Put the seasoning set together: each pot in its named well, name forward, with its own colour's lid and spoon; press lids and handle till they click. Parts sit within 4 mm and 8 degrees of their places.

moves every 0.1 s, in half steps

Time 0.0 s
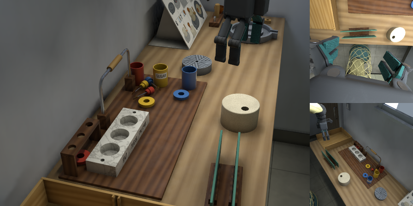C533 R542598450500600499553501585112e643478476

hold
B501500504
B504500515
B508500529
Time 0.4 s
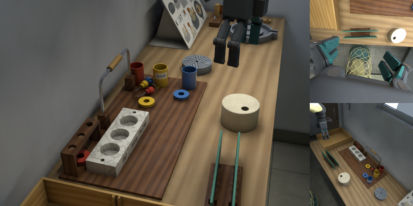C533 R540598447500600499551501586112e641478476

R495502498 B511500543
B514501554
R499500496 B517501563
B519501569
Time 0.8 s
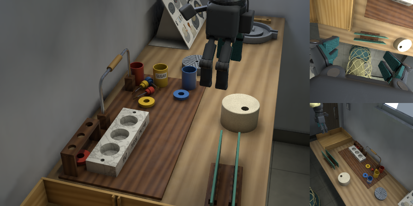C533 R528598423500600499535501594112e624478470

R499500498 B519501572
B519501572
B519501569
B517501563
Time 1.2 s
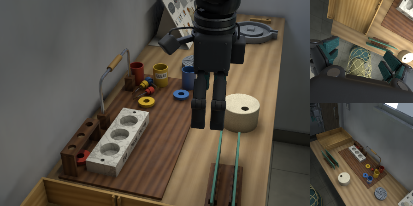C533 R520598393500600499515501599112e604478458

B514501553
B511501541
R503498501 B508500527
R501498504 B504500513
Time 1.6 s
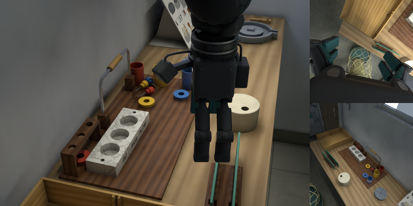C533 R518598376501600500504500600112e593478449

R500500506
hold
hold
R499500498
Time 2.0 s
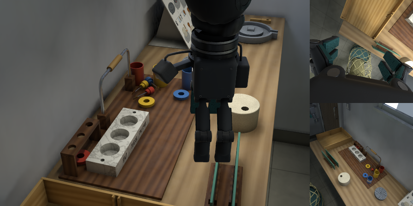C533 R518598377500600499503501600112e592478449

hold
hold
R495510521500510500490
R486526545500520500500
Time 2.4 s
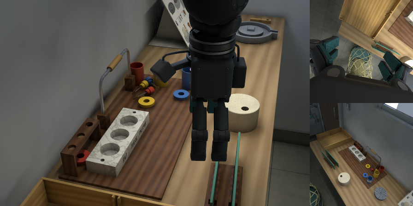C533 R517600380500600499509500600109e592478449

R476542572500530500500
R470550591500538500500
R467554600500544500500
R468558602500546500500e480510515
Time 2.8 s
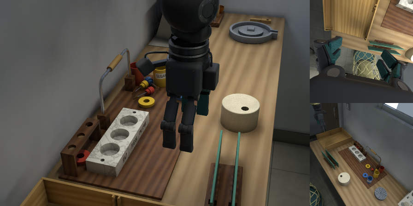C533 R510611399501600499537501593102e590479452

R468558602501544502500e478512516
R466556603503544501500e477514512
R468556602503544501500
R467556600502544499500
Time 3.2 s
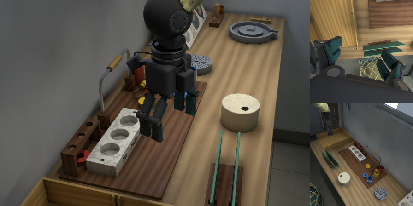C533 R503624422501600499566500575102e584483456

R467556600500544500500
R466558603501544502500
R466558603503546501500
R467556600503546501500e456530520
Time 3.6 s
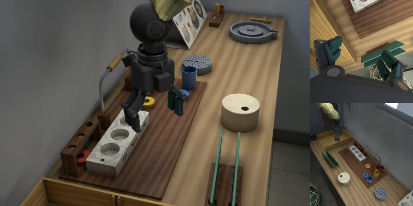C533 R495637444501600499588500548102e575488460

R467556600503544501500e454534527
R466556603501544502500e454538525
R468558602501544502500e454542525
R465556601503544501500e454544527
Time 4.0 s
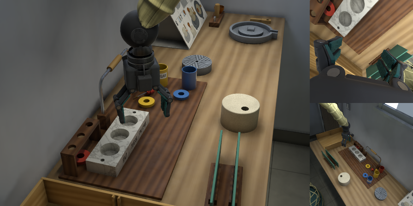C533 R488650466501600499599500517102e565497467

R467556600503544501500
R467556598501544502500
R469556593501542502500
R470554585503538501500
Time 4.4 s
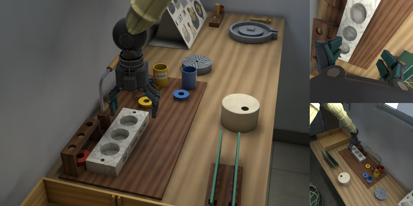C533 R481662488500600499599499484102e555508474

R474550572503532501500
R478548558501526502500
R485540537501516502500
R494530519500508500500
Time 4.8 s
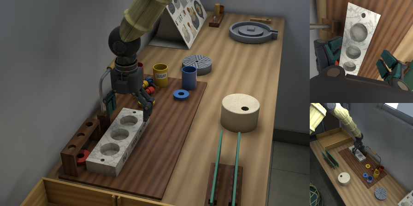C533 R476672499500600499595499468102e548518479

R499514504
hold
R501498497
hold
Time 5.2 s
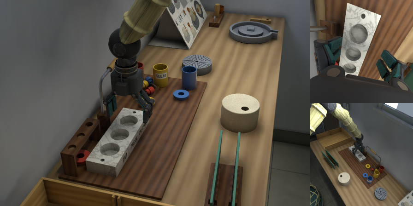C533 R477673499500600499594499467102e547519479

hold
R499500498
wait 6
R499498498
hold
hold
hold
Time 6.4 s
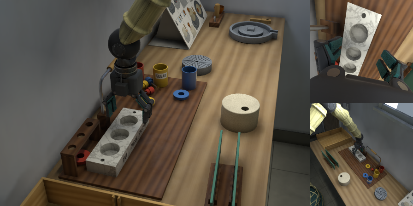C533 R476673499500600499594499467102e547519479

R489514504
R479530505
R479540505
R484540503503500501500
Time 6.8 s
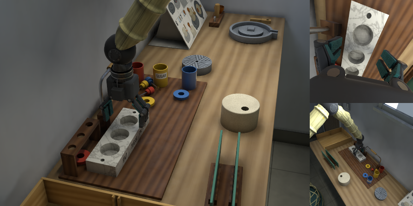C533 R473679500501600499594499467102e543525480

R494538502e484530508
R499536498e488526513
R500532500e488522508
R498526501e491518503
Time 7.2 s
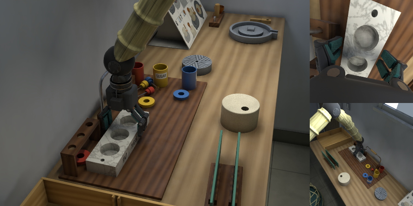C533 R472687500500600500594500467102e540530481

R500514500e494510502
Re498504501
hold
R502500499500500500475
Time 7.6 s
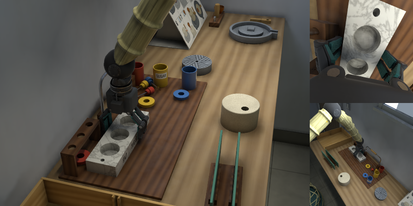C533 R472689500500600500594500467102e539532481

hold
hold
hold
hold
hold
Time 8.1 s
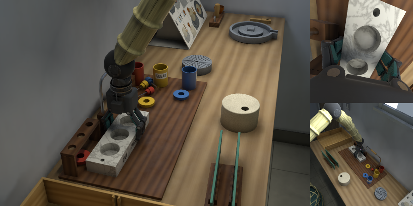C533 R472689500500600500594500467090e539532481

R502498499498498501500
R506498498498494501500
R508496497498492501500
R511496494497490499500
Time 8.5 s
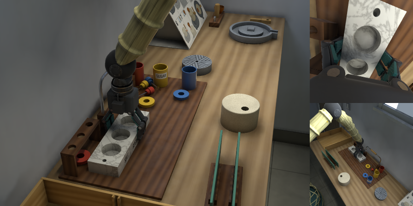C533 R473689500500600500595500470090e540531482

R511496494500490500500
R513496494500488500500
R513496495499488498500
R513496495499490498500
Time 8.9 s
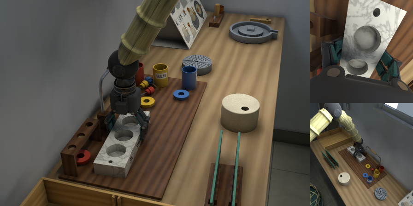C533 R475689499500600500597500476090e541530483

R513496495499492498500
R513496494499490498500
R513496494499490498500
R513496494499490498500
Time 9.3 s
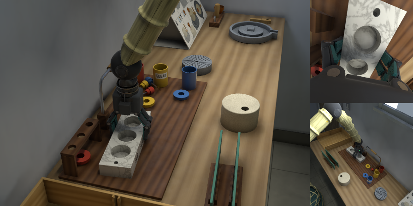C533 R477689499500600499598500481090e541529484

R513496494499490498500
R513496494500490500500
R513496495499490498500
R513496495499490498500
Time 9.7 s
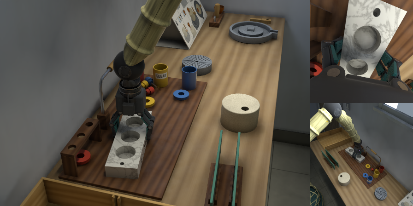C533 R479689498499600499599500487090e542528485

R509496497499492498513
hold
R503496497
hold
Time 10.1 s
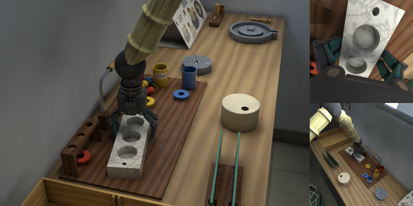C533 R480688497500600499599500489103e542528485

hold
hold
hold
R502466499
R502430499
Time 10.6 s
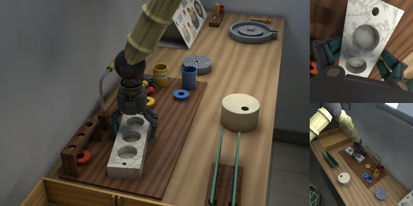C533 R480686497501600499599499490103e543526485

R501406502
R501400504
R501400508
R500400517500500500472
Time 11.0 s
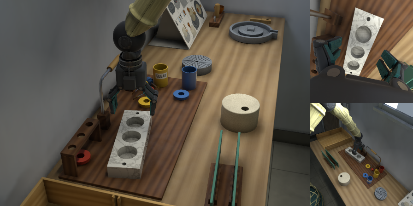C533 R480665498500600499599500490103e553512483

R500400530
R502402544e548454522
R501418563e542466536
R501436587e534482548
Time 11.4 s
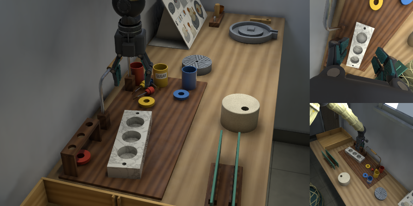C533 R480644508499600499599501490075e563502488

R501464606e520500559
R500484614e510514566
R502498620502502499500e503522569
R502502620e503528569
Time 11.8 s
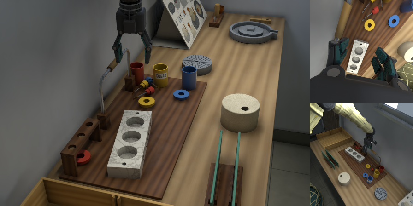C533 R479639532500600499599500489075e567503502

R502500620e505530568
R501500618e504534566
R501502618e503536564
R499506613e500540561
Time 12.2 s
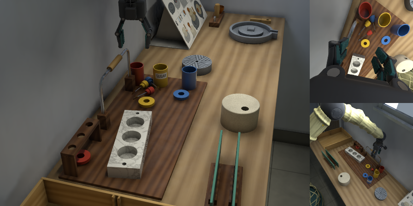C533 R479640559500600499599500489075e568511517

R500516604502502499500e496544556
R502530590
R501546570
R501558551
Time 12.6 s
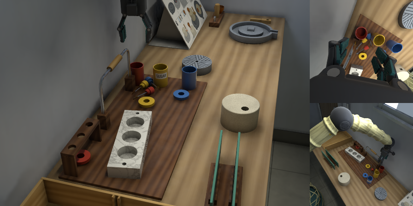C533 R479646579501600499599499488075e566522529

R500562532
R500560519
R499556509
R501552502
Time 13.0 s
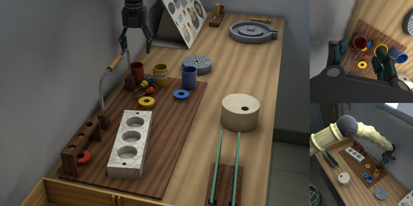C533 R479660585501600500599499488075e562531533

R500542500
R501532497
R501516497
hold
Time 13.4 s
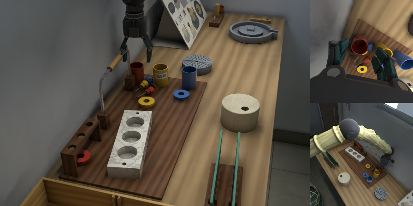C533 R479667585501600500599499488075e560535534

hold
hold
hold
R499500498
hold
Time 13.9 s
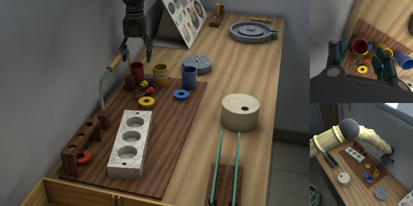C533 R479667585500600500599500488075e560535534

hold
hold
hold
R497514499
R496530499501500502500
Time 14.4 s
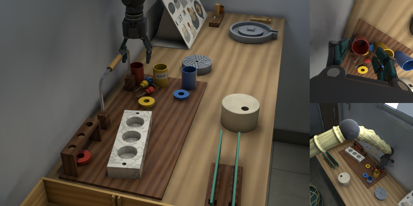C533 R478669585500600500599500488075e559536534

R496538499
R498536501
R500530500
R501522497
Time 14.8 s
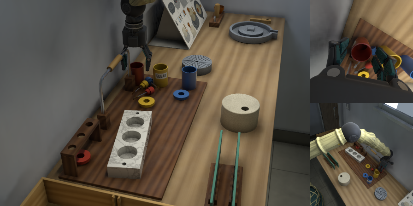C533 R478677585500600500599500488075e557542535

R501512497
hold
hold
R501496497500500500467
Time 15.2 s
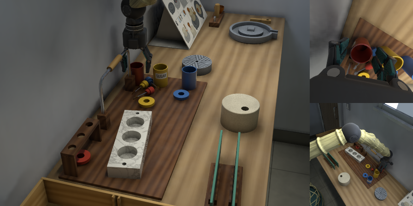C533 R478678585500600500599500488075e557543535

hold
hold
hold
hold
hold
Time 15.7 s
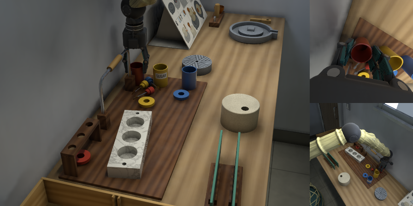C533 R478678585500600500599500488053e557542535

R499476498
R499448498e520468502
R501420497e525454498
R503406497500498500500
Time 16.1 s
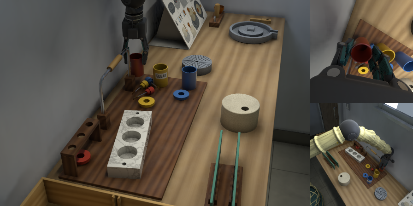C533 R478666585499600500599501488053e560536535

R502398493500496500500
R501396491499494498500
R500394489499490498500
R501394485499484498500
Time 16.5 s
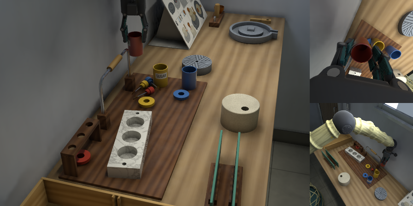C533 R478643583499600500600500495053e566523531

R502400470500468500500
R501414453500452500500e542450494
R502450438499434498500e537464502
R500484428499422498500e528478507
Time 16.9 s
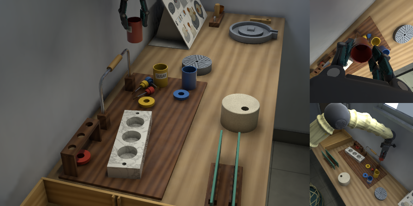C533 R479629572500600500594500535053e575513530

R499500424499418498500e524486509
R501500423499418498500e523488511
R503498423498418501500e522492514
R502496421498418501500e520494516
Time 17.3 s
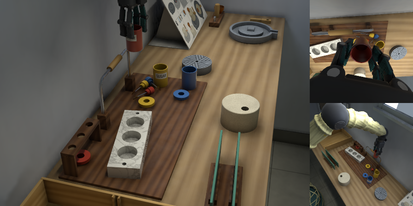C533 R479629556500600500555500584053e580510532

R500498422500418500500e517498517
R499500424500418500500
R501500423497418499500
R503498423497418499500
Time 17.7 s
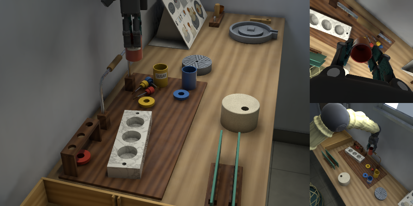C533 R479629539501600500495500600053e583510535

R501498423498418501500
R500498422500418500500e503512516
R502500421499418498500
R501500423497418499500
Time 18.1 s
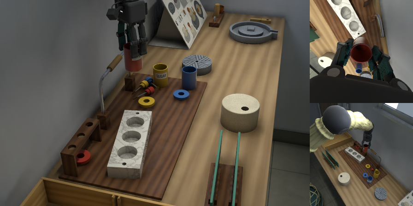C533 R480629522501600500437501578053e583512537

R500506426498420501500
R501518430498426501500
R502542446500444500500e478530510
R500564464500462500500
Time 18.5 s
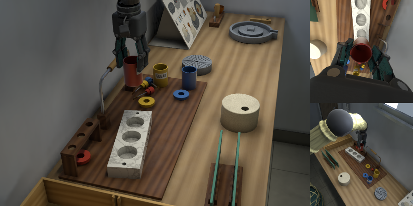C533 R480636509501600501408501539053e580516539

R500572481498478501500
R500566489498488501500
R502556493500494500500
R502552493500496500500
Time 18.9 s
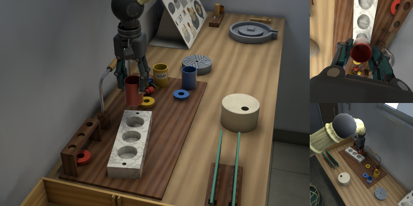C533 R480650507501600500405501530053e574522539

R501548496
R499548498e482524502
R500544500e484524503
R502540499
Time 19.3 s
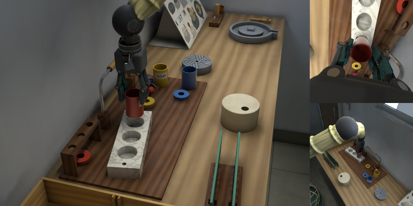C533 R480661506501600499404501529053e569527538

R501534497
R501528497
R500514500
R500504500500498500500
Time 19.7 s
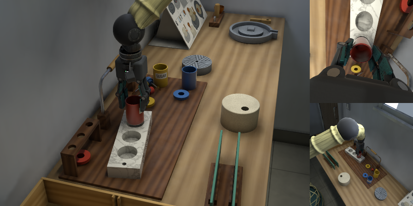C533 R480666506501600499404501529053e567530538

hold
hold
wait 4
R502502499499500503500
R502506499
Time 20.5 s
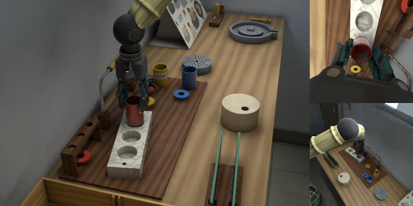C533 R480666506500600499404501529053e567531538

R500508500
R500508500
R499508498
R501508497
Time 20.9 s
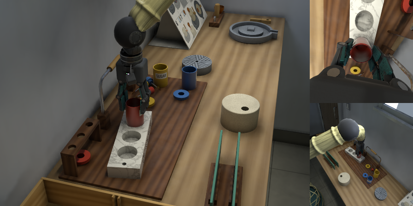C533 R480668506500600499404500529053e566532538

R502508499
R500508500
R500510500
R500510500
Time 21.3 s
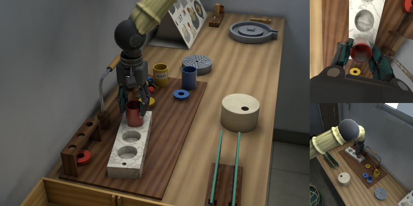C533 R480670506500600499404500529053e565533538

R502508499
R501508497
R499510498
R500510500
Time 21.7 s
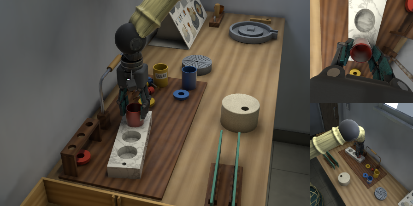C533 R480673506500600499404500529053e564534538

R500508500
R501506497501500502512
hold
hold
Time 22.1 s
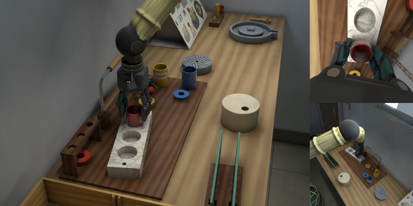C533 R480674506499600499404499529065e563534537

R500500500
hold
hold
hold
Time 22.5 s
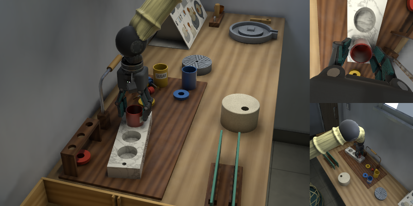C533 R480675506499600499404500529065e563534537

R501462497e515486507
R501432504500502500500e532470514
R512430534500510500500
R524452568499520498510
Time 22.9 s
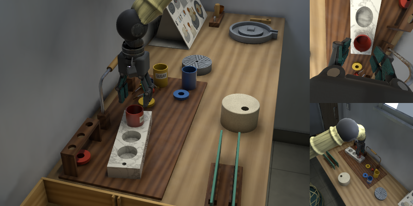C533 R481662511499600499406499534065e569529540

R528474592499526498500
R530488604499530498500e551498544
R531494606499532498500e549504544
R533496607502532499500e547506543
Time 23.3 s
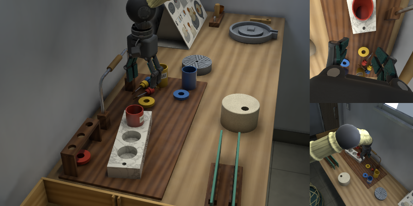C533 R487660534500600498416501554075e581528550

R533498607502530499500
R532498610502532499500
R531498608502532499500
R531498606502530499500e538512531
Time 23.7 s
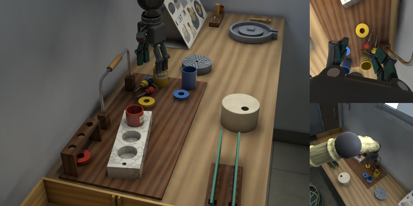C533 R494660558500600499431501572075e590530558

R530502598501528497500e534518531
R527506590501526497500e526516525
R523518577502522499500e515516520
R519526561502518499500e507518514
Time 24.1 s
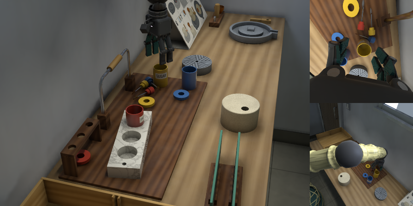C533 R499663577500600499446501584075e597534565

R512528536502512499500e499518509
R505524513
R501512502
R499502498
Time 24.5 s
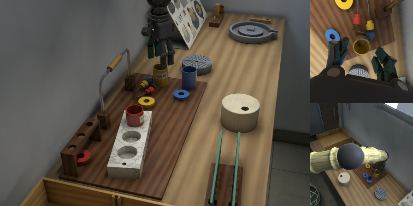C533 R500667581501600499449501586075e596537566

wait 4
R501498497
hold
hold
hold
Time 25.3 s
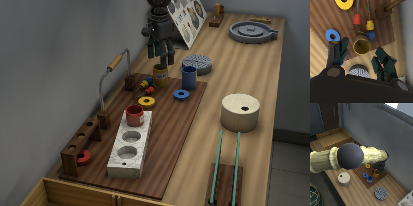C533 R500667581501600499449501586075e596537566

R499514498501500502500
R497530499
R498536501
R498534501
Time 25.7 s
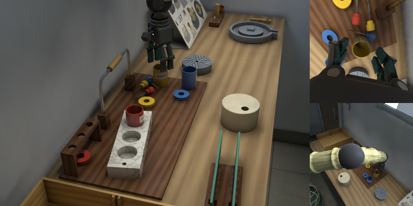C533 R500672581500600500449500586075e594539566

R501530497
R501522497
R501510497
hold
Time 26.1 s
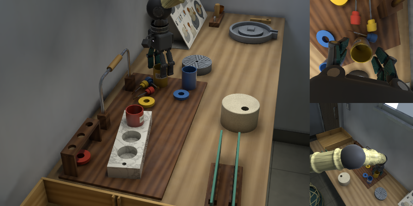C533 R500678581500600500449500586075e592542566

hold
R501498497501500502467
hold
R499498498500500500500
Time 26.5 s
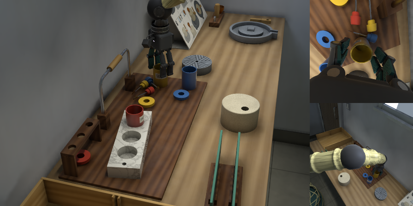C533 R500677581499600500449500586061e592542566

hold
hold
hold
hold
hold
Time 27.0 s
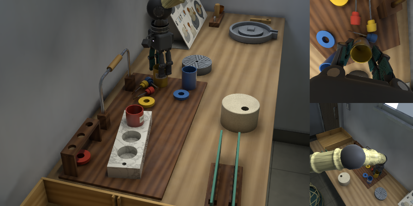C533 R500677581499600500449500586052e592542566

R500474500
R501444497e524476502
R499416492500498500500
R499400484500494500500
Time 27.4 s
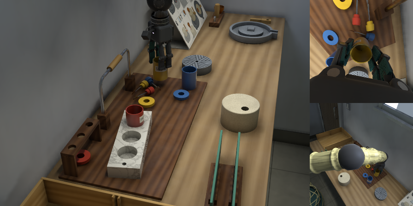C533 R500667580499600500448500586052e596537566

R492396465499486498500
R487408443501478497500e517456481
R479442414502464499500e497470480
R473476391500454500500e477484476
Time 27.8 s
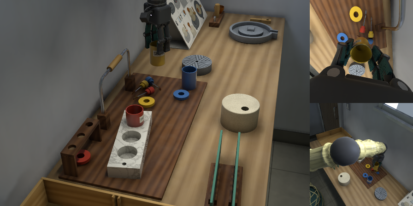C533 R497649568499600500434499575052e600527562

R467494380499450498500e465490474
R468500378499450498500
R470500377498450501500
R470496377498450501500
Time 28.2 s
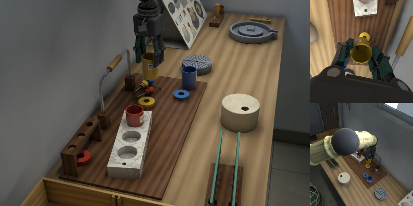C533 R491649542500600500411500545052e591525555

R470496377498450501500e455500469
R468500378498450501500e455504469
R469500380498450501500e451506464
R469500380498448501500e448504459
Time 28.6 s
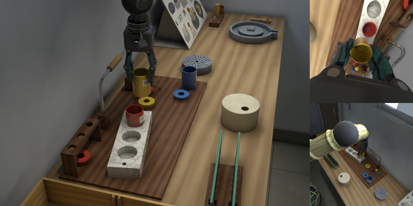C533 R484649516500600500400500509052e580525547

R469500380499450503500e447506457
R471508385499454503500e447510457
R478530412500464500500e450520465
R484548442498476501500
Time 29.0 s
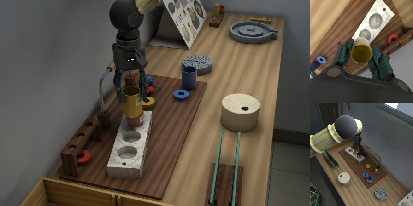C533 R479652492500600500403500475052e569527537

R491556469498486501500
R495552487
R499542496
R502530499
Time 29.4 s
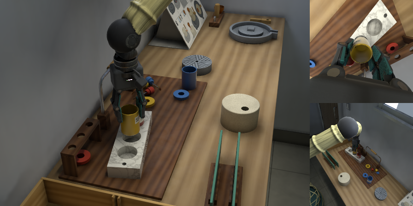C533 R477663488500600499405500469052e562532534

R502516499
hold
R500498500500498500500
hold
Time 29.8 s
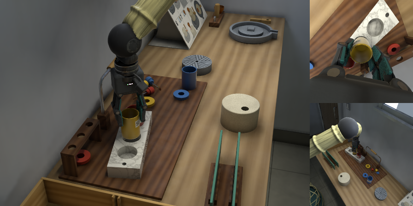C533 R477665488500600499405500469052e561533534

R500498500500500500500
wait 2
R501500497
R501504497
R504508499
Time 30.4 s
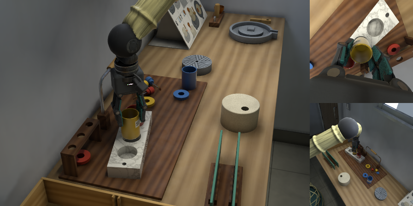C533 R477666488500600499405500469052e561533534

R502510499
R502510499
R500508500
R500508500
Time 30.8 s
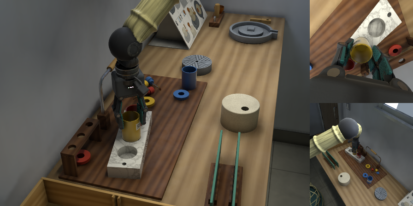C533 R478668488500600499405500469052e560534534

R499508498
R501508497
R502508499
R500510500
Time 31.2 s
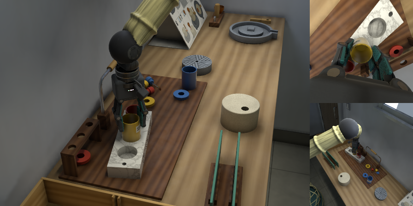C533 R478670488500600499405500469052e559535533

R500510500
R500508500
R501508497
R501510497
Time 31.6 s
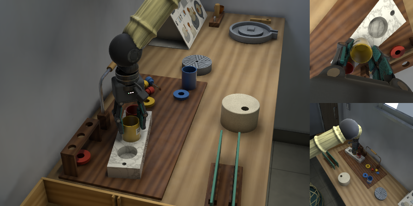C533 R478673488500600499405500469052e558536533

R502510499e497510503
R500510500500502500513
R500506500
hold
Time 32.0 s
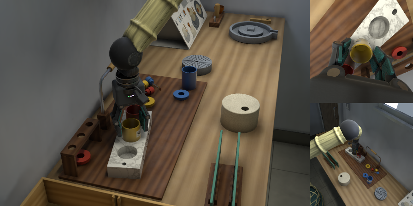C533 R478675488500600499405500470065e558538533

hold
hold
hold
R500464500
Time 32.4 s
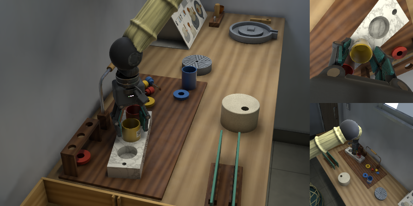C533 R478674488500600499405500470065e558538533

R499434498501504502500
R495438493501528508500
R490464489503556514460e506450464
R481488488502572518460
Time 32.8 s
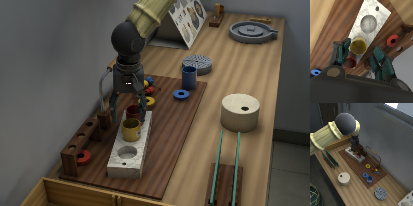C533 R476663487492600501400492498059e562528530

R481500488498576520460
R481502488495578523460
R483502487493580523474
R482502485491578524500
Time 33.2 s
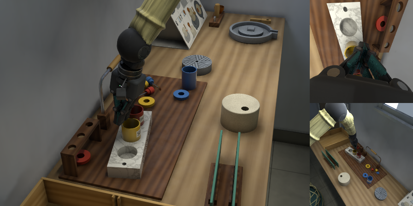C533 R472665484478597505419479554000e558517511

R480504486490576525500
R483504487486574526500
R483504487484570527500
R483504487482570527500
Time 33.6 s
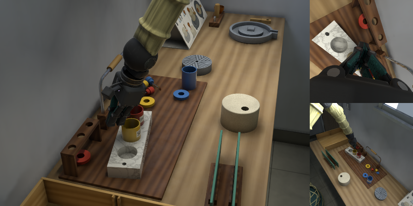C533 R468666481465593510464476590000e554510479

R483504487478572529500
R481504488474574530500
R482504485471572531500
R483506487469570534500
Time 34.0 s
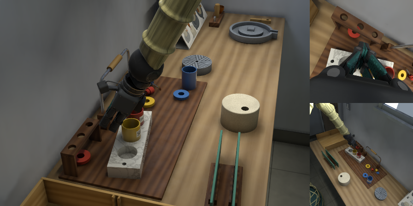C533 R464667478451586514521495598000e551513451

R483506487468568535500
R482506485463566534500
R480506486459564535500
R483506487457562536500e490526465
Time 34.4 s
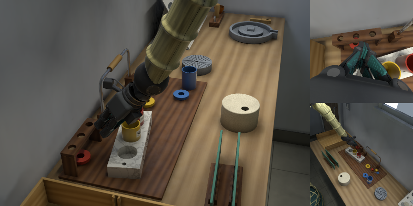C533 R460668476439577518562532572000e549519437

R483508487457560536500e490524478
R482506485456556537500e488518502
R483506487454554537500
R485510488453550535500
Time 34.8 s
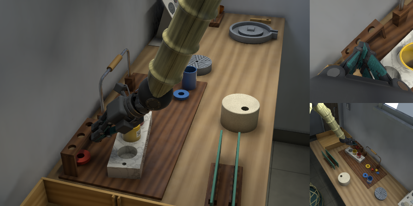C533 R456670473428566522570567525000e546523436

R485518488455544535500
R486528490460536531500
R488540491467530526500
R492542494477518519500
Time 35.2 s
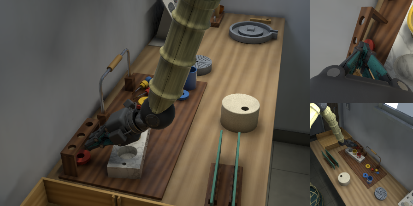C533 R453677471422557525556582486000e540529448

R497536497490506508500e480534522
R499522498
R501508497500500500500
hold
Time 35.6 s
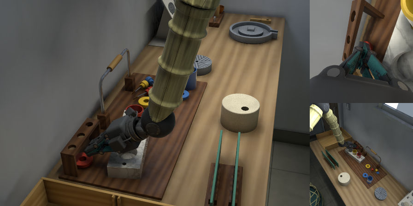C533 R453681470421556525554583483000e538534451

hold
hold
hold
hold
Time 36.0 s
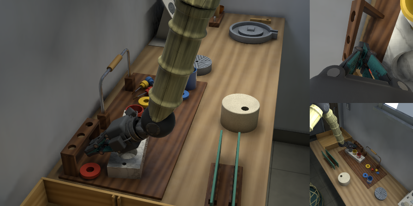C533 R453681471421556525554583483000e538534451

hold
R501478497499500496500
R500456494499498490500
R500450481495492472500
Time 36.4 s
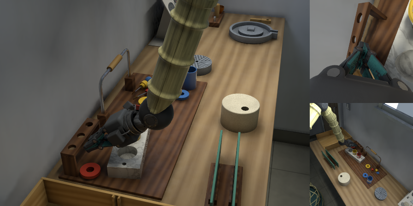C533 R453675470425561523559579483000e540529451

R500462468491488455500
R498482465488486447500
R498502463485486446500
R500524468485486452500
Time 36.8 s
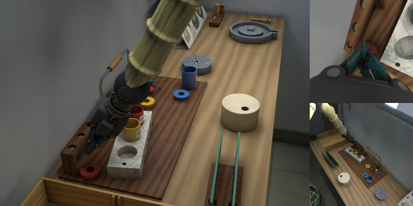C533 R453673462451586510585550485000e546521447

R500536475489488463500
R500538487495492479500
R499530496
R502516499499500498500
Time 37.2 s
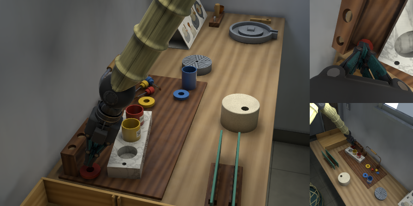C533 R453680459463593505592538488000e542527446

R502504499
hold
hold
hold
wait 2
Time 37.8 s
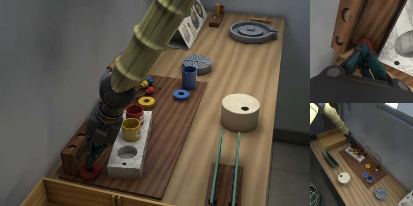C533 R453680459463593505592538488000e542527446

R492516501
R485532501499500498500
R485536501
R488526502
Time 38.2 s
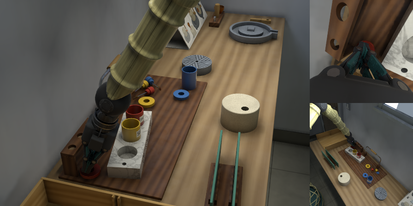C533 R450686460464593505592536487000e539532446

R496512499
R500502500
hold
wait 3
R499502498
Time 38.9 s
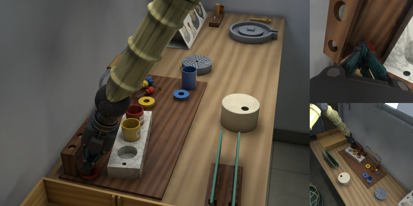C533 R450687460463593505592537487000e538534447

R502504499499500496500
R506504498498500488500
R508504499499500484500
R506506498498500482500
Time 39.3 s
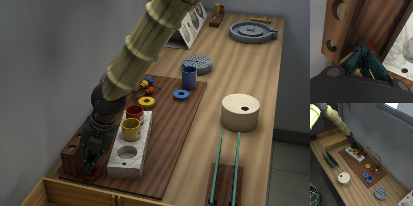C533 R451687460470595503594530487000e538535445

R506506500497500484500
R506506500497500486500
R506506500
hold
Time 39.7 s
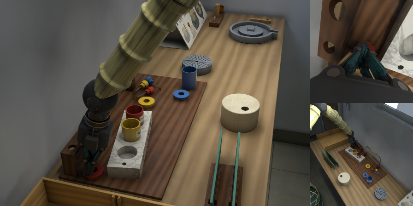C533 R451688460479598502597521487000e537536444

hold
R502482499499500498500
R502458499
R500428500
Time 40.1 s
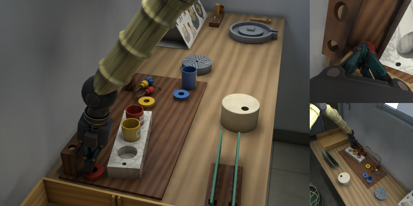C533 R452684460480598502597520487000e539533443

R502416499502496499500
R502430499504472494500
R502454499509446490540
R501478502511432488540
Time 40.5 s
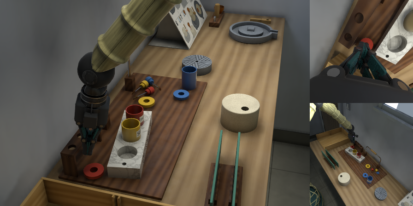C533 R452669460482598502598517508000e544524445

R504492499510426486540
R504498499510422486540
R504500499508422487536
R504504501506426487500
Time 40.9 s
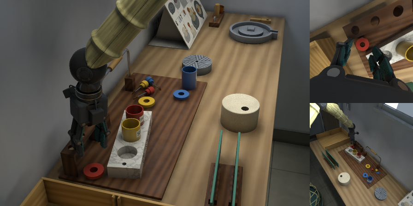C533 R453668459491600501578506562064e543524454

R503510501502430489500
R502522499500436489500
R502534499501444491500
R502548499500460494500
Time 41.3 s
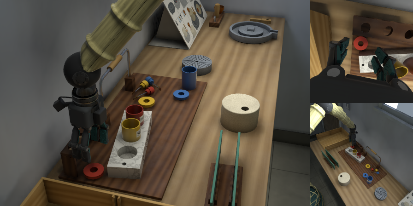C533 R453672460499600501540500592073e539529463

R501554497499474496500
R500546500499488498500
R500532500
R501516497
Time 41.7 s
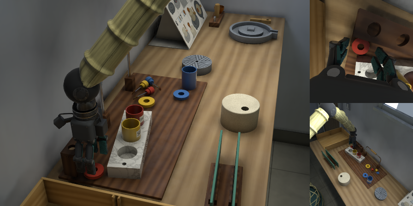C533 R453682460501600500529500596073e536536466

hold
hold
hold
hold
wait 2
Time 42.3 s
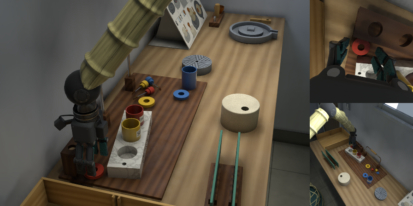C533 R453683459500600500529500596073e536537466

R498514501
R497528499
R497532499
R499524498501500502500
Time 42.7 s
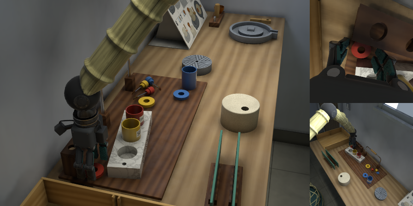C533 R453688459501600500529500596073e534540466

R502512499
hold
hold
R500500500500500500471
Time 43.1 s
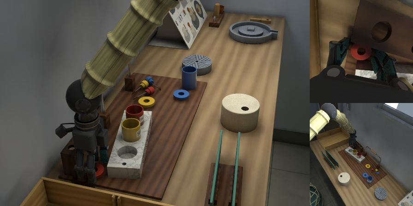C533 R453689459500600500529500596073e534541465

hold
hold
hold
hold
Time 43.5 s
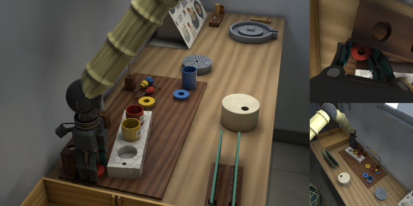C533 R453689459500600500529500596052e534541465

hold
hold
R500500500500500500490
hold
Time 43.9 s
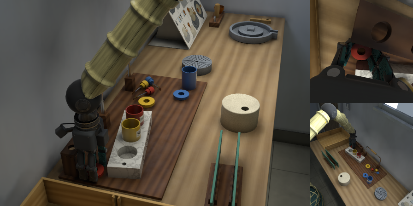C533 R453689459500600500529500596052e533541465

hold
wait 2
R500474500
R503446503500502500500
R514422523500512500500
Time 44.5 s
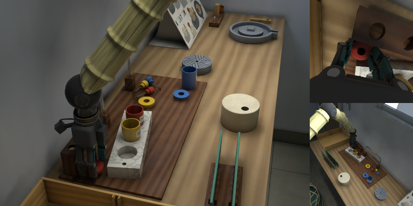C533 R453684460499600500529500596052e535537465

R529414547500526500500e537428527
R541424570499538498500e542428534
R552442588499546498500
R559458598499552498500
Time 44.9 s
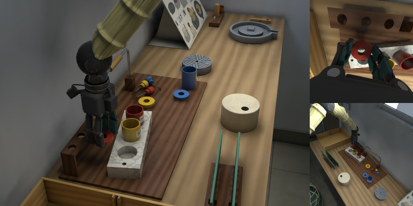C533 R461668474499600500553500585052e544522471

R563466601499556498500
R560474600499554498500
R556478595499550498500
R548488583502546499500
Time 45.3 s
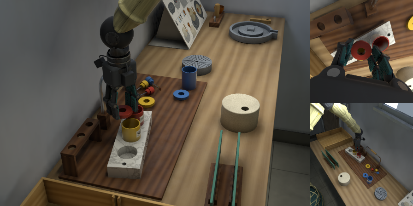C533 R474662495500600499582501557052e551513479

R541502568502538499500
R526514544502524499500
R512520521500512500500
R505516507
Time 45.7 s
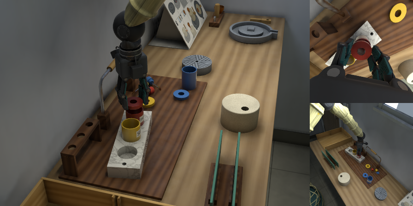C533 R480664506500600500592500540052e552513482

hold
hold
hold
hold
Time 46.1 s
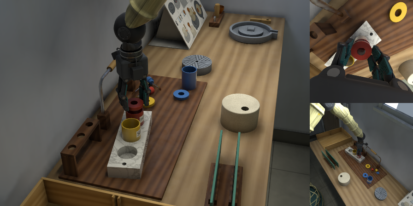C533 R480665506500600500592500539052e552513482

hold
hold
R502500499
R500504500502500499500
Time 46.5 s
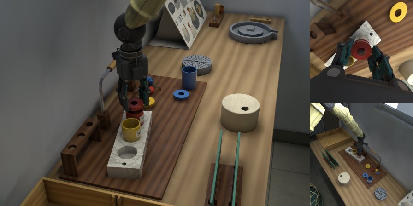C533 R480665506500600500592500539052e552513482

R500508500
R500510500
R500510500
R500510500
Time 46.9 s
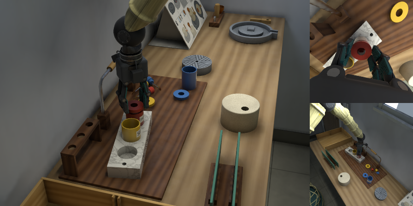C533 R480667506500600500592499539052e551514482

R500510500
R500510500
R500510500
R500512500
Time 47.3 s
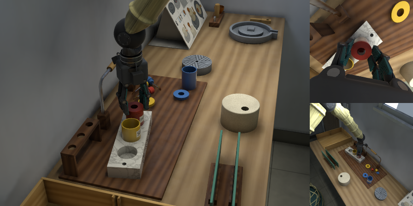C533 R480669507500600500592500539052e550516482

R500516500
R500520500
R498500501
R500500500
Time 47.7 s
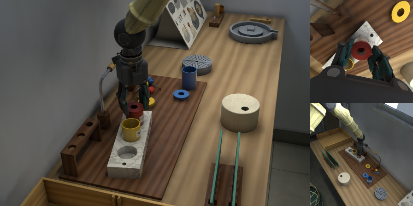C533 R480669507500600500592500539052e550516482

hold
hold
hold
hold
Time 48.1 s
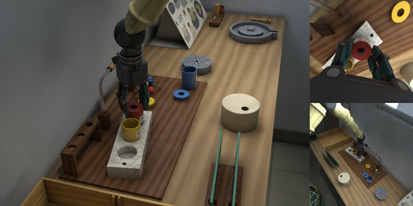C533 R480669507500600500592500539052e550516482

R499502498499500498515
hold
hold
hold
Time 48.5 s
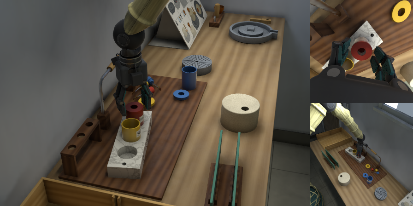C533 R480669506501600500592499539067e549516482

hold
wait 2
R502480499
R506460504
R523452530
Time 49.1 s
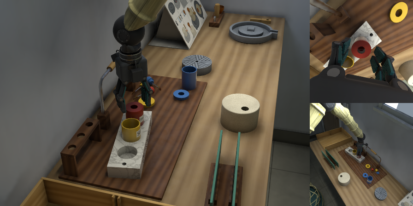C533 R480665507501600500592499539067e552513482

R544460561500500500508
R559474583
R567488595500502500500
R570498596
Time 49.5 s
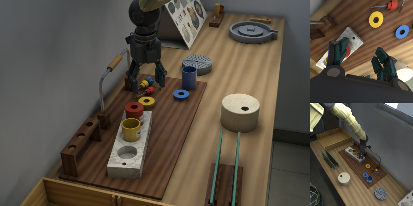C533 R491659524500600500592500539075e560507493

R570498598
R571498600
R572500598500502500500
R570500598
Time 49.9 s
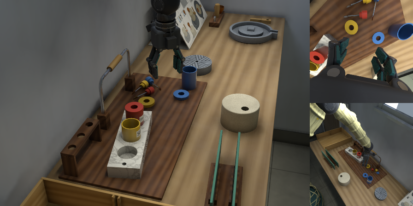C533 R507659546500600500592500538075e569504509

R567500595
R565502590
R561508583
R553516573500502500500e534512560
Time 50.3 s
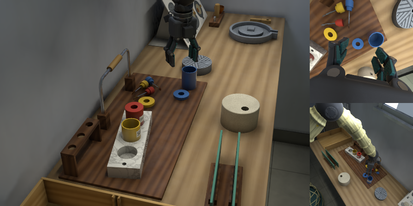C533 R520660566500600500592501538075e578505523

R542524560
R525528536
R511528513
R503516501
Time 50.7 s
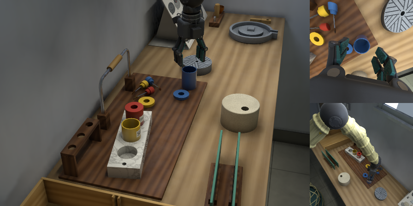C533 R526666575500600499593501537075e581509532

hold
hold
hold
hold
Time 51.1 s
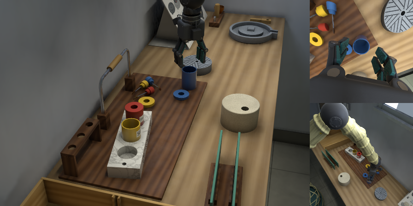C533 R527666575500600500593501537075e580509532

hold
hold
R499516498
R499532498
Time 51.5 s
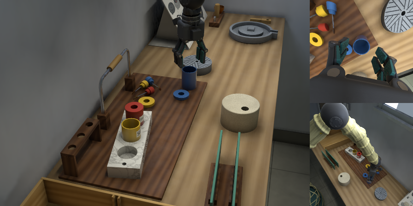C533 R526668575500600500593501537075e580510532

R498540501
R498538501
R501532497
R501524497502500499500
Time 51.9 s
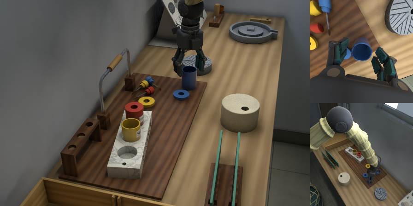C533 R526676575500600499593500537075e576516535

R501512497
hold
hold
R502498499500500500467
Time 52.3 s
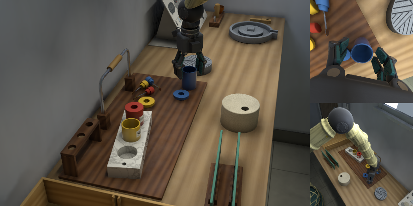C533 R526678575500600500593500537075e575517534

hold
hold
hold
hold
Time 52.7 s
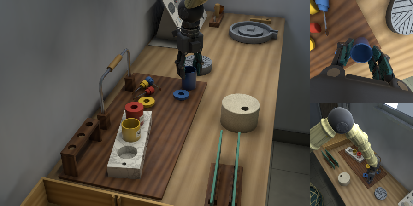C533 R526678575500600500593500537052e575517534

hold
R500476500
R499448498
R496420489
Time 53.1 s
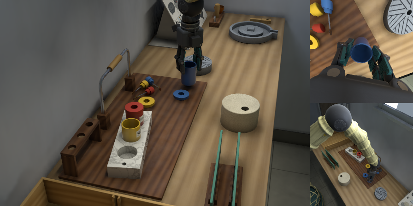C533 R526671575500600500593500537052e577513533

R492406477500502500500
R482406460500504500500
R472418444500506500500
R462442422499508498500
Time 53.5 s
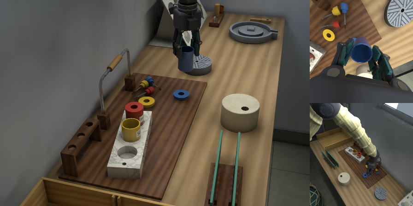C533 R522652565500600500594500534052e581500521

R454464406499510498500e481474426
R447482396500512500500
R446492394500512500500
R447498391498512501500
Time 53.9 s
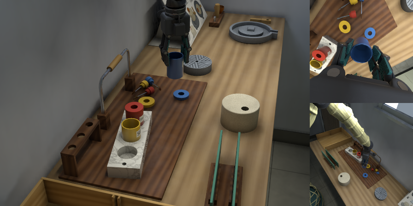C533 R511649542500600501597499525052e575497503

R447500391498512501500
R448500393498512501500
R445498392500512500500
R445498392501512502500
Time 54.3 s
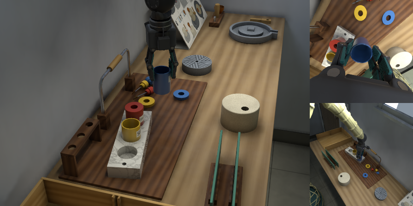C533 R499649519501600501599499516052e567497485

R447498391499512503500
R448498393498512501500
R449500395498512501500
R446500394500512500500
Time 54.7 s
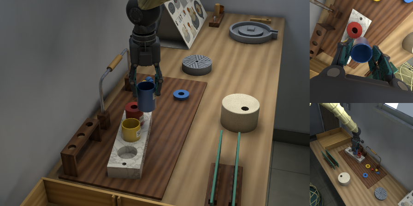C533 R488649496500600500600500507052e562500467

R449502397500512500500
R454510406498510501500
R462520420499510503500
R468532437499508503500
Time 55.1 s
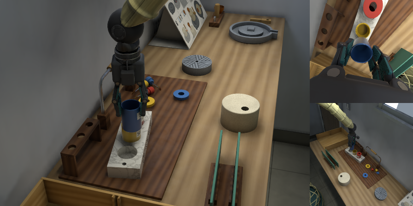C533 R479653476500600500600500499052e557505451

R477544451500504500500
R485546469500502500500
R492546484500502500500
R496538495
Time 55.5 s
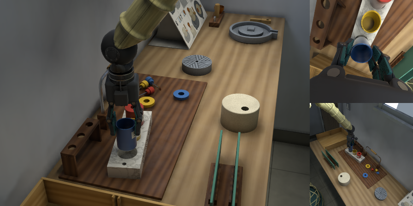C533 R476663470501600500600499497052e552513446

R500530500
hold
R502504499
hold
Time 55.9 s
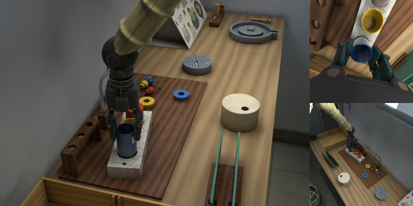C533 R476666470500600500600500497052e550515446

R500498500
hold
hold
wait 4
R503498501
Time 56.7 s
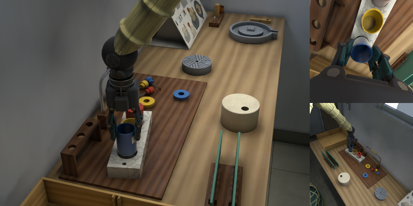C533 R476666470500600500600500497052e550515446

hold
hold
hold
R499502498
R500506500
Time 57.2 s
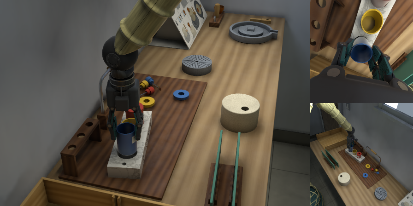C533 R476666470500600500600500497052e550515447

R501510502
R501510502
R500510500
R499508498
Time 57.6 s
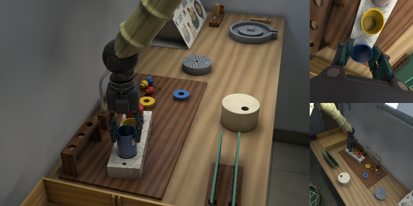C533 R476669470500600500600500497052e548517447

R499508498
R500510500
R502510499
R502510499
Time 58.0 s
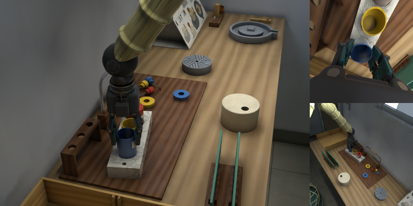C533 R476671470500600500600500497052e547518447

R500510500
R500508500
R500508500
R500508500
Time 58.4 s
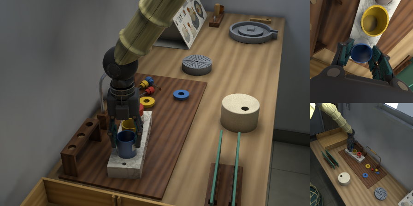C533 R476673470500600500600500497052e546520448

R500510500
R502510499
R502508499500500500512
hold
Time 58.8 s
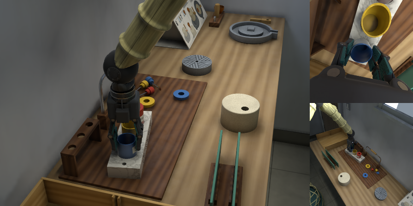C533 R476675470500600500600500497054e545521448

hold
hold
hold
hold
R500464500
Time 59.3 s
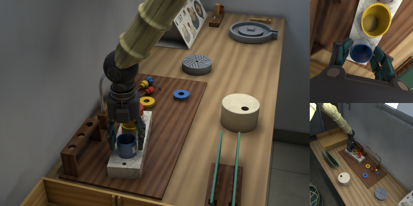C533 R476675470500600500600500497064e545521448

R504434505e530456502
R520432533
R536456568500500500509
R543480593
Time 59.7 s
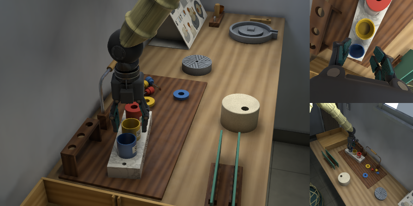C533 R480663478500600500600500497066e552511453

R548498602
R553504604
R553504604
R552504607
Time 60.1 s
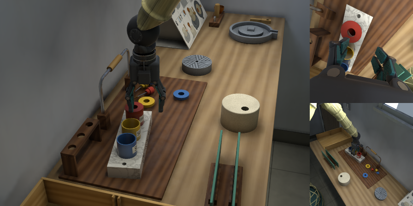C533 R491663501500600500600500497073e555507470

R554508606
R554508606
R554506606
R553506604
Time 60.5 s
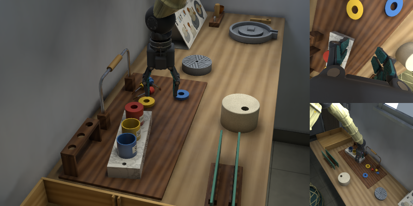C533 R502665524500600500600500497073e559506488

R553506604
R550510601
R547516592
R540528577
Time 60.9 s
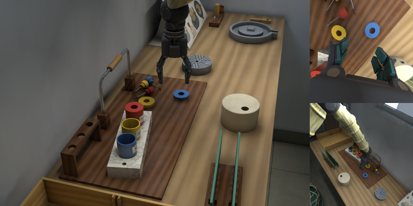C533 R513667546500600500600500497073e564508505

R532540563
R521548543
R514550527
R506544511
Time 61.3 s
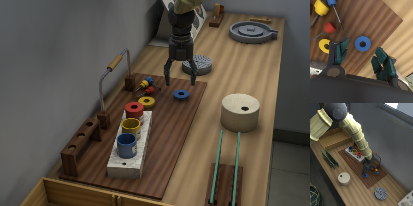C533 R518677557500600500600500497073e563515516

R503532501
R501516497
hold
hold
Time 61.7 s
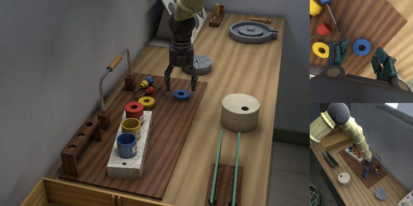C533 R518682557500600500600500497073e561518517

hold
hold
hold
hold
R502516499
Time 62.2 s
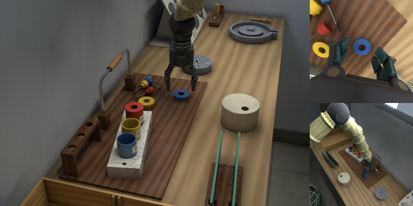C533 R518682557500600500600500497073e561518517

R504532499
R502536499
R500528500
R500512500498502501500
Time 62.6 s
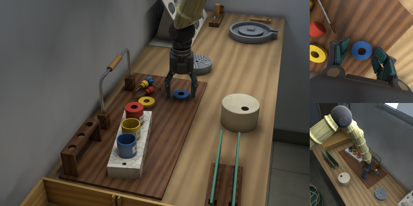C533 R518689557500600500600500497073e559523519

R502502499
R502498499500500500500
R502500499500500500471
R499500498500500500500
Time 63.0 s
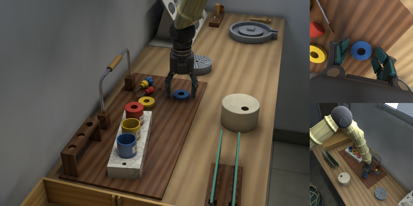C533 R519689557500600499600500496070e559523521

hold
hold
hold
R500498500
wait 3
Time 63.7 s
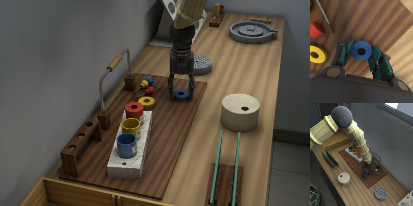C533 R518689557500600499600500496054e559523520

R501476497
R501450496e521462486
R495424485e526446470
R487412469e521440450
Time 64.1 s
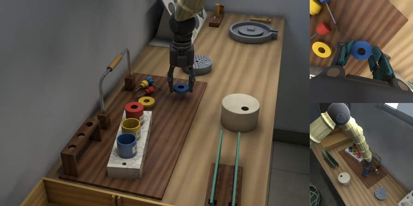C533 R518680556500600499600500496054e562516517

R473418446e512444432
R464434428e501456423
R456456411e489470419
R451474401e481482420
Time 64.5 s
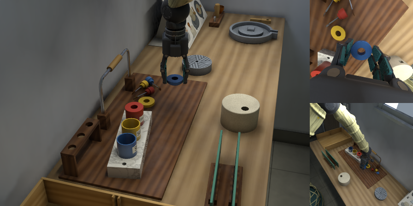C533 R511665541500600499600500496054e563506501

R447486396e477492421
R446488394e479496421
R446490394e481498422
R449490395
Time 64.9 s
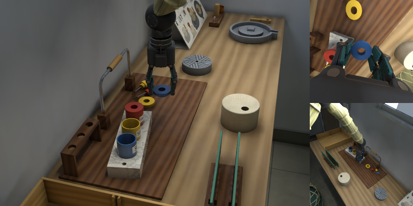C533 R500663519501600500600499496054e558505483

R449490395
R446490394
R447490396
R449492397
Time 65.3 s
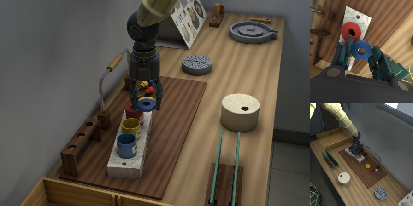C533 R488661496501600500600499496054e555507465

R454494404
R457498413501498502500
R461506425
R468516437
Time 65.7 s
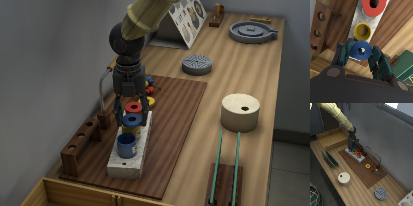C533 R479661476500600500600500497054e553510451

R480522460
R492524484
R499514496
R500504500
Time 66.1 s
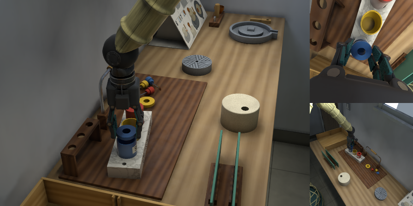C533 R476665471500600500600500497054e550514448

hold
hold
hold
hold
hold
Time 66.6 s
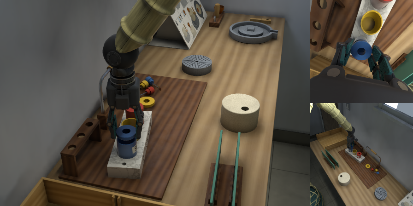C533 R476665471500600500600500497054e550514448

hold
R500504500
R499508498499502498500
R497512499
R497510499
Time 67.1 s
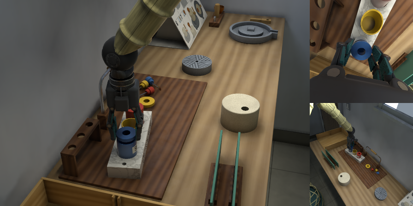C533 R476667471501600499600499496054e549516448

R500510500
R502508499
R502510499
R500510500
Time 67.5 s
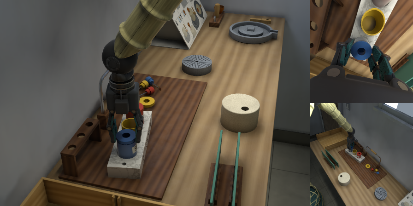C533 R476669471501600499600499496054e548517448

R500510500
R500516500
R500520500
R498502501
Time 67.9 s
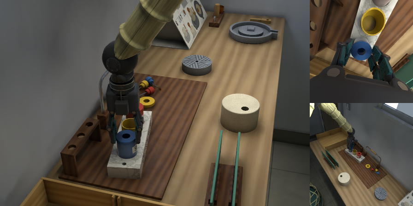C533 R476669471501600499600499496054e548518448

R500500500
hold
hold
hold
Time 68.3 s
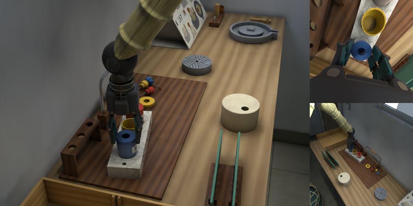C533 R476669471501600499600499496053e548517448

hold
R500500500500500500514
R502500499
hold
hold
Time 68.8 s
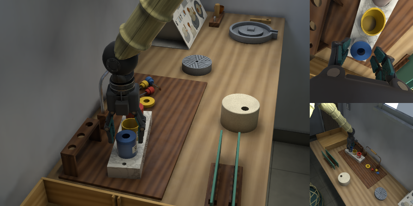C533 R476670471501600499600499496067e548517448

hold
hold
R500480500
R502462506500498500500
R508458535500490500500
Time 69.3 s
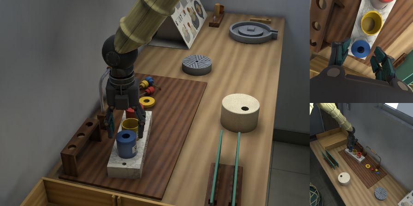C533 R476664472500600499600500498067e550515448

R512466570500482500506
R515484597498476501500
R516500607498472501500
R519508610500470500500
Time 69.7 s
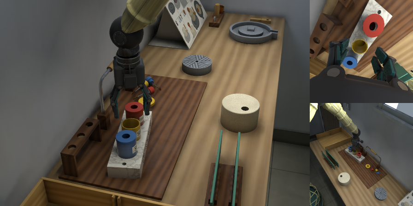C533 R479662493500600499599500517073e552511465

R519508610502470499500
R519510610502470499500
R520510612500472500500
R520512612500472500500
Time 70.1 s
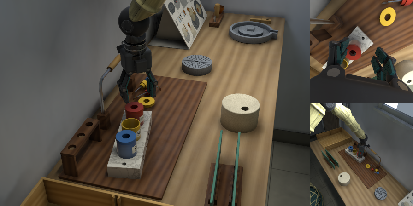C533 R483664517500600499592500538073e553512486

R520512605502472499500
R517516598502474499500
R514522590500476500500
R514534578500480500500
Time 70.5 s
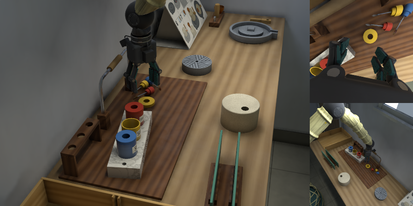C533 R486668538501600499583500556073e556517505

R512542564503484501500
R506548540503488501500
R503548520
R503542508500498500500
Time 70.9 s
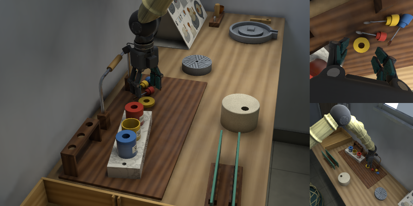C533 R488679547501600499579500562073e554525514

R501528502
R502514499
hold
hold
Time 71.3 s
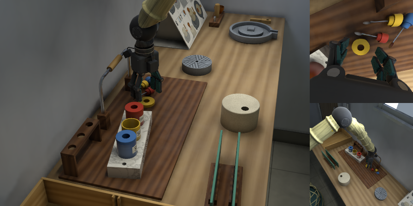C533 R488682547501600499579500562073e553528515

hold
hold
R500500500
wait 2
R499516496503498501500
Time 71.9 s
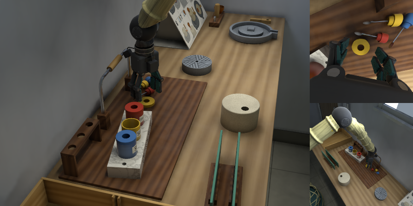C533 R488682547500600499579500562073e553528515

R499532496
R499536496
R499528498
R502514499
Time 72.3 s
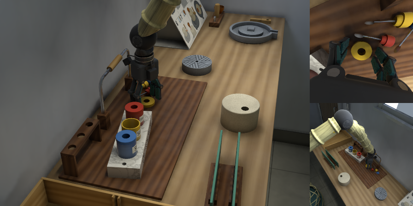C533 R487689546500600500578500562073e550532515

hold
hold
R499498498500500500471
hold
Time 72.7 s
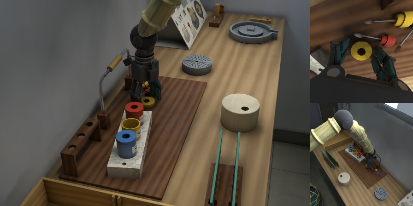C533 R487689546500600500578500562066e550532515

hold
hold
hold
hold
R502476499
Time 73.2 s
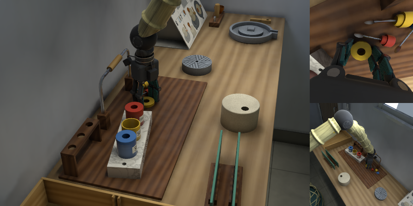C533 R488689546500600500578500562054e550533515

R501448497
R499422484500504500500
R494410466502506499500e525436464
R490416442502510499500e517438445
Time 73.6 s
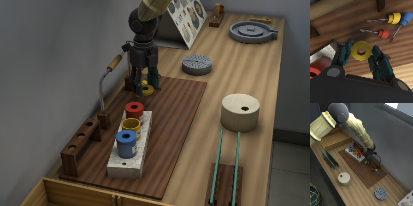C533 R487672541500600501580500560054e555522511

R487430420500514500500
R483452402499518498500
R481468390499520498500
R479478385500520500500
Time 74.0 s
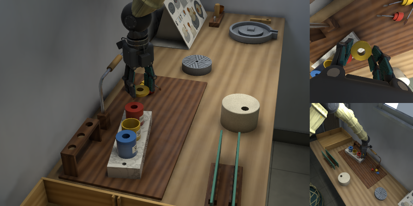C533 R483663520500600501588500548054e555512493

R479484385500520500500
R483490391498518501500
R483494402498516501500
R485502414498514501500
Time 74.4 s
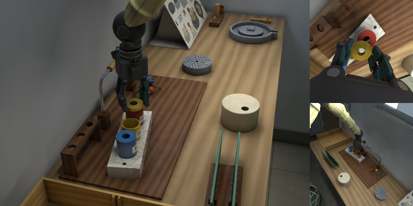C533 R480661497500600501593500536054e553510474

R488512430499512498500
R493520456500508500500
R495522479498504501500
R498514494
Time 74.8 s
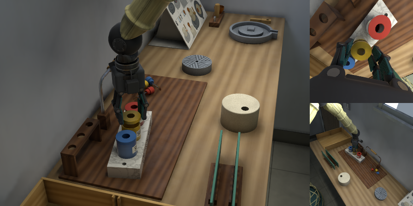C533 R478665489501600500595499531054e550512466

hold
hold
hold
hold
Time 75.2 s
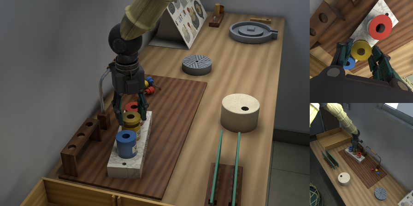C533 R478665488500600500595500531054e550513466

hold
hold
hold
hold
R500504500
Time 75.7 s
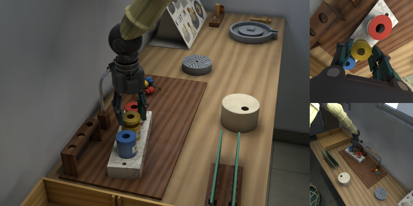C533 R478665489500600500595500531054e550513466

R498510501
R497512499
R499510498
R500508500
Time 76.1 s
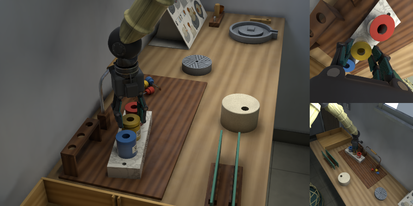C533 R478668489501600500595500531054e549514467

R502508499
R500508500
R500510500
R500512500
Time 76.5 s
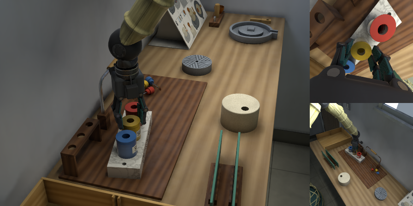C533 R478669489500600500595500531054e548515467

R502516499
R502520499
R500524500
R499500498
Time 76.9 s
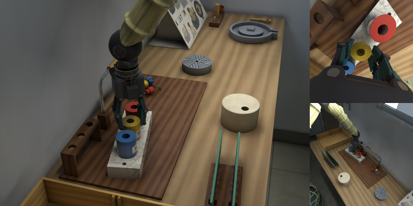C533 R478669489500600500595500531053e548516467

hold
hold
hold
hold
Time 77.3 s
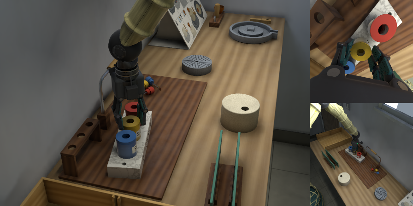C533 R478669489500600500595500531053e548516467

hold
R502500499500500500514
hold
hold
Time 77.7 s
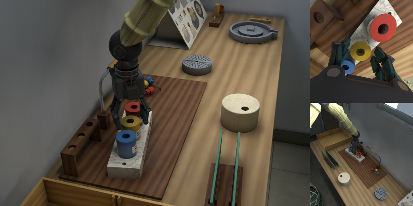C533 R478670489500600500595500531067e548516467

hold
hold
R500498500
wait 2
R500496500
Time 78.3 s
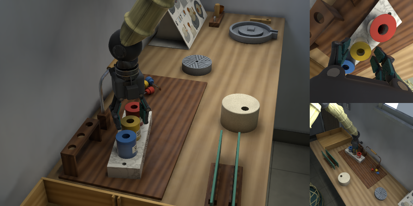C533 R478669489500600500595500531067e548515467

R500480500
R502458499
R502430506
R503410516500498500468
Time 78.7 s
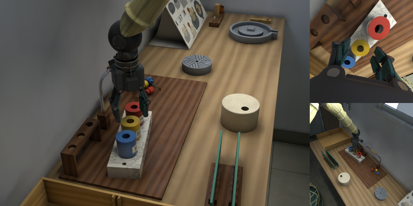C533 R478661489500600500595500531067e552510466

R505406539
R507418563497496497500
R507442588497494497500
R508468607497494497500
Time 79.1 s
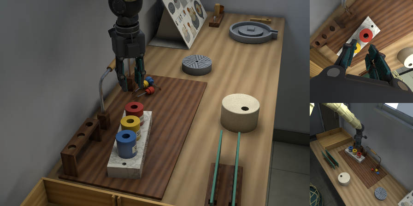C533 R479643502501600499594500534035e561501474

R509486618497494497500
R510496621497492497500
R511500623495492498500
R511500623496492499500
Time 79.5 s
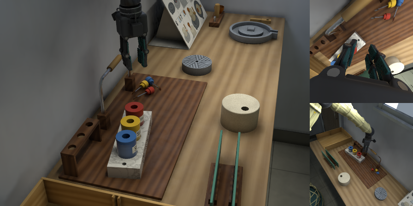C533 R481641529503600495592499539035e562504494

R511500623497492499500
R512500619497492499500
R512500619497492499500
R512500621497492499500
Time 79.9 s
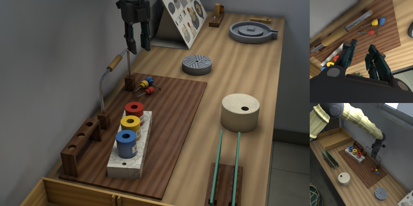C533 R483641555504600493589499545035e564511513

R511506617497494499500
R508518609497494499500
R506538591497494499500
R506554572
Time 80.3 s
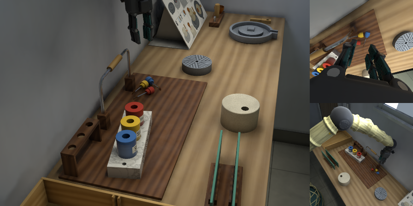C533 R484646579506599490587500549035e565522528

R504566549500496500500
R503570533
R503568520
R502564512
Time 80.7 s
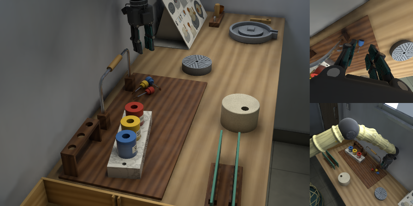C533 R485661588507599489586500551035e562534536

R500560506
R501558502
R500556500
R500550500
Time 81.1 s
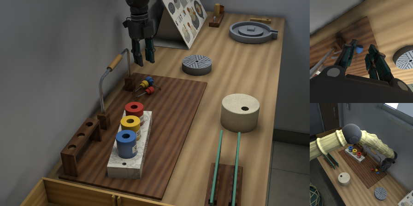C533 R485674590507599490586500551035e558543538

R500542500500498500500
R501532497
R501518497
hold
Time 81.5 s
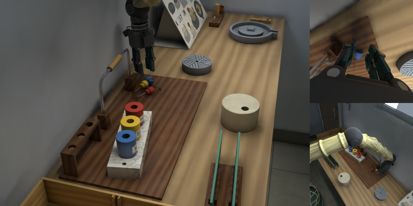C533 R485682590507599489586499552035e557548539

hold
hold
hold
R499498498
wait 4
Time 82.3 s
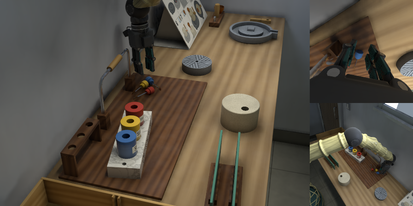C533 R485681590507599490586500552035e557548539

R503512497
R505526496499500503500
R505530496
R503524497
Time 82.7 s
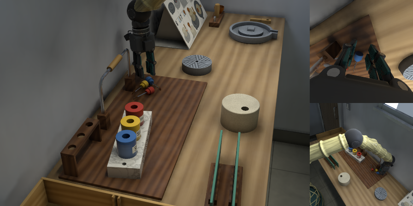C533 R486686589506599489586501552035e556551540

R502520495
R502518495
hold
R502502499
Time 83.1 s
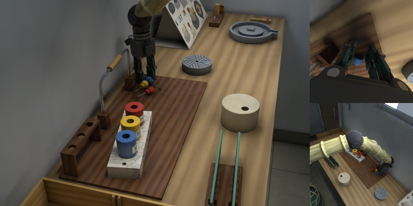C533 R486690589506599489586501551035e556553540

R500498500500500500474
hold
hold
R501498497
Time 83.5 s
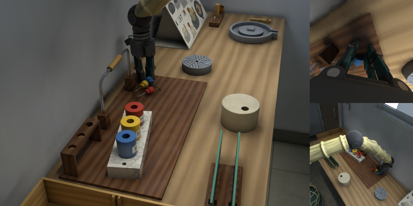C533 R486690589506599489586501551025e556553540

hold
hold
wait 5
R501472497e509480501
R500446494501500502500e519458500
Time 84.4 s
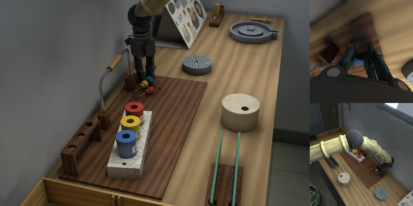C533 R486688589506599489586501552025e556551540

R498426469498492511500
R496420440493480522500
R494426415492472532500
R494442398491466541500
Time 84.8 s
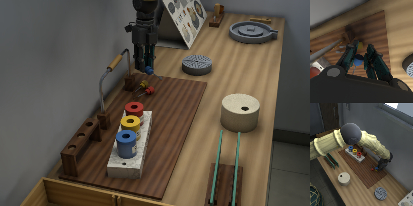C533 R485672577492599486577515562025e568534542

R493454388492464545500
R489458383494462549500
R488460381496464550500
R490460381501464552500
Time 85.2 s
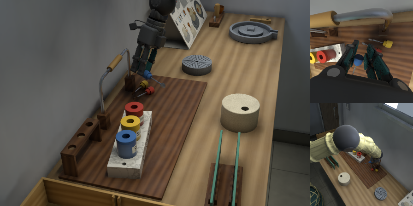C533 R483663553464590476548540578025e589525555

R490460381504466554500
R490460381506468553500
R490462381508468554500
R490460381512470557500
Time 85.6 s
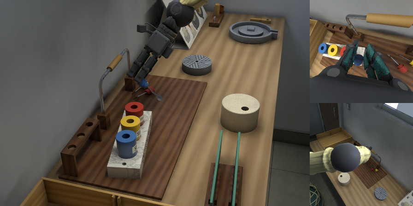C533 R481654527438572468509547588025e605533569

R490460381513474557500
R490460381514478559500
R490460381517480560500
R492460384518482559500e471566514
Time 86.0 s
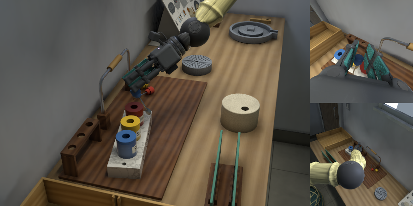C533 R480645501419545463476533592025e608549577

R493464388519486555500e447544495
R494470392518490553500
R494482405519494548500
R494496422516496541500
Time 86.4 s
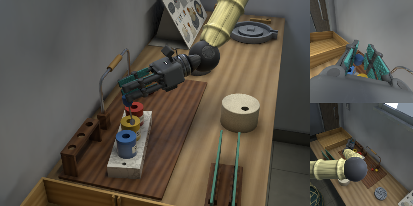C533 R478638479409517461462507592025e593554573

R497512448509496526500
R500524475505498513500
R502518493
hold
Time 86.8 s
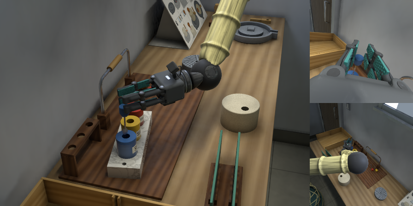C533 R478641472408507461460497592025e584558568

R499502498
hold
hold
hold
hold
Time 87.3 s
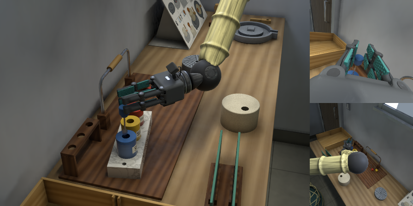C533 R478641471408507460460498592025e584558568

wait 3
R500500500
hold
hold
R500520500
R500542500
R498556501
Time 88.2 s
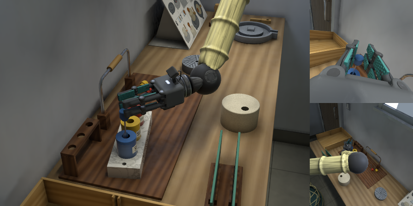C533 R478646472408507460460497592025e582561568

R498558501
R502552499
R502542499
R501528497
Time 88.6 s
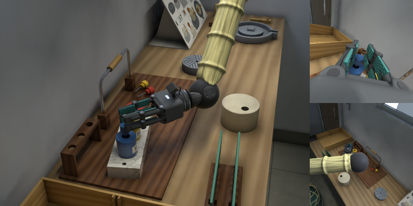C533 R478657472408507460460497592025e577567566

R499518498e496516501
R499512498e499512503
R502512499500500500512e495510498
hold
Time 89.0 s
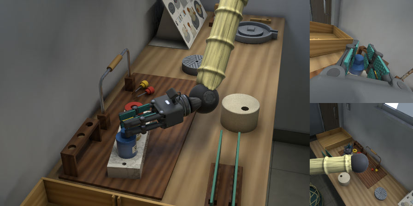C533 R478661472408507460460498592030e575570565

R499502498
hold
hold
hold
R500470500
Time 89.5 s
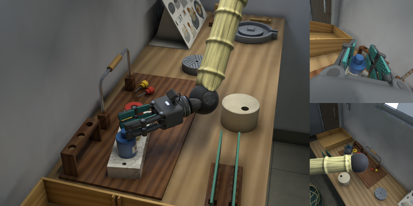C533 R478661472408507460460498592037e575570565

R502444506501500497500e536468519
R505448539511500488500e577478545
R509470573520498478500e615496568
R512494595525494474500e617498563
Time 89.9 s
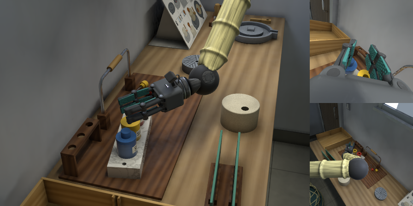C533 R478652480410518461460494591037e591566574

R511512600526494472500e595486543
R508518601526494470500e578476528
R510522600527492469500e558462514
R512522606529490467500e528428490
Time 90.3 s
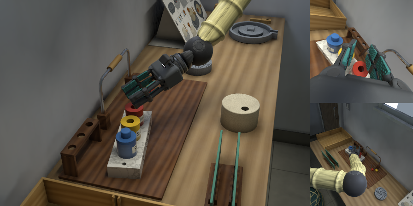C533 R480655502418544462452485587037e608562582

R510524615530490464500e499394466
R509524622530488464500
R511524623530488464500
R512524625531486462500e447404434
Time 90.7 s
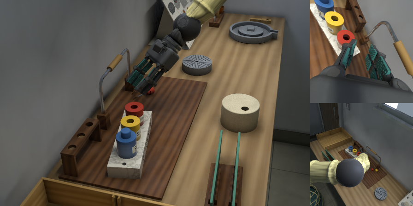C533 R483661528436569467440481578037e607542574

R512524625529484460500e442430438
R512524625529484460500e437452441
R511524623527484461500e433472447
R512524619525484462500
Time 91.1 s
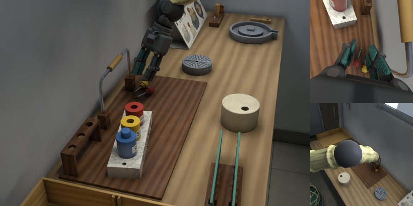C533 R486667555462589476426486566037e596533564

R511526611522484465500
R509530599520484467500
R507536582516486473500
R504540560512490479500
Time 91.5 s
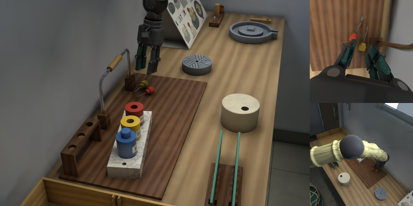C533 R488673576486598484417497555037e584537559

R503538533508496487500
R500528513
R501512502
hold
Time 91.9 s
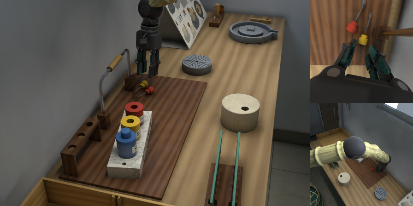C533 R488680581492599487415500553037e578542557

hold
hold
hold
hold
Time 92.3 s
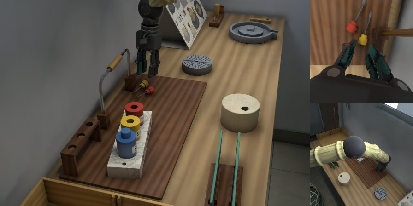C533 R488679581492599488416500553037e578542557

hold
hold
R499514496
R499528496
R499536496
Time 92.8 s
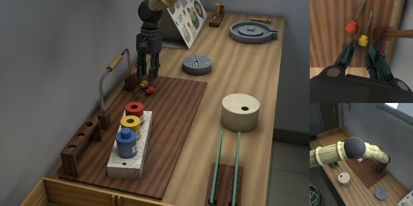C533 R488684580492599488416500553037e577544557

R496532495
R498526494
R501518496
R501510497
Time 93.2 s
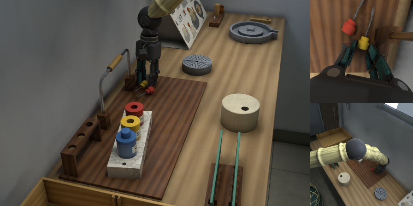C533 R488689580492599488416500554037e575548557

hold
hold
R499498498500498500472
hold
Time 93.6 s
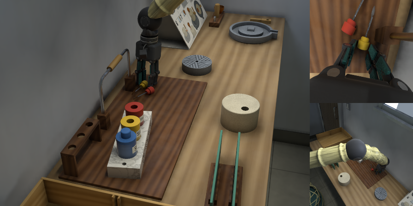C533 R488689580492599488415500553034e575549558

hold
hold
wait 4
R501496497
hold
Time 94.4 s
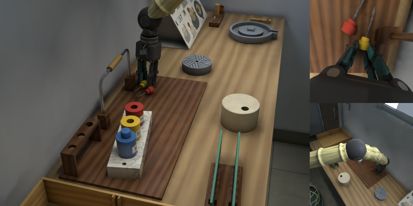C533 R488689580492599488415500553026e575549558

hold
hold
R499476498
R501450496500504500500
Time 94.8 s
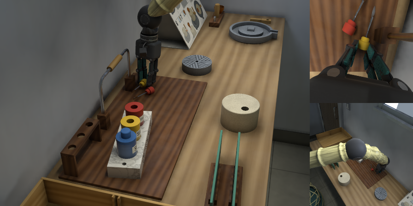C533 R487686580492599488415500553026e575547558

R500426481494516500500
R498416463484532501500
R495430444472550499500
R493452432465562497500
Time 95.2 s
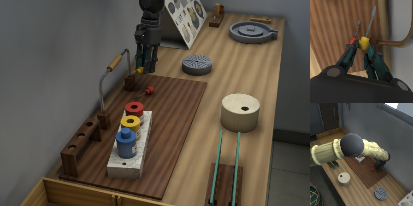C533 R487671570487596477434509575026e582537557

R492468429460566495500
R491470427457566492500
R493470424456566488500
R493470424454564484500
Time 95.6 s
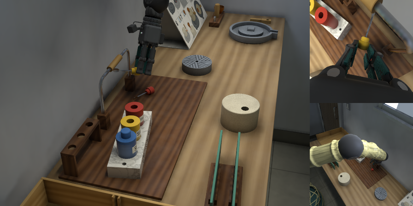C533 R485664555477587457478538590026e587534559

R493470426451560481500
R493470426450558479500
R493470426449556475500
R493470424448552472500
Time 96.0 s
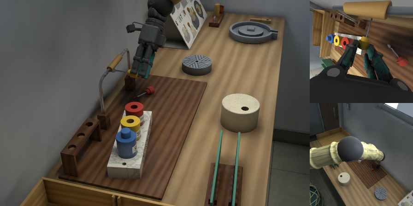C533 R484658539469573439524568570026e590534561

R493470424445550468500
R493470426444548467500
R494470428443544465500e501512508
R493470426443540463500
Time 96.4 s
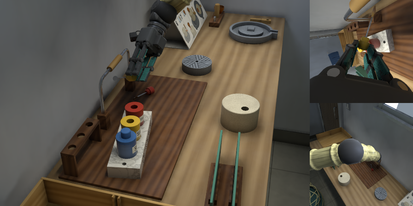C533 R482651523462554425560576524026e591536563

R493470424442536461500
R493470426441532459500
R494468428441528457500
R492468429440524455500
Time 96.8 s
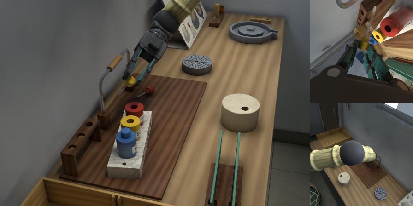C533 R481644508458533416582553479026e590539564

R494470428439520453500
R495474430440516455500
R495486438446512461500
R496502451457508466500
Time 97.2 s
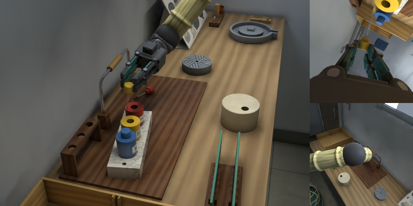C533 R479640493455511411589510456026e586544564

R496516472474504479500e473528495
R499524485488502491500
R500516494
hold
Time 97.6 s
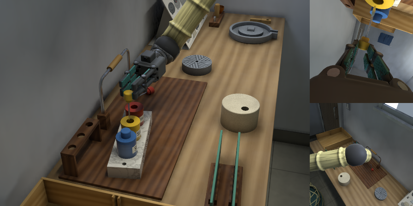C533 R479644491455507411589500455026e582549563

R502500499500500500500
R502500499
hold
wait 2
R500520500499498503500
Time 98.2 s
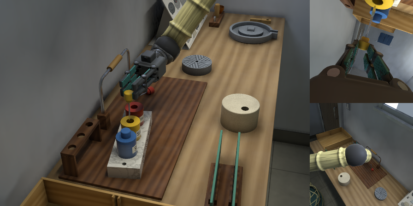C533 R479644491455506411589500455026e582549563

R498542501
R496558501
R497560499
R501554497
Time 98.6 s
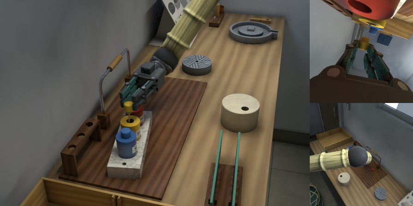C533 R479655491456505411590501456026e577557563

R503542497
R501528497
R500518500
R500514500
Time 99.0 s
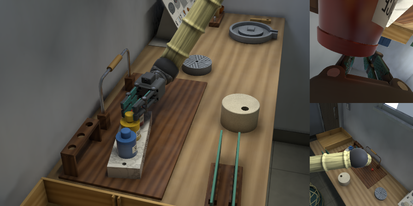C533 R479662491455505411589501455026e574562563

R501512497500500500512
R501508497
hold
hold
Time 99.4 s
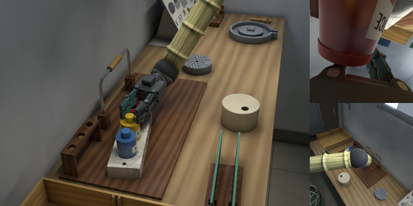C533 R479664491455505411589501455038e574564562

hold
hold
R499468498e508476499
R502442506504500499500e525456506
R511450537517500488500e554444521
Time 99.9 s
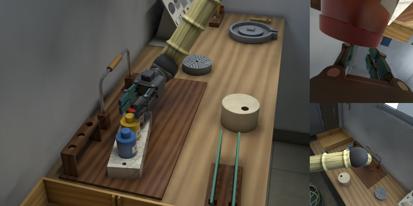C533 R479658492455506411589501455038e576559563

R519476574531502474506e571438526
R524502600541504465500e547414496
R523520608546506461500
R521526609548508462500
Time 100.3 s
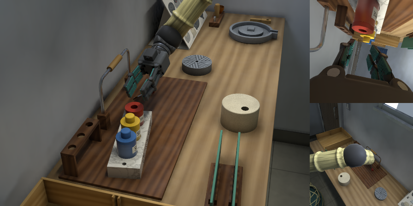C533 R483657512458540418587493452044e585542562

R524528610550510461500
R527528613550512461500
R526526616551512463500
R526530616551512465500
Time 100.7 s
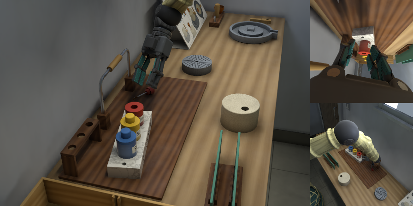C533 R489663536468575443580489441044e577525544

R523532615551514465500
R522532605548514468500
R521530590546512473500
R518536576539510478500
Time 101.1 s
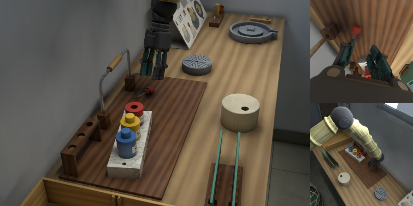C533 R494671559483595475572495431044e561522523

R513542561530508483500
R509542537520506491500
R505534513
R503516501504500499500
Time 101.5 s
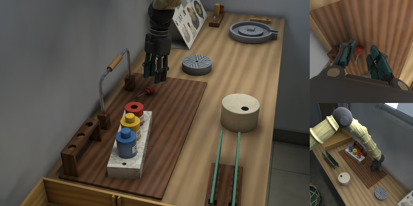C533 R495679568489599490569500427044e552528516

hold
R499500498
hold
hold
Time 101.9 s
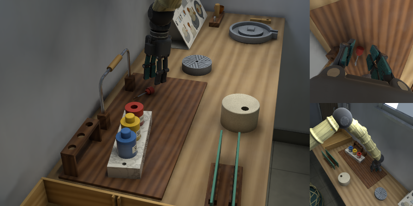C533 R495680568490599490569500428044e552529515

hold
hold
R499512496
R498528494499502498500
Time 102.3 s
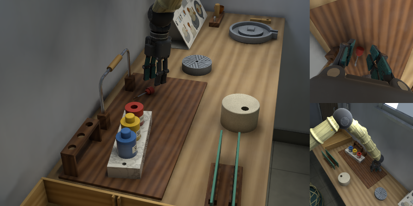C533 R495681568490599490569500427044e551530515

R497536497
R497534497
R499526496
R501520496
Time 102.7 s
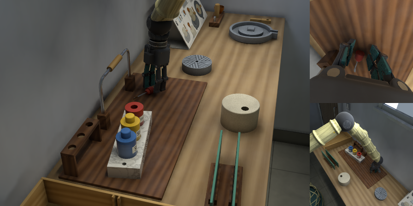C533 R495688568491599490568499427044e549535517

hold
R499502498
hold
R499498498500500500472
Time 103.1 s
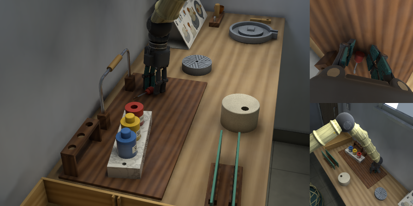C533 R495689567490599490568499427044e548536517

hold
hold
hold
R502500499
hold
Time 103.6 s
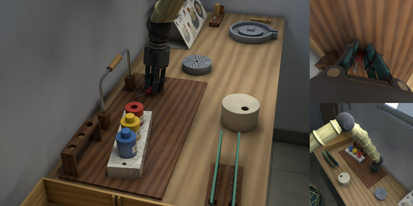C533 R495689567490599490568499427026e548536517

hold
hold
hold
R500476500
R499450496501498502500
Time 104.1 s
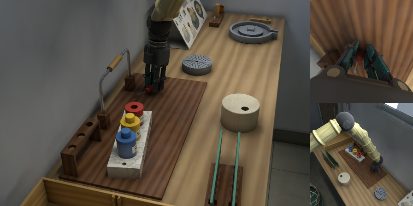C533 R494686567490599490568499427026e549535517

R497426480506482513500
R496418463513464525500
R494424451518452534500
R489442444520446540500
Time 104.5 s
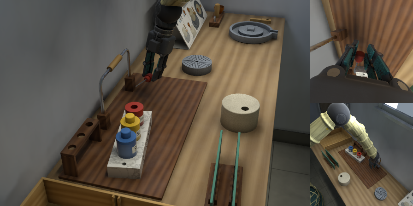C533 R493670559472596495584522450026e563518520

R487456443526442539500
R488462441531442540500
R487462437537444540500
R487462437542446541500
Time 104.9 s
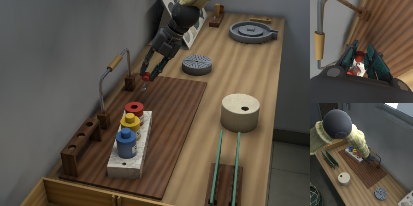C533 R490661546446584501584554498026e587513542

R487462437545450539500
R487462437548452540500
R485462439552456539500
R487462439557460535500
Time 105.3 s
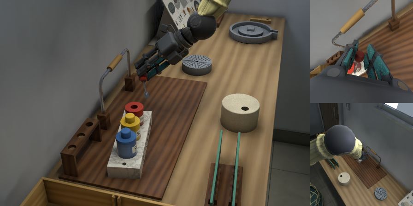C533 R487653533423563506558567547026e599519556

R488464436561464534500
R487464437563468535500
R488464441564472533500
R488468443564476531500
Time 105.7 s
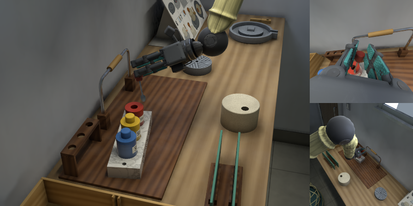C533 R485644520408537510527545585026e589517547

R489472444561482530500
R490478448558488526500
R491488455553492524500
R493500462545494520500
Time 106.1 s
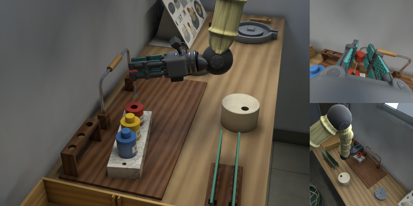C533 R483639509402514512513511599026e571516529

R494516477528498514500
R497524491515500507500
R499518498
hold
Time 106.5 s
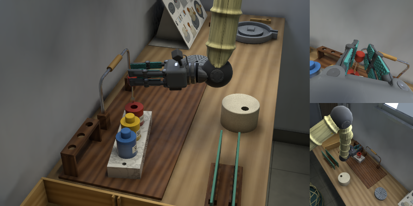C533 R483643507401507512512501599026e562521523

R501502497
hold
hold
hold
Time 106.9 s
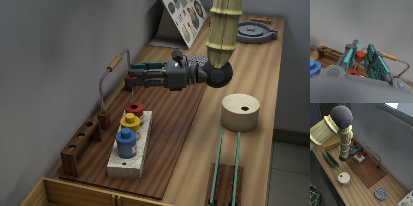C533 R483643507401508512512501599026e561522523

hold
hold
R499520498
R499544498501500497500
R499558498
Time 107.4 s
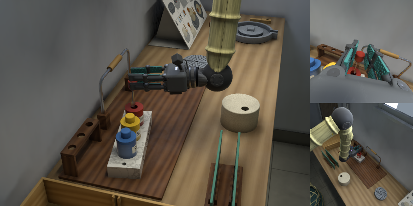C533 R483647507401508512512501599026e558525523

R499562498
R502556499
R502548499
R502532499
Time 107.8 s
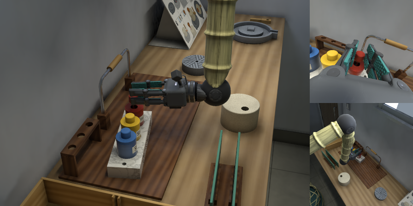C533 R483660507401509512512500599026e552537523

R499518498
R499512498
R502512499500500500511
R502508499
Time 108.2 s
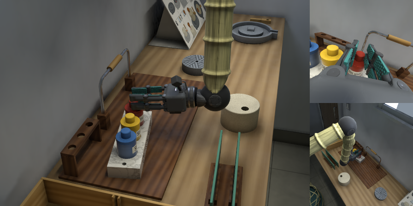C533 R483663506401509512512500599027e550540523

hold
hold
hold
hold
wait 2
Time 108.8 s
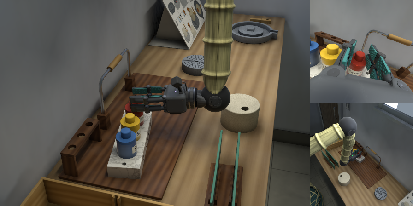C533 R483664506401509512512500599037e550540523

R500470500
R498440501501498497500
R492430513514496480500
R483440529529494460493
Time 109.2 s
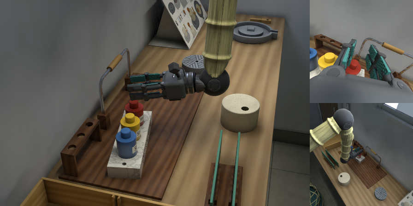C533 R481653509402517511510492599037e555528520

R477452538535490448500e553370416
R477464544537486443500
R478470548537482441500
R476472546537476441500
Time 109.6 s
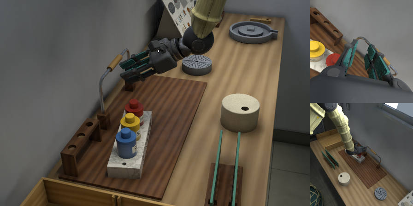C533 R476646518415553509488465593030e565504502

R477474544533472442500
R479476543529472443500
R481480543525472449500
R482482540520470455500
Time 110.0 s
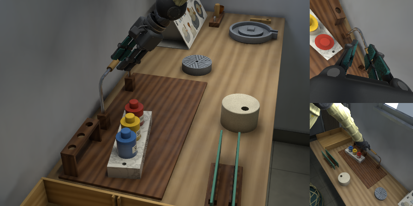C533 R471641527440580506453458578030e575497505

R483484538516470456500e550532633
R483482538512468456500e534548617
R483480536510464454500e509554588
R481482532508460455500
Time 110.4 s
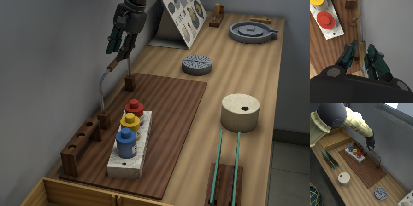C533 R467637535468595503423472557030e582506530

R481486532505460454500
R484496533502464457500
R485506531499466462500
R489518518500476475500
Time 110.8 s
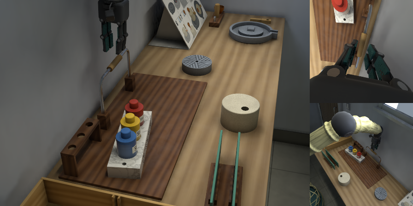C533 R464636543497600500406497534030e574520537

R494526506500488487500
R498520501501494496500
R501506497499498498500
R501500497
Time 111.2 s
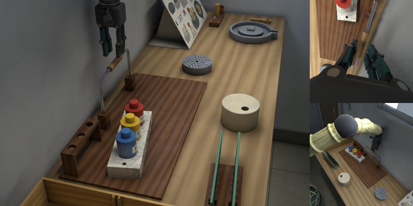C533 R463640543501600499405501530030e570525537

hold
hold
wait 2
R499518498501500502500
R499536498
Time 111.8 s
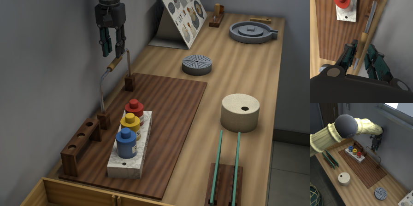C533 R463641543500600499405500530030e569526537

R499546498
R499544498
R501536497
R501526497
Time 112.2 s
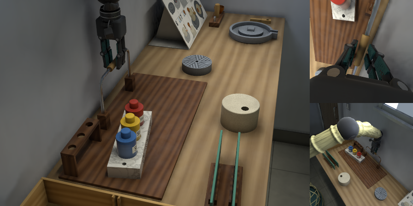C533 R463651543500600499405500530030e566530537

R501516497
hold
R500498500
R500496500501500502478
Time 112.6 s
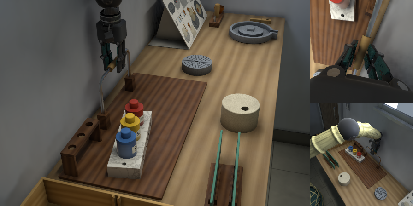C533 R463653543500600499405500530030e565531538

hold
hold
hold
hold
hold
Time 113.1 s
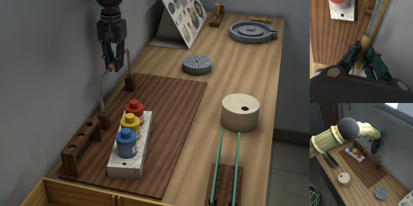C533 R463653543499600499405499530018e566531538

R501480497
R501460497
R501436497
R501420497
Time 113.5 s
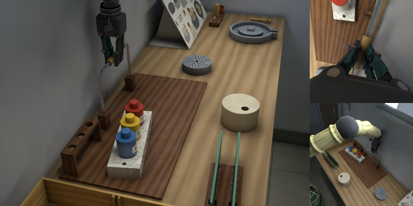C533 R463645543499600500405499530018e568527537

R502406493
R506406481499498498500e529460492
R514430449499494498500e524460485
R523462414502492499500e519458474
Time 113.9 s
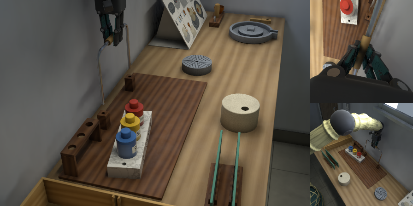C533 R464627538499600499404499528018e574518535

R526484391502490499500e512456466
R529492384499490498500
R529496384497490499500
R528498386498488501500
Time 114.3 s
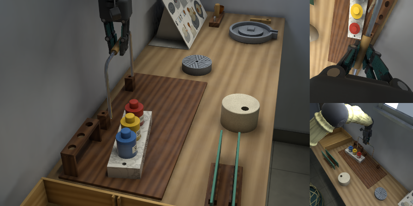C533 R471625514499600500402499521018e576509527

R528500386500488500500
R527502389499490498500
R523522414499492498500
R514544444
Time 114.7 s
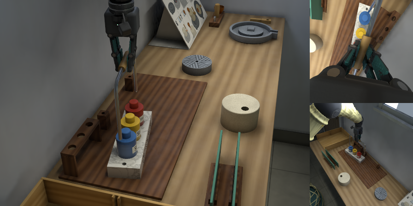C533 R477627492500600501401499513018e575503517

R506554475498498501500
R501552491
R501540496
R501528497e487516506
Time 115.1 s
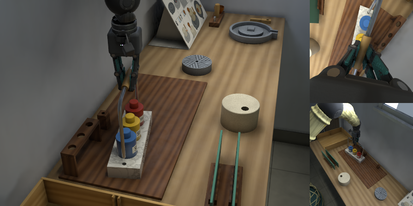C533 R478638488500600500401500512018e570506515

R501514497e494510506
Re499504503
hold
hold
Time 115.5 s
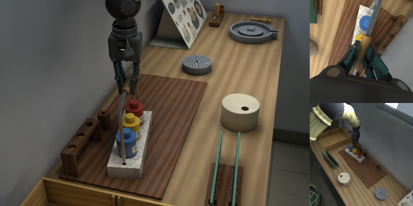C533 R478640488499600500401499512018e569508516

R500498500
hold
hold
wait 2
R502500499
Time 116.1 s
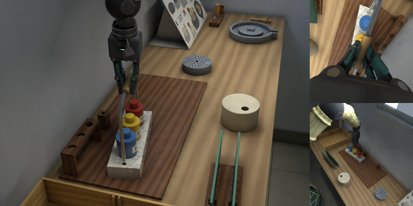C533 R478640488499600500401499512018e569508516

R502504499
R500510500
R500510500
R500510500
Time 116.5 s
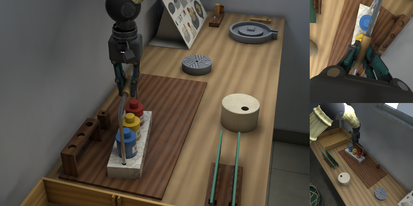C533 R478642488499600500401499512018e568509516

R502508499
R501510497
R502510499
R500510500499500498500
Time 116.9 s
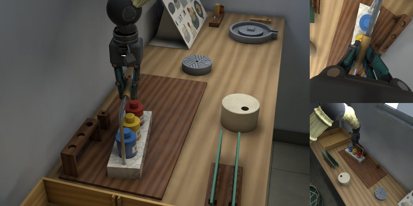C533 R478645488499600499401499512018e567510516

R500510500
R501510497
R501510497
R502510499
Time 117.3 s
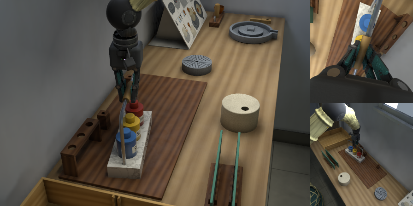C533 R478647488499600499401499512018e566511516

R500510500
R500510500
R500514500
R500518500
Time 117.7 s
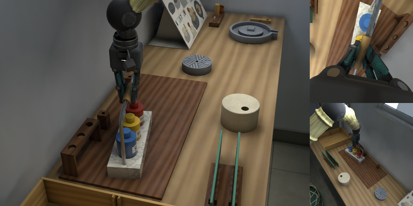C533 R478648488499600499401499512018e565511516

R500522500
R500528500
R498500501
R500500500
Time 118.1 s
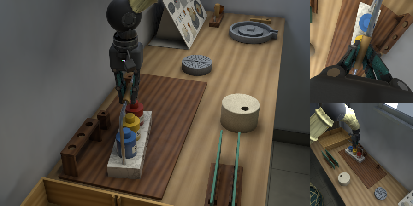C533 R478648488499600499401499512018e565512516

hold
hold
hold
hold
R500500500500500500512
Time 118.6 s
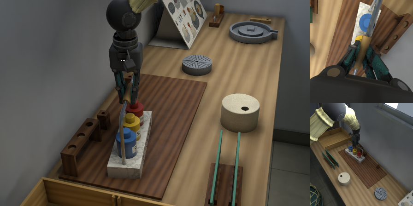C533 R478648488499600499401500512018e566511516

hold
hold
hold
hold
hold
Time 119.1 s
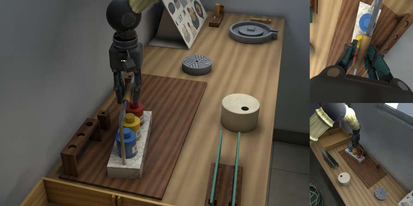C533 R478648488499600499401500512030e565512516

R502476499
R502450499
R508424497
R516412497500500500540
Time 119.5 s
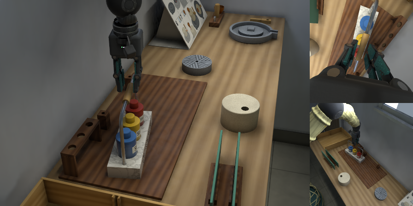C533 R479636488499600499401499512030e570507516

R532416495500500500540
R547428494500500500540
R540446494499500498538
R528464495
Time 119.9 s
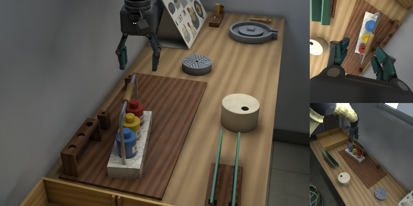C533 R487622487499600499401499512078e582497518

R514486497
hold
R500500500
hold
hold
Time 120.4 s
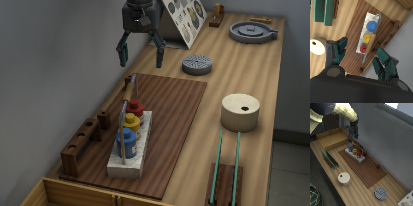C533 R488621487500600499401500512080e584496518

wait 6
R500502500
hold
hold
R499498498
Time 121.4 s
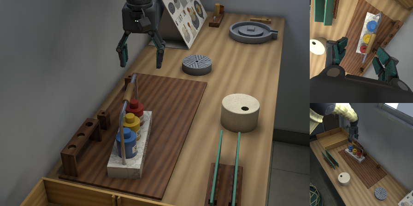C533 R488621487500600499401500512080e584496518

hold
hold
hold
hold
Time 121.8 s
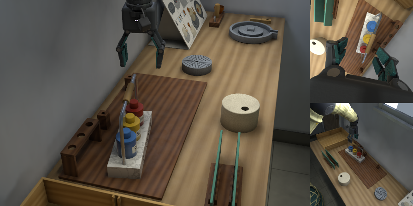C533 R488621487500600499401500512080e584496518

hold
hold
hold
hold
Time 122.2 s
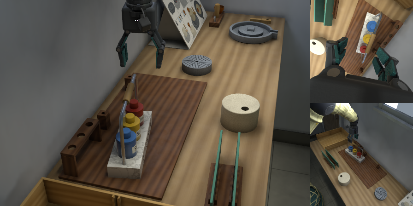C533 R488621487500600499401500512080e584496518

done
